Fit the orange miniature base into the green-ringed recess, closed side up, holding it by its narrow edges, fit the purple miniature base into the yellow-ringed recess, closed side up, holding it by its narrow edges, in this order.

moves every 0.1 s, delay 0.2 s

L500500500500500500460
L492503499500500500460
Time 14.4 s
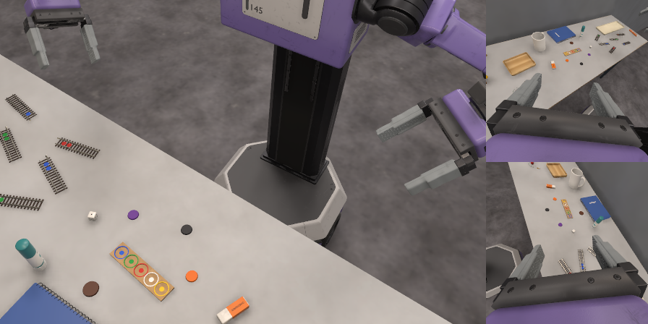C554 R414648417530563429429465439094e409628538 L559636349420556481477499597094e644652416

L479508497500500500460e501488494
L463515494500499500484e501479489
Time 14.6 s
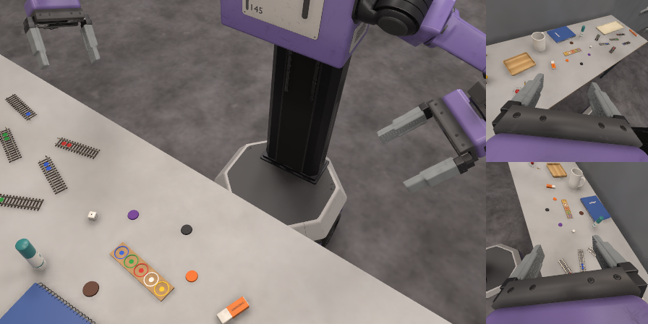C554 R414648417530563429429465439094e409628538 L559636349420556481477499597071e644652416

L451522492
L444527492
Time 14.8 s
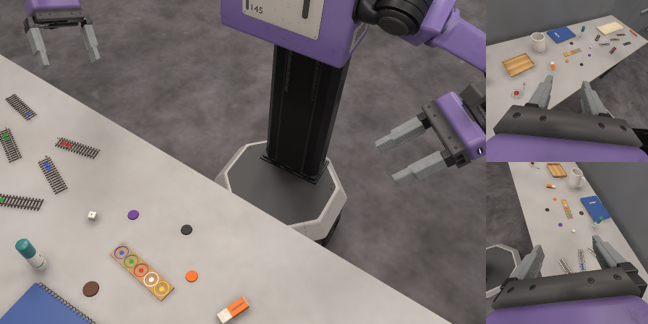C554 R414648417530563429429465439094e409628538 L554638348420557481476498597054e644648414

L442531491499499500500
L443533491
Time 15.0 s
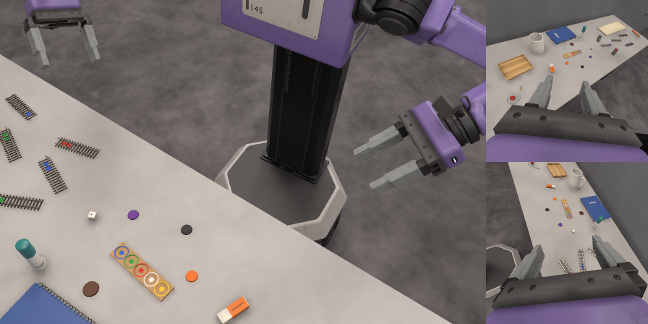C554 R414648417530563429429465439094e409628538 L547641347420557481476498597054e644646413

L445535491
L446536492500498501500
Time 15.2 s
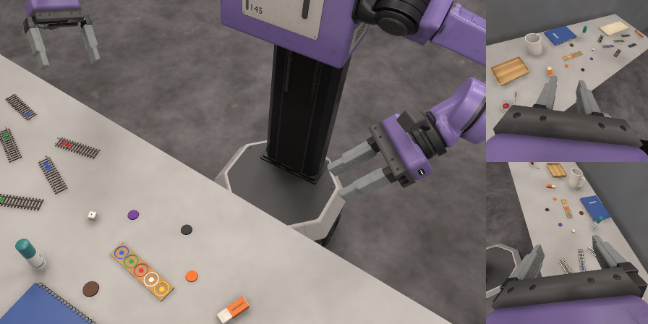C554 R414648417530563429429465439094e409628538 L534648344420557481476499597039e642636406

L447538491
L447539491499498500500
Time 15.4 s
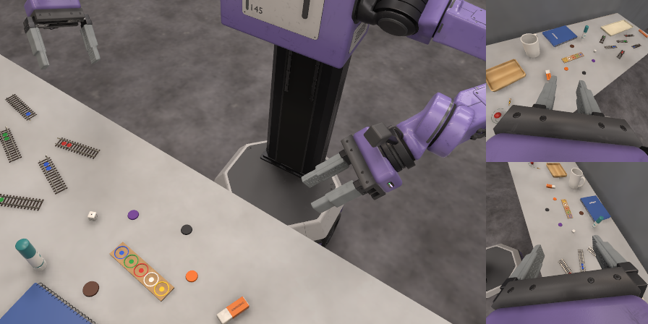C554 R414648417530563429429465439094e409628538 L527653343420557481476499597039e641631403

L448541491499498500500
L448542492
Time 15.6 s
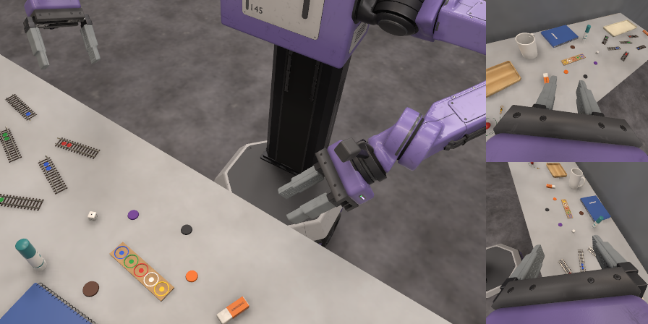C554 R414648417530563429429465439094e409628538 L518659341420557480475499597039e635620397

L449543492
L451545493
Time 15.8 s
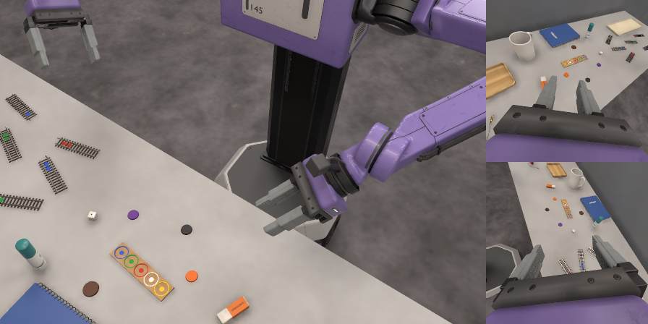C554 R414648417530563429429465439094e409628538 L506668339421557478473499596039e621611387

L453546493
L455548493499498500500
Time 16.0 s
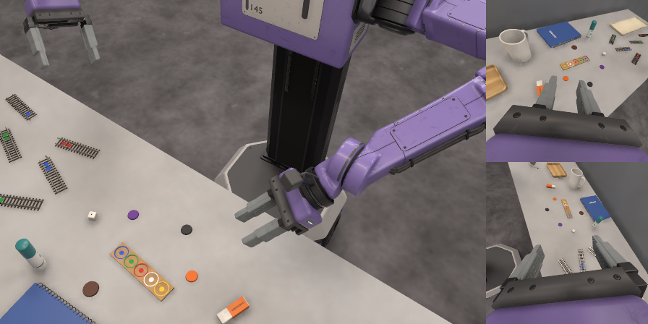C554 R414648417530563429429465439094e409628538 L500674338421557478473499596039e616610384

L456550493
L460549493
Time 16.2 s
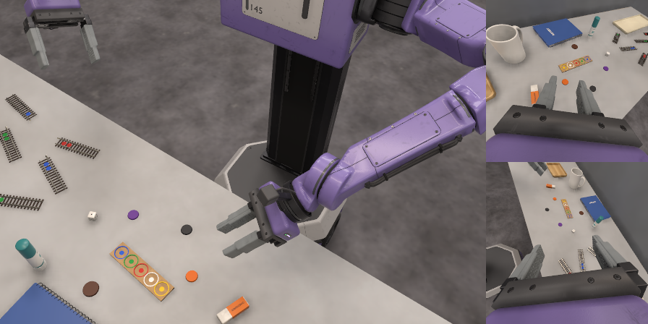C554 R414648417530563429429465439094e409628538 L492682336421557478473499596039e606611379

L466548494
L475539495
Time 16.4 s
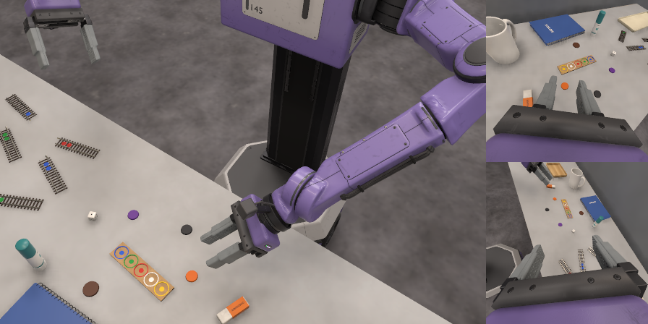C554 R414648417530563429429465439094e409628538 L484691335421557477472500596039e595612375

L485528497
L492516498
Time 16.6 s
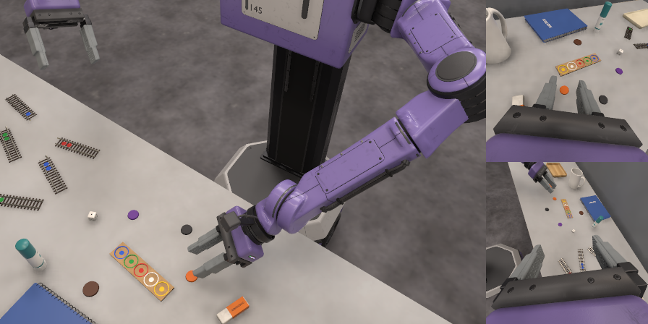C554 R414648417530563429429465439094e409628538 L478699334421557477472500596039e587618373

L496508499
hold
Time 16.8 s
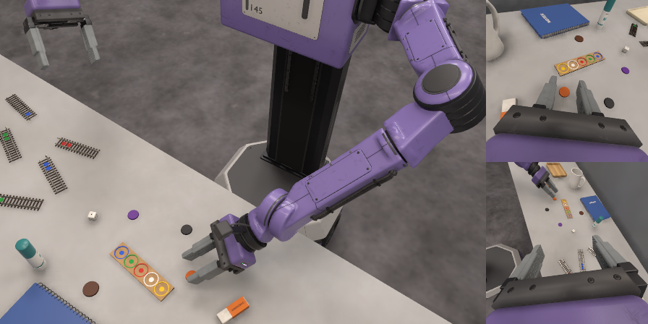C554 R414648417530563429429465439094e409628538 L475704334421557477472500596039e582624372

hold
L500501499
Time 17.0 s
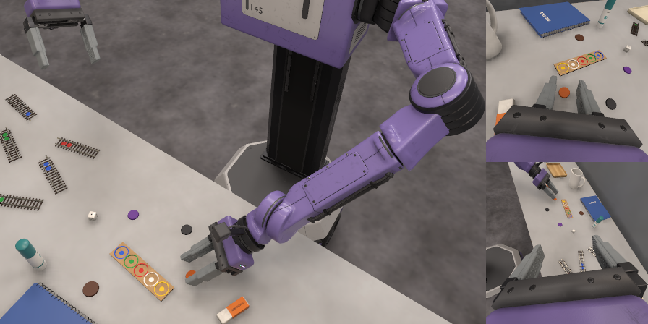C554 R414648417530563429429465439094e409628538 L475705334421557477472500596039e582624372

hold
hold
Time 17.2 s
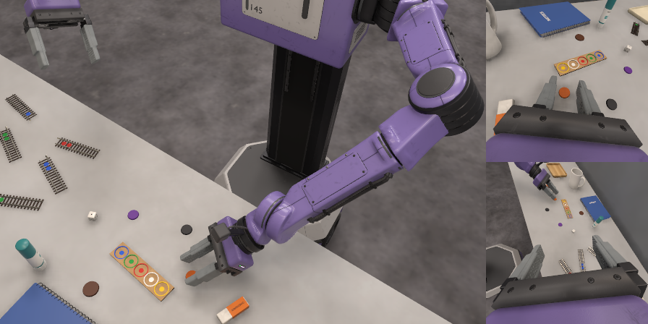C554 R414648417530563429429465439094e409628538 L475705333421557477472500596039e581624372

L500500500500500500497
L500501500500500500496
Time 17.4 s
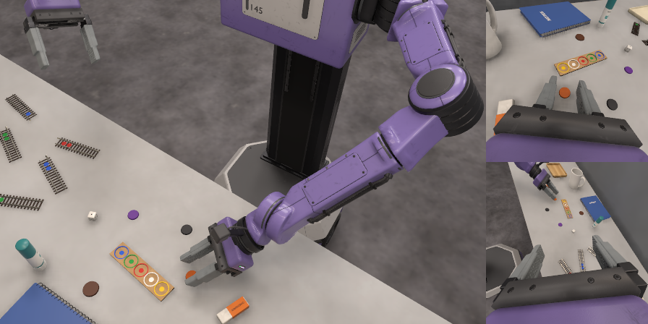C554 R414648417530563429429465439094e409628538 L475705333421557477472500596039e581625372

L500503500500500500497
L501506499
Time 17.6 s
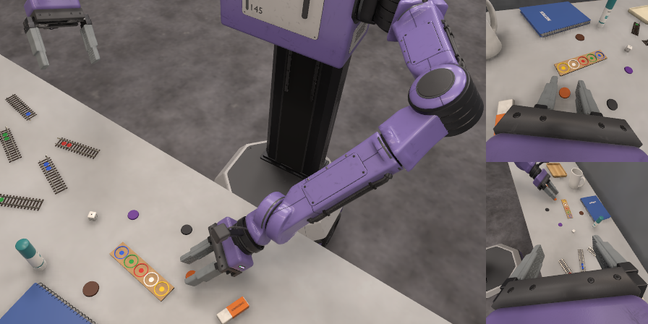C554 R414648417530563429429465439094e409628538 L475705333421557477472500596035e581625372

L501507499500500500497
L501507499
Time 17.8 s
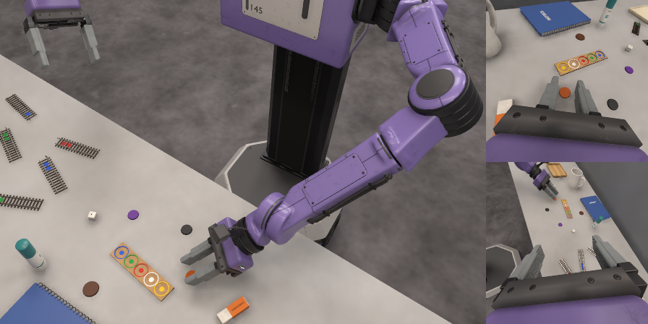C554 R414648417530563429429465439094e409628538 L475706333421557477472500596033e581625372

L500506500
L500506500
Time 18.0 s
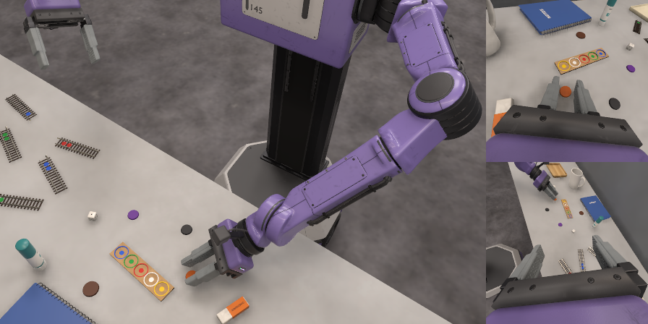C554 R414648417530563429429465439094e409628538 L475707333421557477472500596030e581626372

L500505501
L500505500
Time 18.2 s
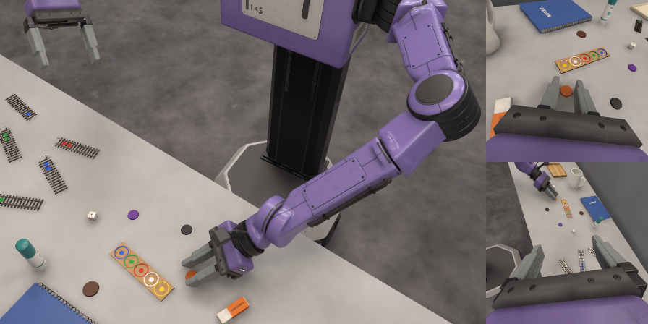C554 R414648417530563429429465439094e409628538 L475708333421557477472500596030e581627372

L500505500
L500500500
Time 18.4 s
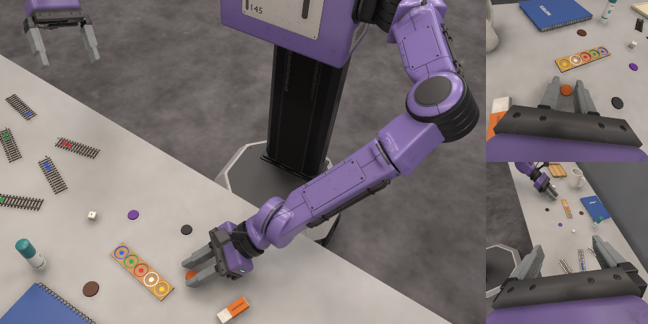C554 R414648417530563429429465439094e409628538 L475709333421557477472500596030e581628372

hold
hold
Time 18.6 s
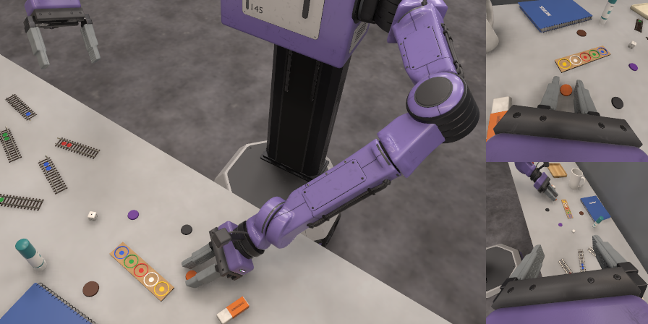C554 R414647417530563429429465439094e409628538 L475709333421557476472500596030e581629372

hold
hold
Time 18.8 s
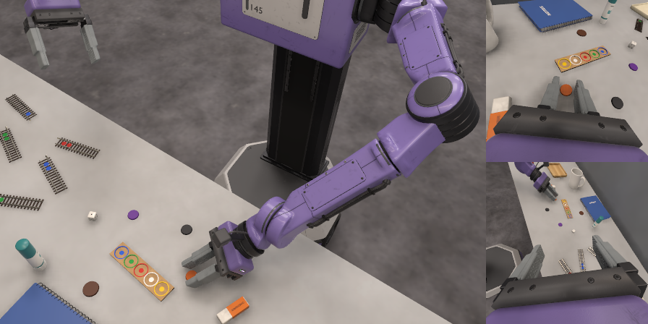C554 R414648417530563429429465439094e409628538 L475709333421557477472500596030e581628372

hold
L500500500500500500497
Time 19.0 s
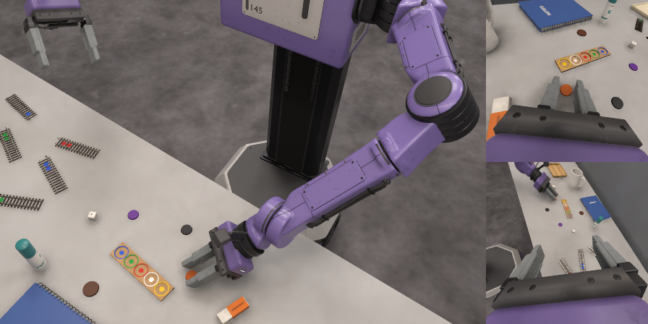C554 R414648417530563429429465439094e409628538 L475709333421557477471500596030e581628372

hold
L500500500500500500497
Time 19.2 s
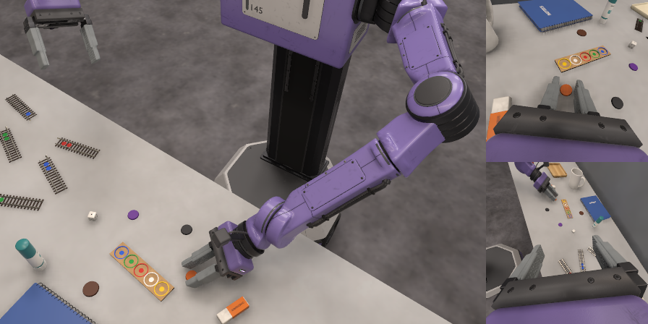C554 R414648417530563429429465439094e409628538 L475709333421557477472500596030e581628372

hold
L500500500500500500497
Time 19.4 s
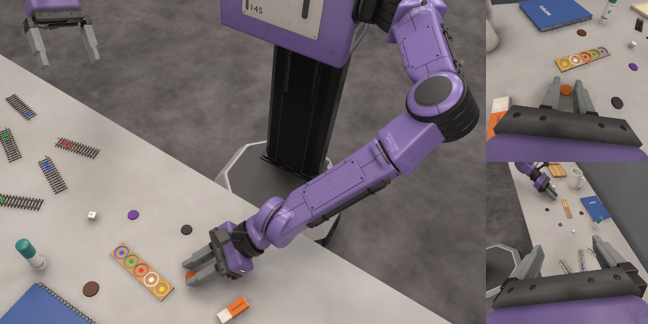C554 R414648417530563429429465439094e409628538 L475709333421557477471500596024e581628372

hold
hold
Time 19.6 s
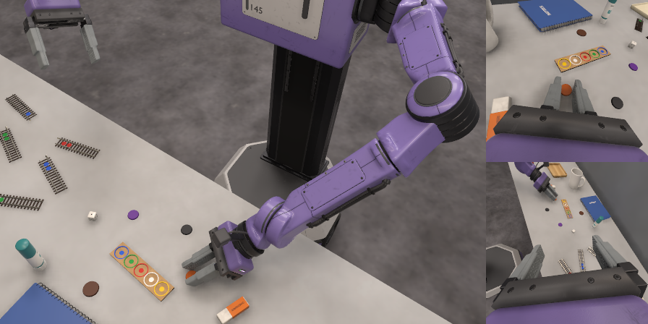C554 R414648417530563429429465439094e409628538 L475709333421557477472500596024e581628372

hold
L493490502501499498500
L484481505502497495500
L470477509504494490500
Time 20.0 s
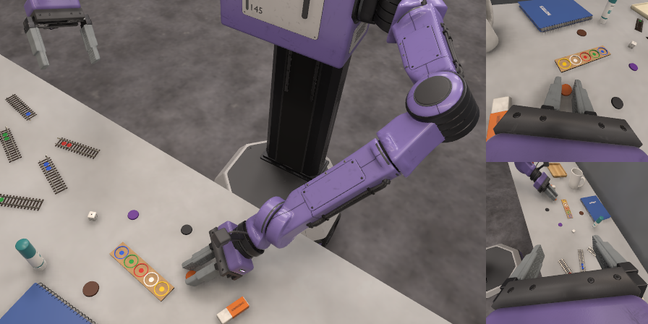C554 R414648417530563429429465439094e409628538 L475709333421557477471500596024e581628372

L461481512505492486500
L453488513505490483500
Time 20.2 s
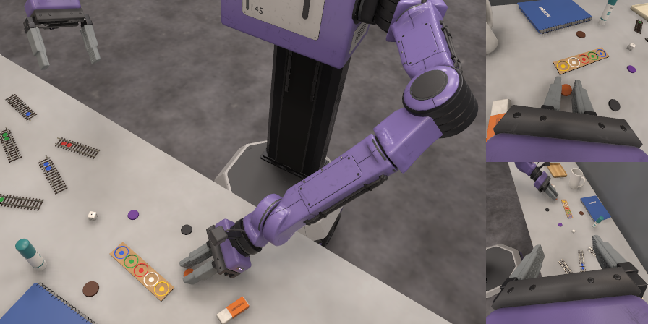C554 R415647417530563429429465439094e409628538 L472706334423560476470499595024e571617373

L451495514506490482500
L453502514505491483500
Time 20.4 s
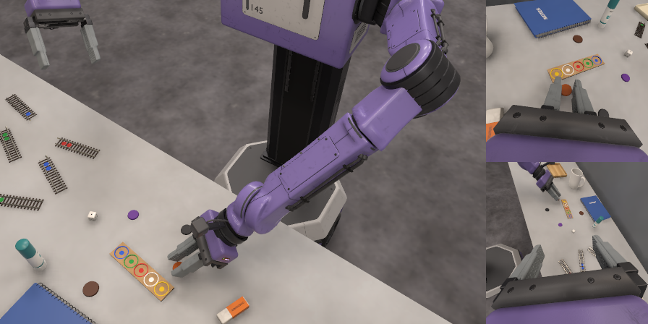C554 R414648417530563429429465439094e409628538 L467703336428565475467499594024e565613375

L460506513505492486500
L471508511503495491500
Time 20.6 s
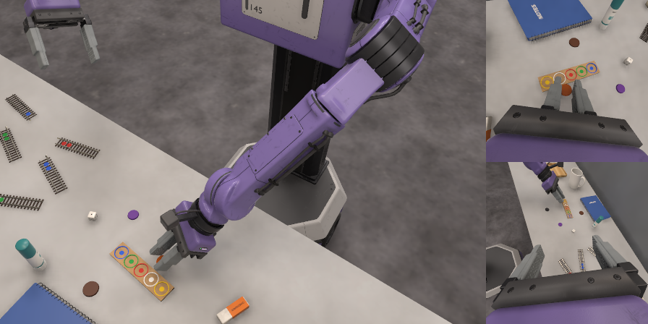C554 R414648417530563429429465439094e409628538 L456702338439575474460499592024e546609384

L483507507
L492507503500499499500
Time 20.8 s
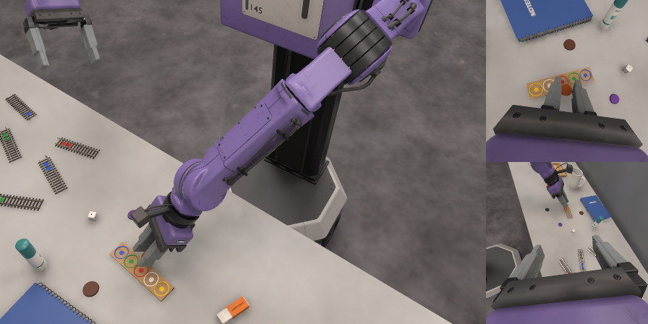C554 R414648417530563429429465439094e409628538 L450703340445579474457500590024e542611386

L498506501
L500506500
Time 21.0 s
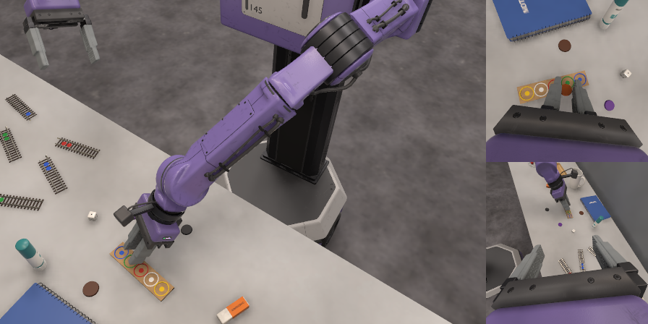C554 R414648417530563429429465439094e409628538 L447704341449582474455500589024e538613388

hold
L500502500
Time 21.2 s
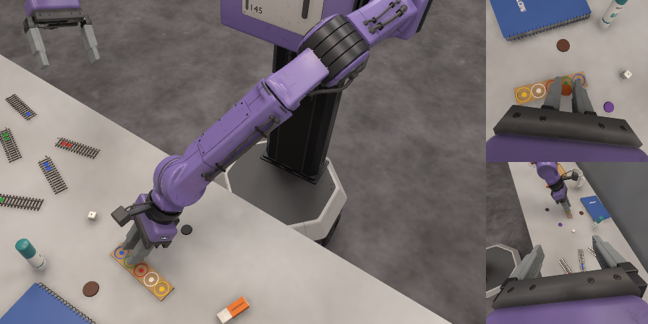C554 R414648417530563429429465439094e409628538 L446705341449582473454500589024e537615388

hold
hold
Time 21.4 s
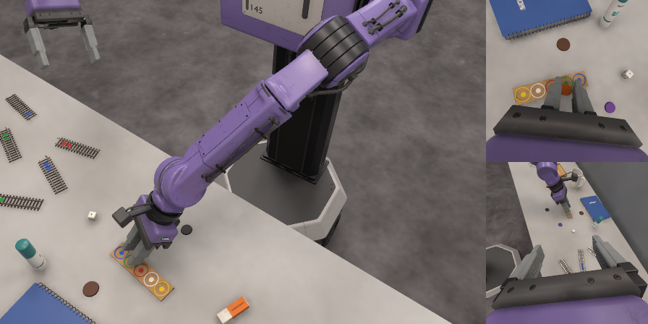C554 R414648417530563429429465439094e409628538 L446706342449582473454500589024e537615388

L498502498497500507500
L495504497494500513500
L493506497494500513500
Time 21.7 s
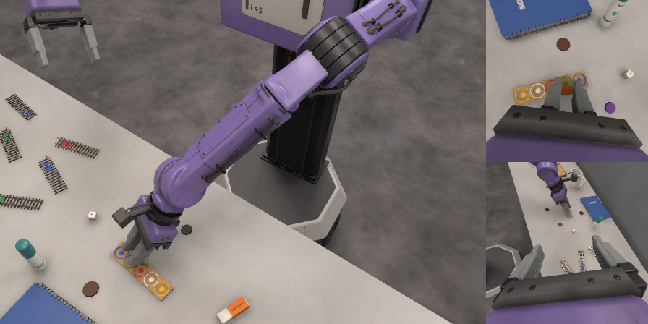C554 R414648417530563429429465439094e409628538 L446706341449582473454500589024e537615388

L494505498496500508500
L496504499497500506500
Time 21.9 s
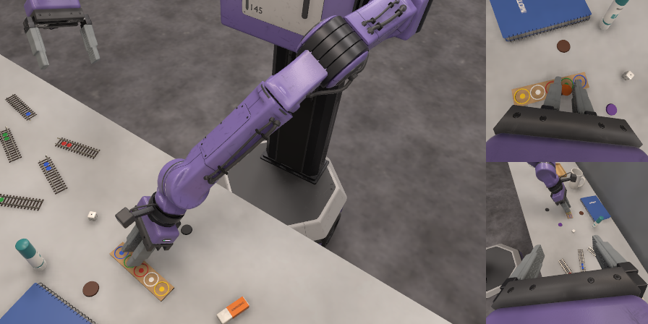C554 R414648417530563429429465439094e409628538 L445707341442576470454500589024e536615389

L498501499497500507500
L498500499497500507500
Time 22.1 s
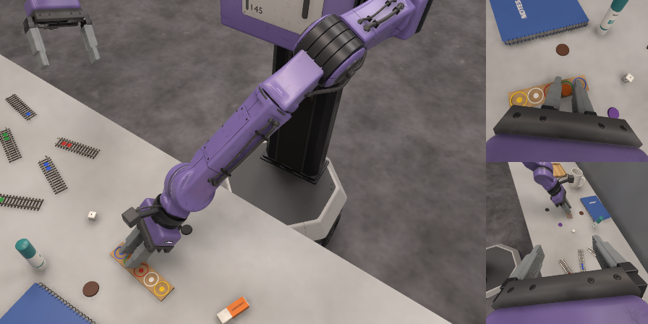C554 R414648417530563429429465439094e409628538 L444708340439573469454500589024e535615390

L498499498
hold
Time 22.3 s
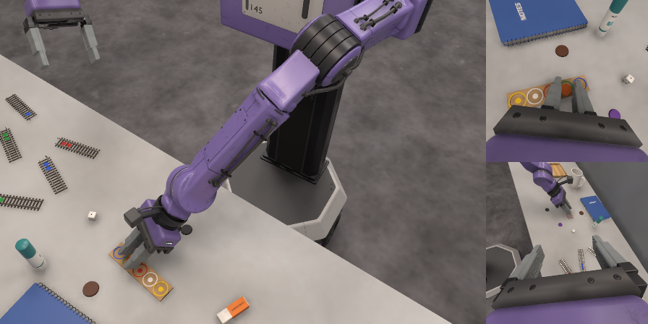C554 R414648417530563429429465439094e409628538 L443708340436569467454500589024e533615391

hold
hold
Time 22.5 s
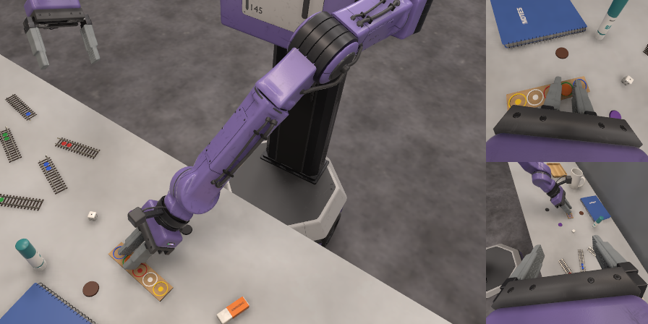C554 R414648417530563429429465439094e409628538 L443708340434567466454500589024e533615392

L500500500499500503500
L500499500497500505500
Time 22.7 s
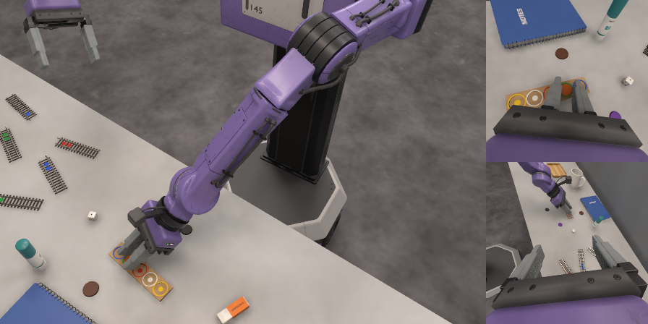C554 R414648417530563429429465439094e409628538 L443708340434567466454500589024e533616392

L499499500
L497499500
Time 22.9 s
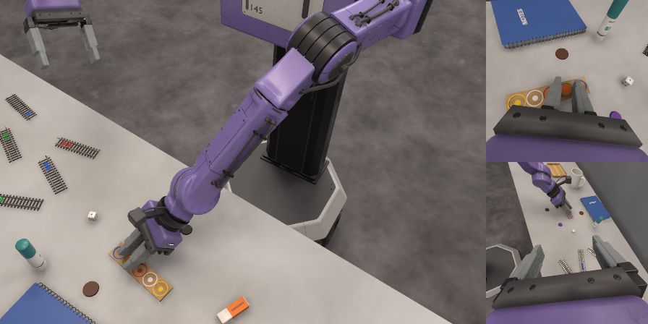C554 R414648417530563429429465439094e409628538 L443708340432565465454500589024e532615392

L497499499
hold
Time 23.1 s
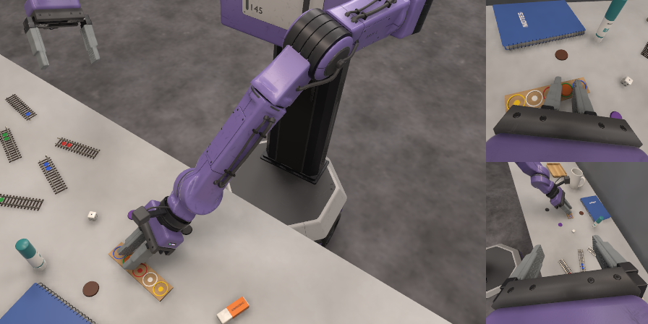C554 R414648417530563429429465439094e409628538 L443708340431563464454500589024e531615393

hold
hold
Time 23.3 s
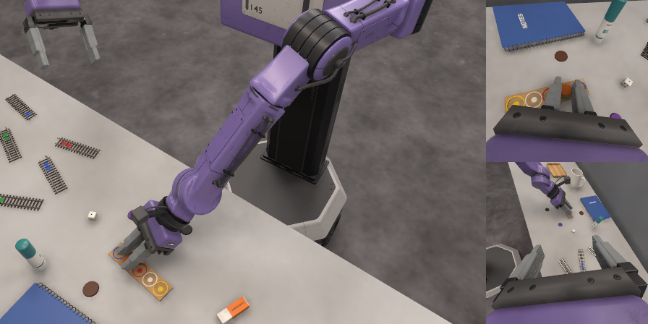C554 R414648417530563429429465439094e409628538 L442708340431563464454500589024e531616394

L501500500500500500506
hold
hold
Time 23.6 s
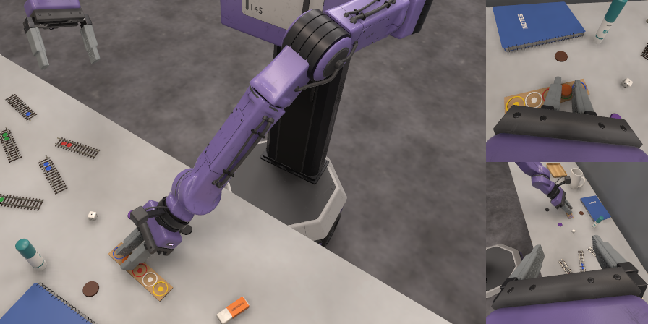C554 R414648417530563429429465439094e409628538 L442708340431563464454500589024e531616394

hold
L500500500500500500510
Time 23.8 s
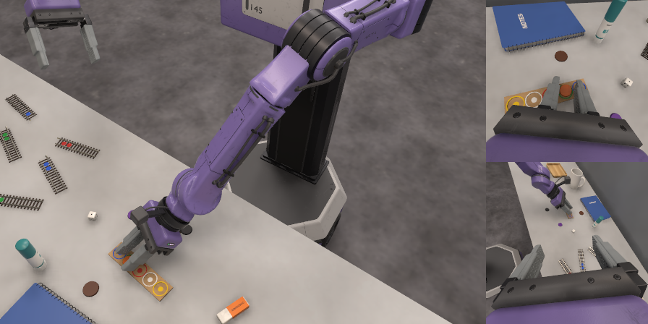C554 R414648417530563429429465439094e409628538 L442708340431563464454500589030e531616393

hold
hold
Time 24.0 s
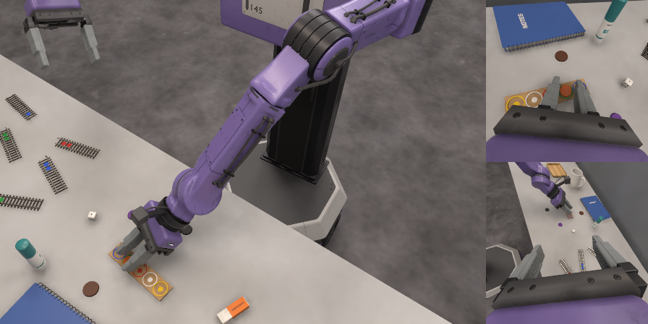C554 R414648417530563429429465439094e409628538 L442708340431563464454500589030e531616393

hold
L494494504502501497497
L487490507504501493500
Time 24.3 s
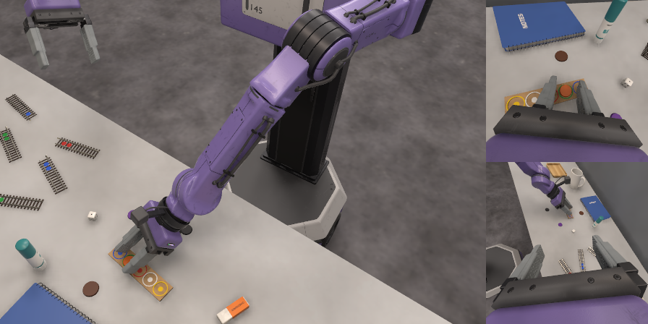C554 R414648417530563429429465439094e409628538 L442708340431563464454500589040e531616393

L482491508504501491497
L482499508504501491500
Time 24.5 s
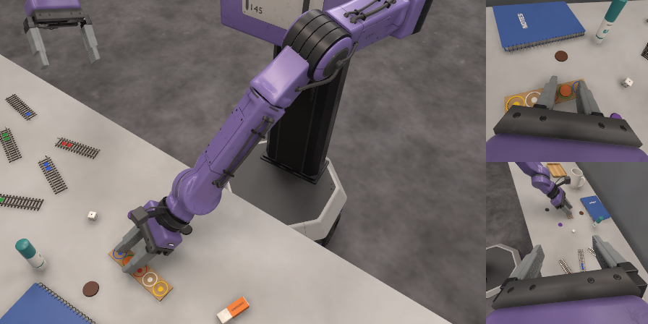C554 R414648417530563429429465439094e409628538 L441707340432565465455500589037e532616393

L487504506503501493500
L493506503
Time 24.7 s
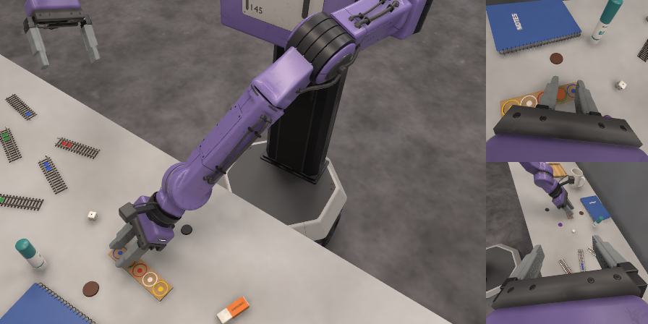C554 R414648417530563429429465439094e409628538 L439706341435568467455500589034e532616392

L498504501
L500503501
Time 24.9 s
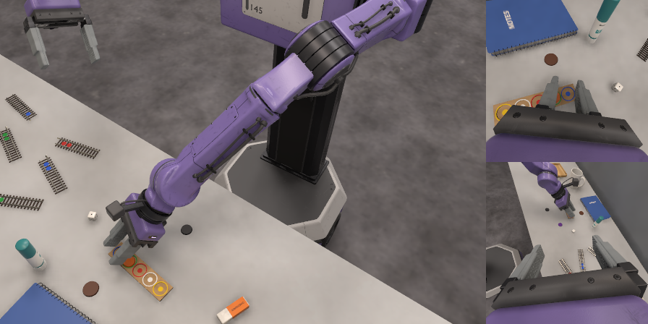C554 R414648417530563429429465439094e409628538 L436706343438572469456500590034e532620391

L500502500
L500503500
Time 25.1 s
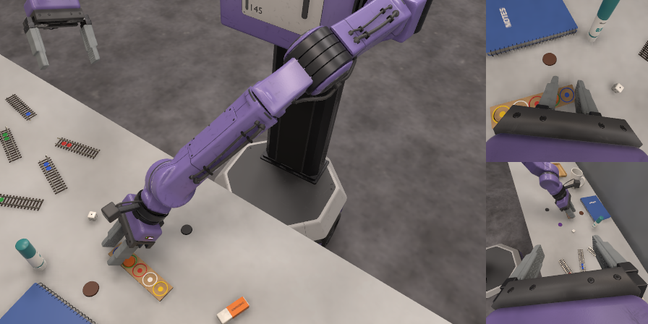C554 R414648417530563429429465439094e409628538 L435707343439573470456500590034e532622391

L502502500
L504501501
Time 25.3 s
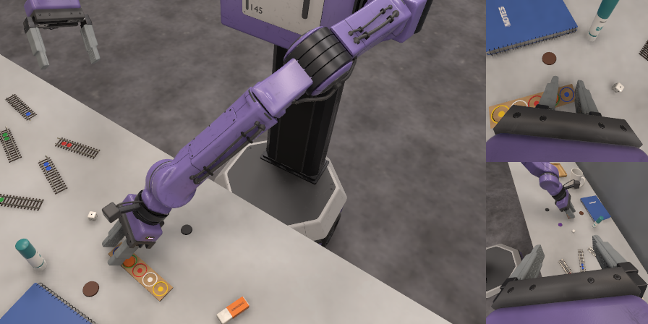C554 R414648417530563429429465439094e409628538 L435708343439573470456500590034e532622391

L505499502
L506500502
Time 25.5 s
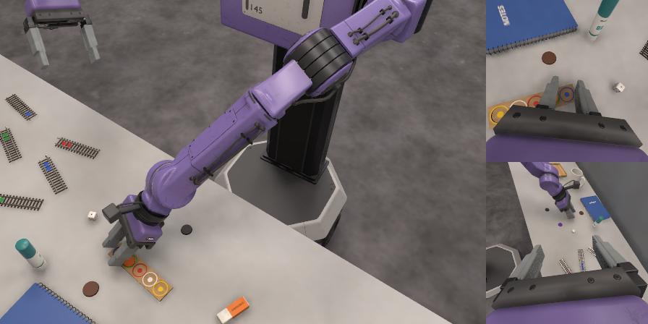C554 R414648417530563429429465439094e409628538 L435708343439573470456500590034e532622391

hold
L502500500
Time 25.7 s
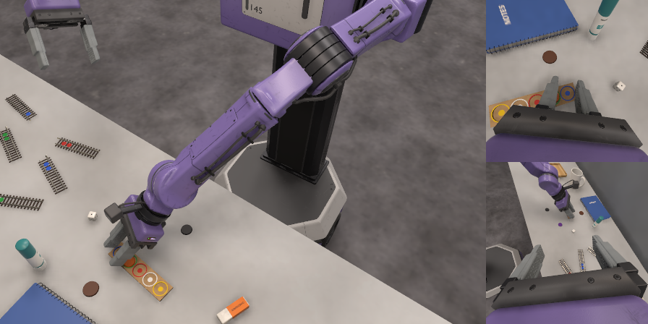C554 R414648417530563429429465439094e409628538 L436708343439573470456500590034e532621391

hold
hold
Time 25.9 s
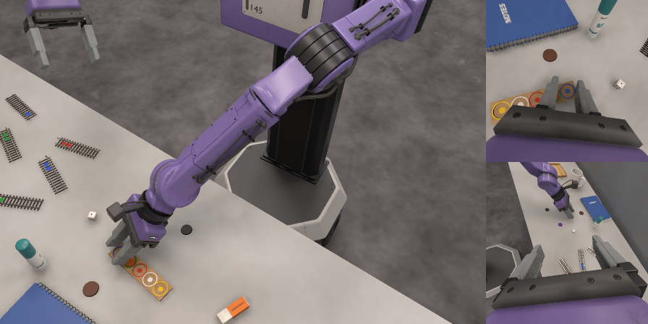C554 R414648417530563429429465439094e409628538 L437708344439573470456500590034e532620391

hold
L501491507500504502506
L502482514500508504500
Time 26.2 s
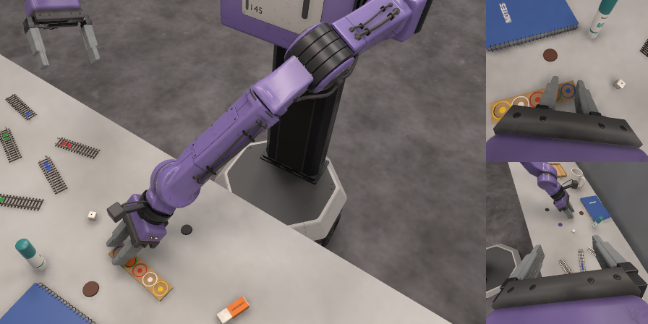C554 R414648417530563429429465439094e409628538 L437708343439573470456500590034e532620391

L503479524499514506500
L504483532499519508500
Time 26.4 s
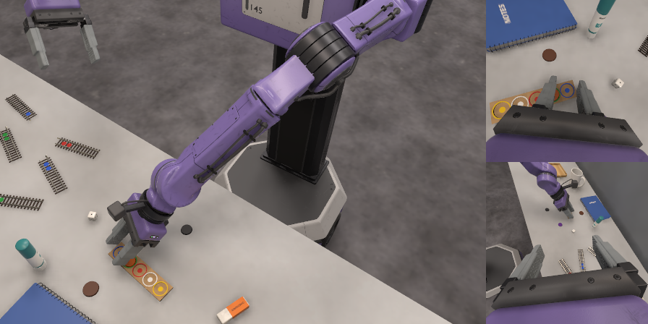C554 R414648417530563429429465439094e409628538 L437706345436572472459500591040e534618390

L504491538498522509500
L504496540498522510500
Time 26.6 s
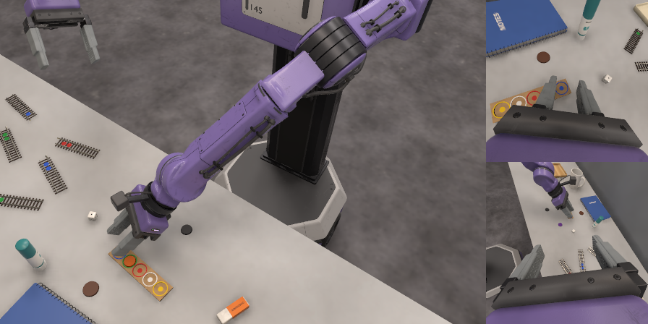C554 R414648417530563429429465439094e409628538 L438703350431569478468499595040e539615387

L504502540498522510500
L505505538499521510500
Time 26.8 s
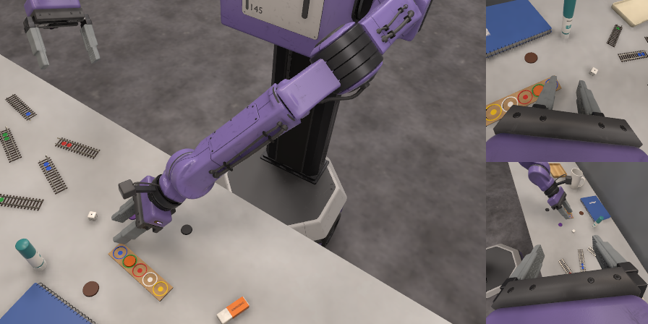C554 R414648417530563429429465439094e409628538 L438702355426566484478499598040e542615385

L505506529499516508500
L504506518499510505500
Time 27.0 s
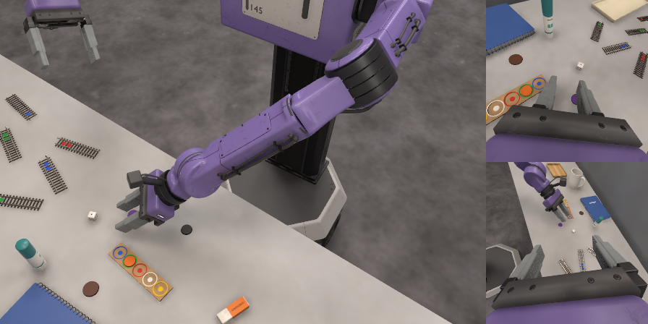C554 R414648417530563429429465439094e409628538 L438703364420560495494499600040e552624378

L502506510
L501508506
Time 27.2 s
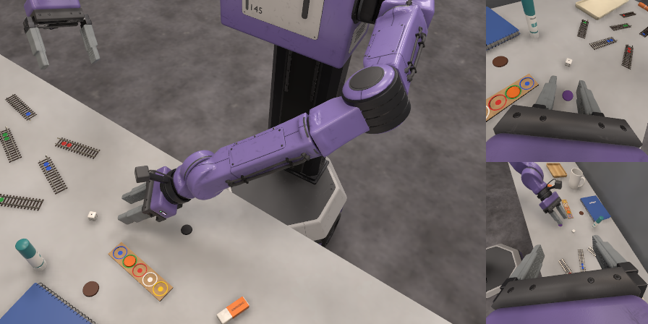C554 R414648417530563429429465439094e409628538 L439703367418558500500500600040e556629376

L500506502
L500504500
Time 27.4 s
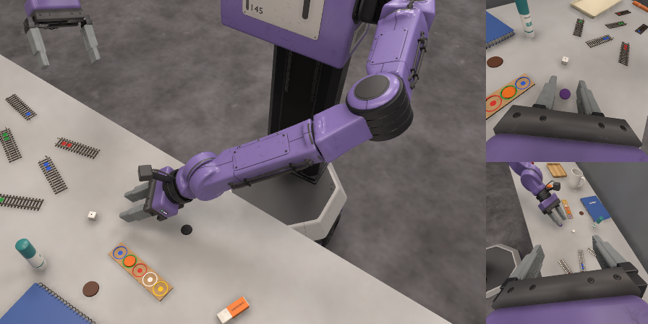C554 R414648417530563429429465439094e409628538 L439704369418557502502501600040e558632376

hold
L501501500
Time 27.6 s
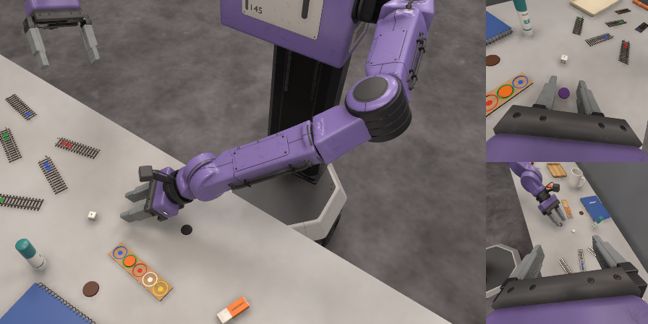C554 R414648417530563429429465439094e409628538 L439705369418557502503500600040e558633376

hold
hold
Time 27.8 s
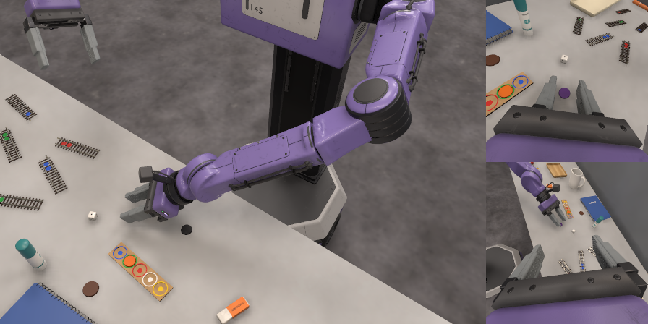C554 R414648417530563429429465439094e409628538 L439706369418557502503500600040e558634376

hold
L500504500500500500497
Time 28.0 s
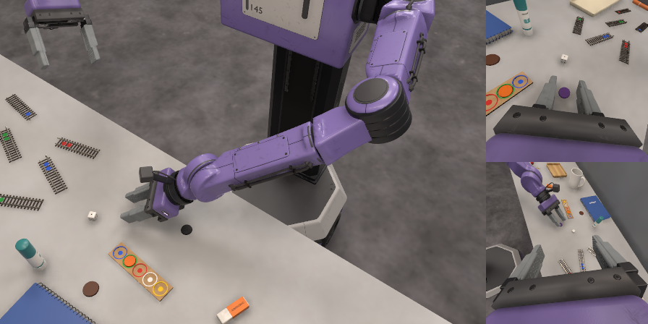C554 R414648417530563429429465439094e409628538 L439706369418557502503500600040e558634376

L500507499
L500510500500500500497
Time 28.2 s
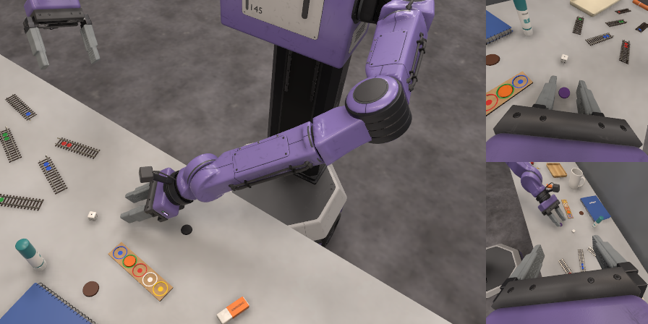C554 R414648417530563429429465439094e409628538 L439706369418557502503500600039e558634376

L500508499
L501506500500500500497
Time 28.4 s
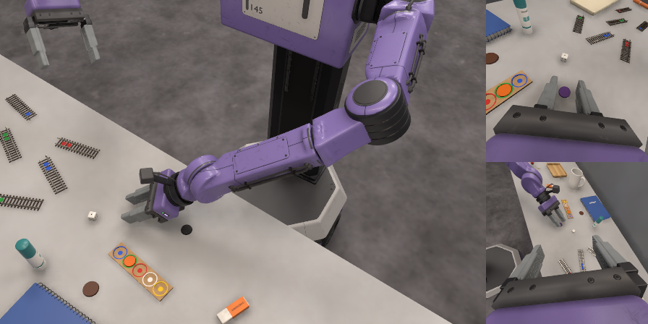C554 R414648417530563429429465439094e409628538 L439707369418557502503500600034e558635376

L500504500
hold
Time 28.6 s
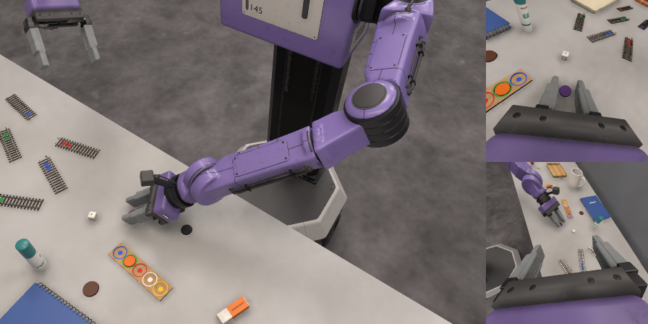C554 R414648417530563429429465439094e409628538 L439709369418557502503500600031e558637376

hold
hold
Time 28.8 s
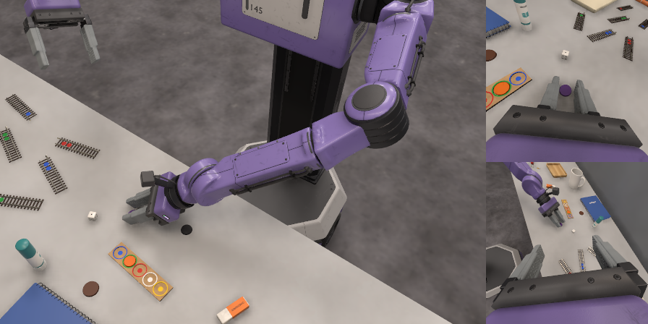C554 R414648417530563429429465439094e409628538 L439709369418557502503500600031e558638376

L500501500500500500497
hold
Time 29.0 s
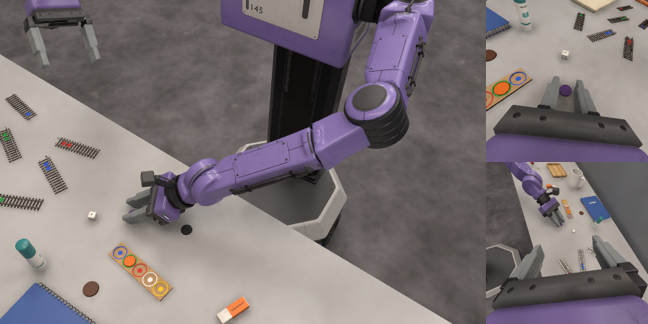C554 R414648417530563429429465439094e409628538 L439709369418557502503500600031e558638376

L500501499500500500497
hold
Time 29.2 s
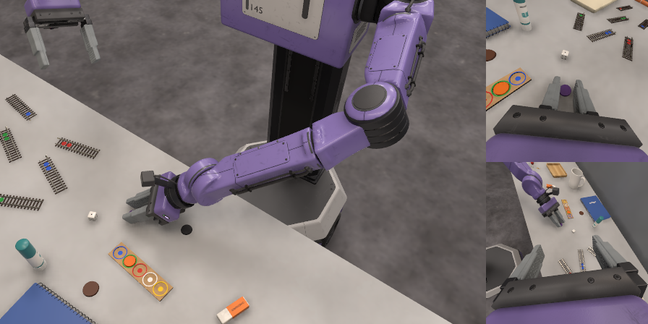C554 R414648417530563429429465439094e409628538 L439709369418557502503500600028e558638376

L500501499500500500497
hold
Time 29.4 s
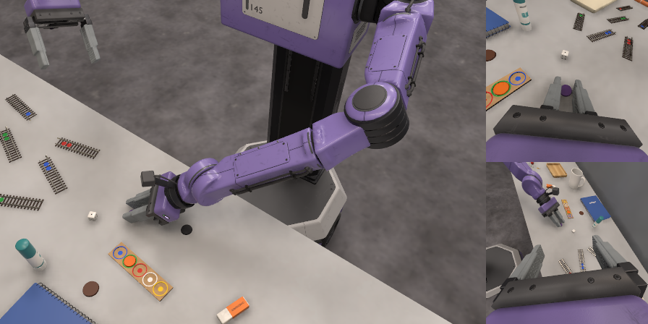C554 R414648417530563429429465439094e409628538 L439709369418557502503500600025e558638376

hold
hold
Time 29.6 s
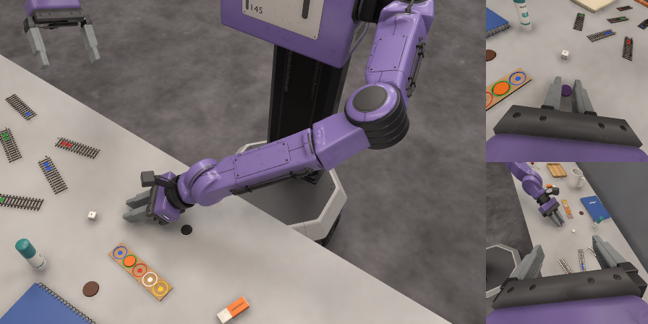C554 R414648417530563429429465439094e409628538 L439709369418556502503500600024e558639376

L505492491500498498500
L510483481501495496500
L517477466501490493500
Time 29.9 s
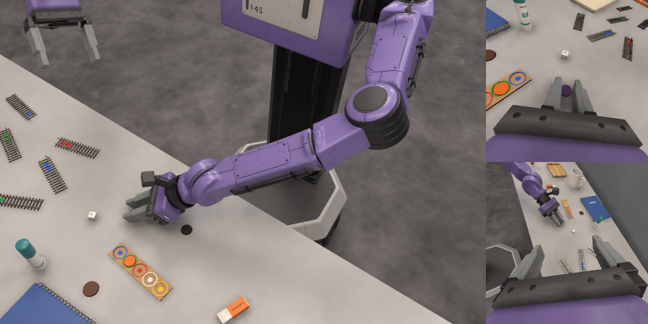C554 R414648417530563429429465439094e409628538 L440709369418557502503500600024e558638376

L523480456502486489500
L527487448502483487500
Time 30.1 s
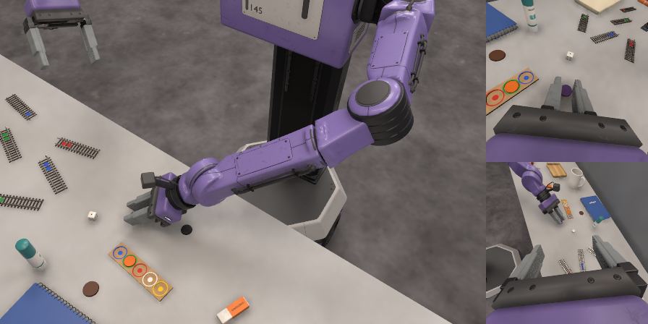C554 R414648417530563429429465439094e409628538 L441706365419559500499500600024e559635375

L528493445503482486500e497468504
L529498444503481485500e495479504
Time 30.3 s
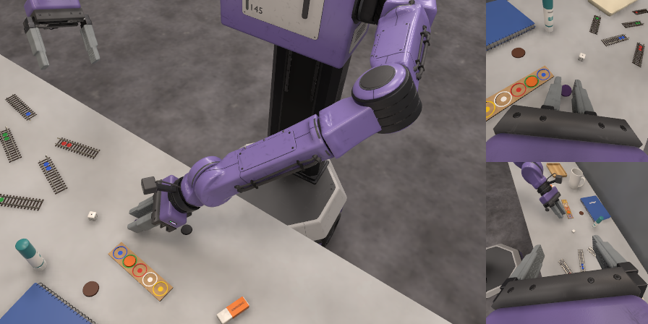C554 R414648417530563429429465439094e409628538 L447702355425565492488498599024e559624375

L528501444502481485500e493486505
L527505448502483486500e492495504
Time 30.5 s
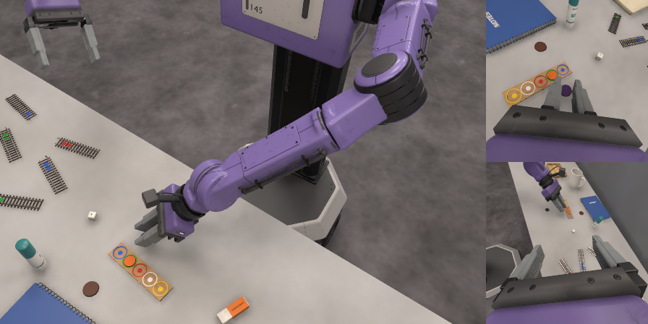C554 R414648417530563429429465439094e409628538 L452702345432572486477498597024e559619376

L523506455501485489500
L518507467501490492500
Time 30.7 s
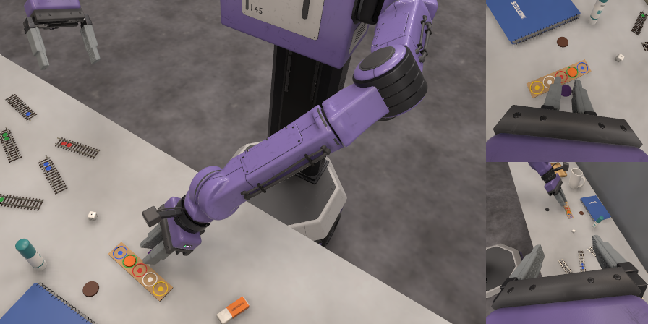C554 R414648417530563429429465439094e409629538 L457702336440577480466499594024e558618376

L512507479
L506506490
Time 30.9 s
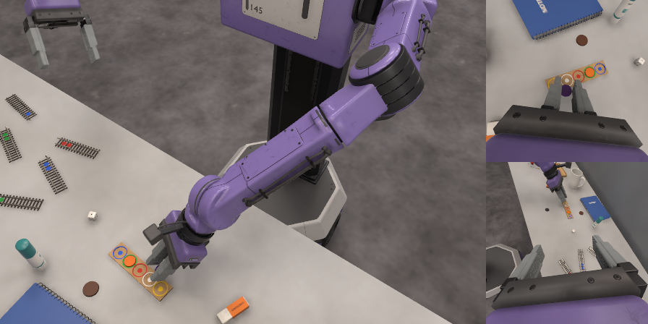C554 R414647417530563429429465439094e409628538 L460703331445580477461499592024e557618377

L502506496
L500506500
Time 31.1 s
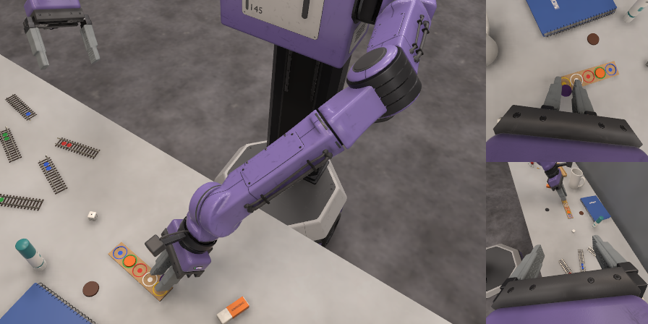C554 R414648417530563429429465439094e409628538 L463705327447582476458500591024e557620376

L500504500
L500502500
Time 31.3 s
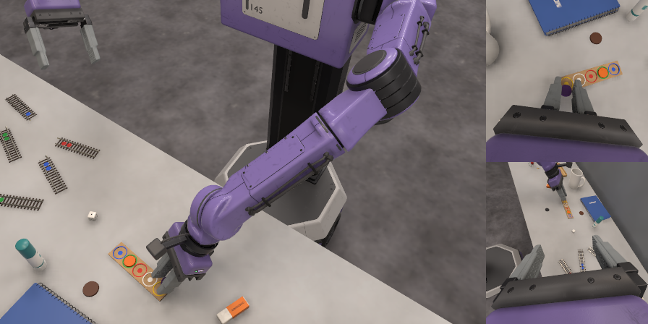C554 R414648417530563429429465439094e409628538 L463706327448582476458500591024e556621376

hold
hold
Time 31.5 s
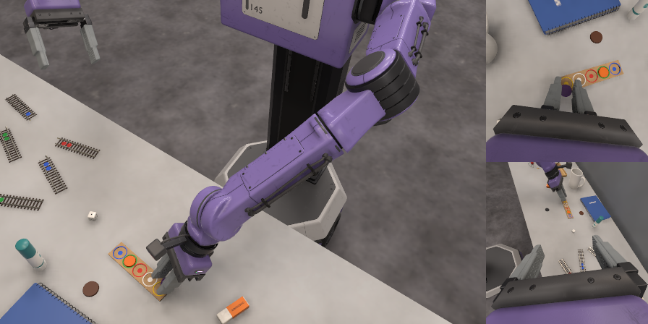C554 R414648417530563429429465439094e409628538 L463706327448582476458500591024e556621376

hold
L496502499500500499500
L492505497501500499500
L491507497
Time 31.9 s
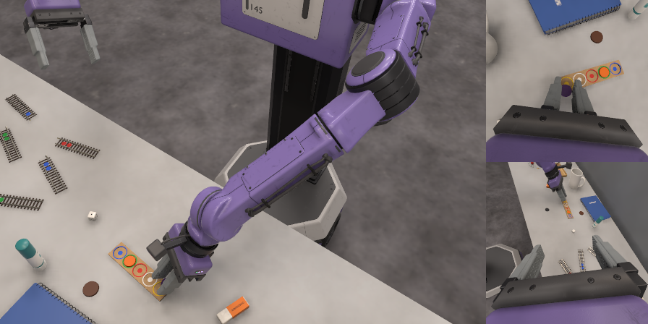C554 R414648417530563429429465439094e409628538 L463706327448582476458500591024e556621376

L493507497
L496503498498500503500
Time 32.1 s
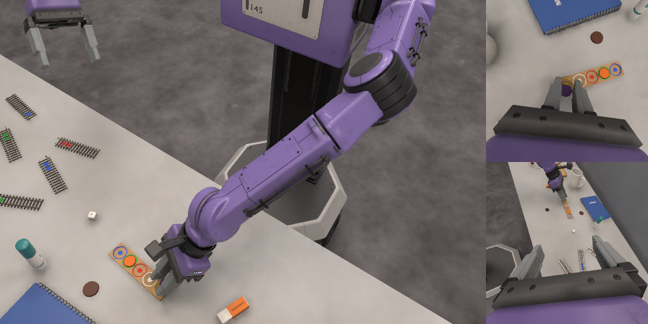C554 R414648417530563429429465439094e409628538 L462707327448582476458500591024e555623377

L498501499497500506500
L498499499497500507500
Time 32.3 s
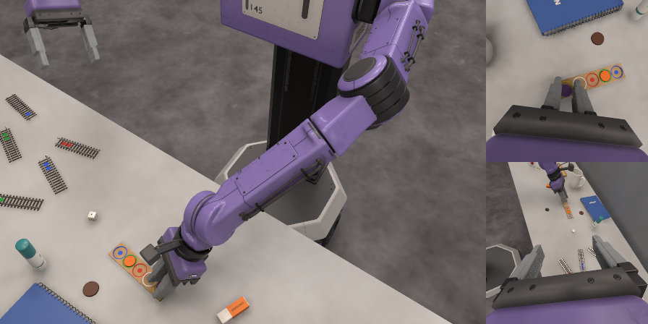C554 R414648417530563429429465439094e409628538 L460709326448582476458500591024e553626377

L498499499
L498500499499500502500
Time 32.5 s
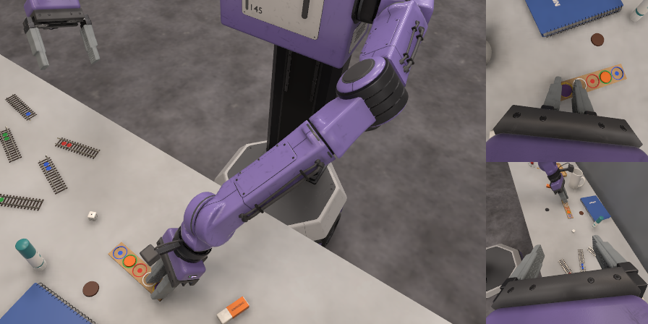C554 R414648417530563429429465439094e409628538 L460709326446581475458500591024e554625377

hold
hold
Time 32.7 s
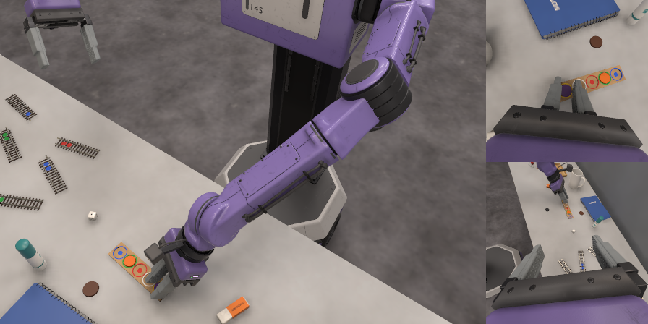C554 R414648417530563429429465439094e409628538 L459708326443578474458500591024e555626377

hold
L501500500500500500506
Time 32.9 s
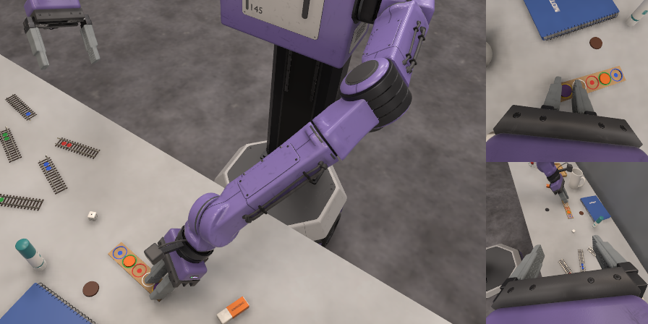C554 R414648417530563429429465439094e409628538 L459709325443578474458500591024e555626377

hold
L500500500500500500510
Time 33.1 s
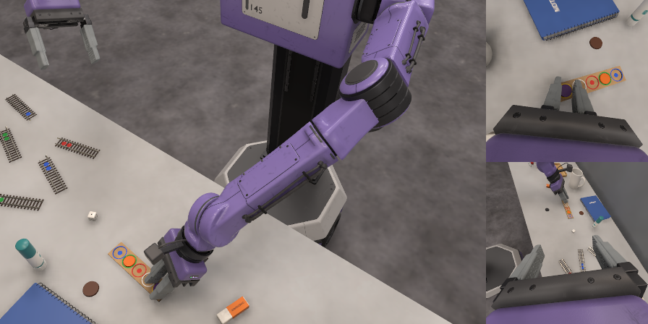C554 R414648417530563429429465439094e409628538 L459709325443578474458500591024e555626377

hold
hold
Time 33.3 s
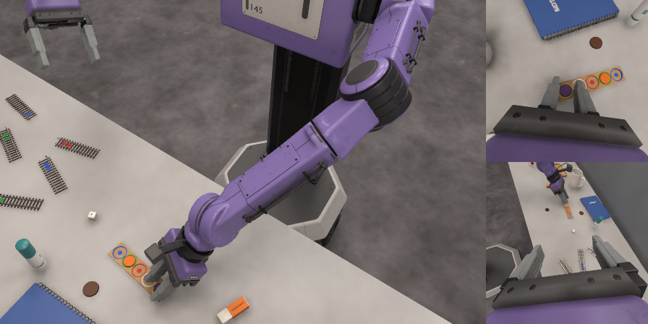C554 R414648417530563429429465439094e409628538 L459709325443578474458500591040e555626377

hold
L506486502500500501540
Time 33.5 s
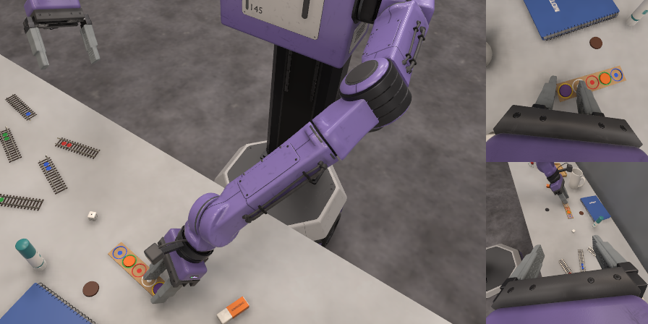C554 R414648417530563429429465439094e409628538 L459709325443578474458500591040e555626377

L513472505499500503540
L527460511498500505524
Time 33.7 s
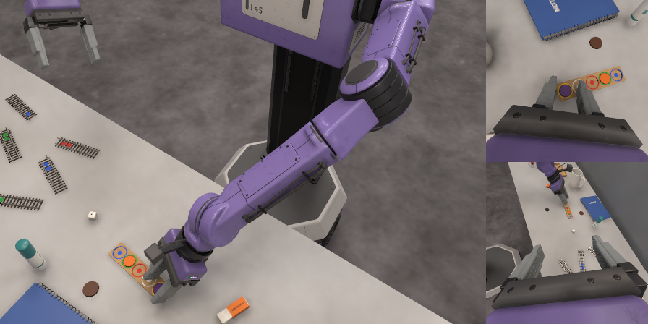C554 R414648417530563429429465439094e409628538 L459709326443578474458500591054e555626377

L539459518498500506500
L547462521498500506500
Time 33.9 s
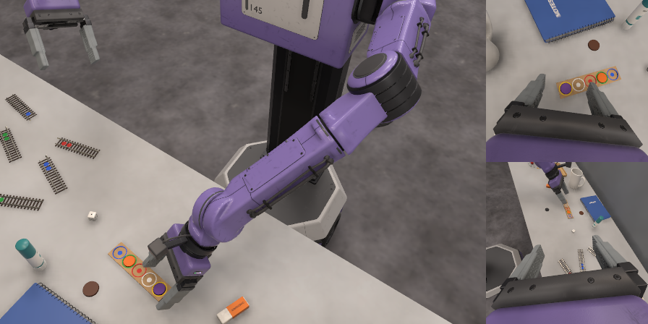C554 R414648417530563429429465439094e409628538 L463701327441576472458500591093e560617376

L546468521498501505500
L536476517499501503500
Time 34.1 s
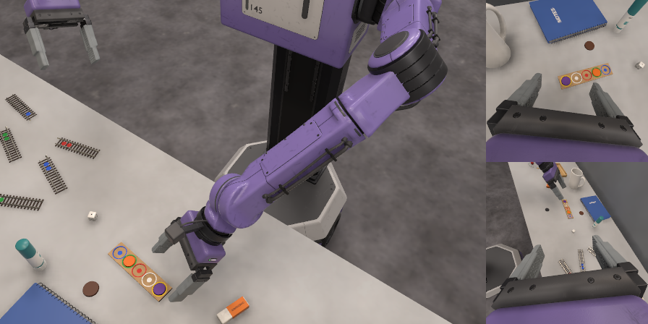C554 R414648417530563429429465439094e409628538 L468696329439574471458500591093e563612376

L524484512
L513492507
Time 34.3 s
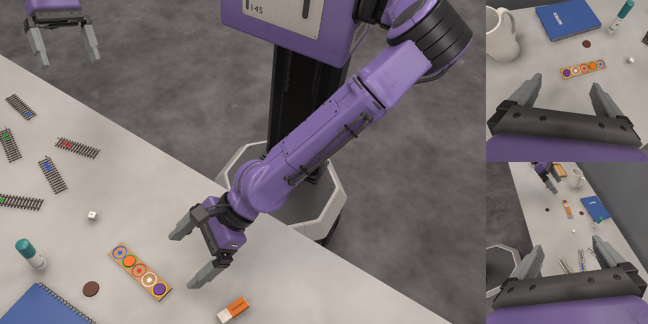C554 R414648417530563429429465439094e409628538 L478689334436571470458501591093e569595381

hold
hold
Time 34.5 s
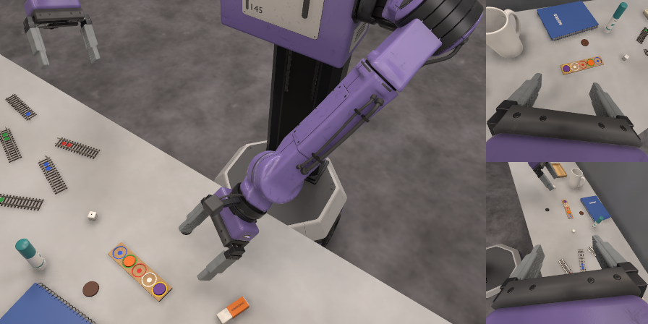C554 R414648417530563429429465439094e409628538 L480687335436571470459500591093e569593382

hold
hold
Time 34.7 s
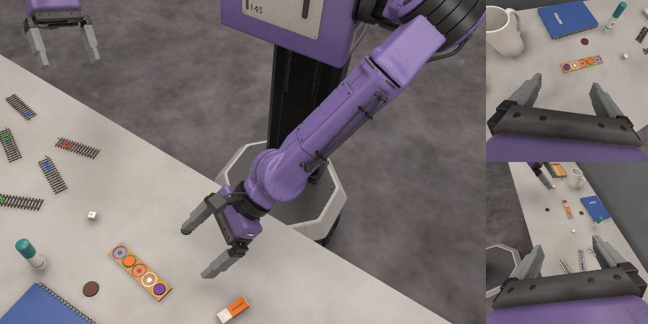C554 R414648417530563429429465439094e409628538 L481687335436571471459500591093e571592383

hold
hold
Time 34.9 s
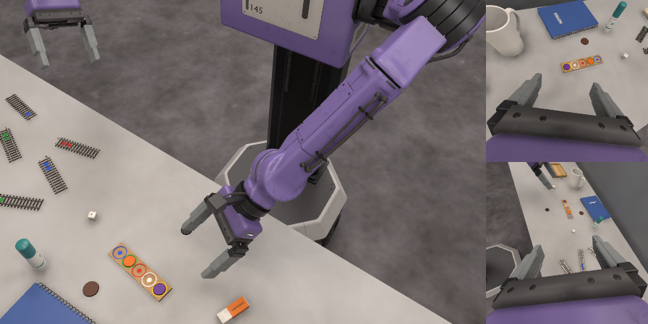C554 R414648417530563429429465439094e409628538 L481687335436571471459500591093e571592383

hold
hold
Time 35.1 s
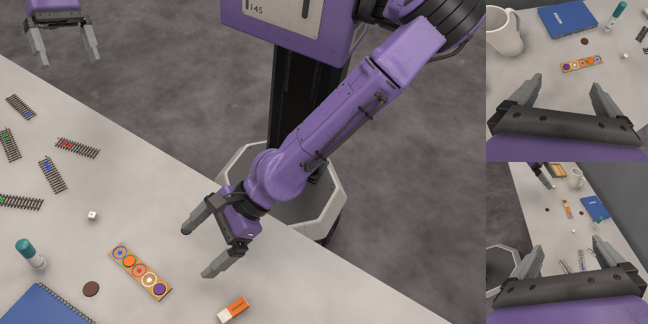C554 R414648417530563429429465439094e409628538 L481687335436571471459500591093e571592382

hold
hold
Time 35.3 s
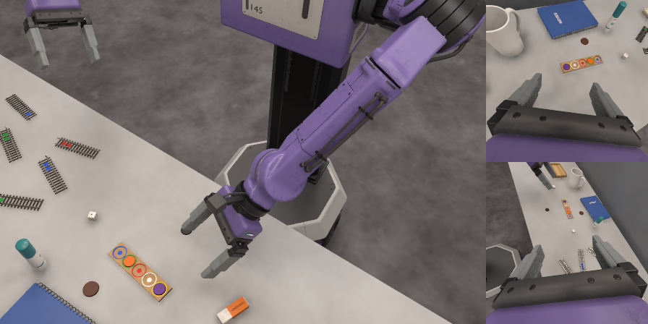C554 R414648417530563429429465439094e409628538 L481687335436571471459500591093e571592382

hold
hold
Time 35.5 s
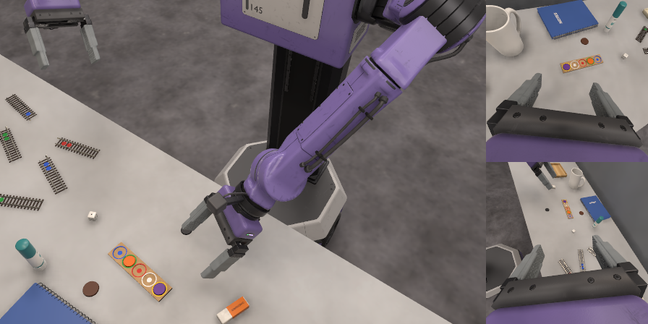C554 R414648417530563429429465439094e409628538 L481687335436571471459500591093e571592382

done
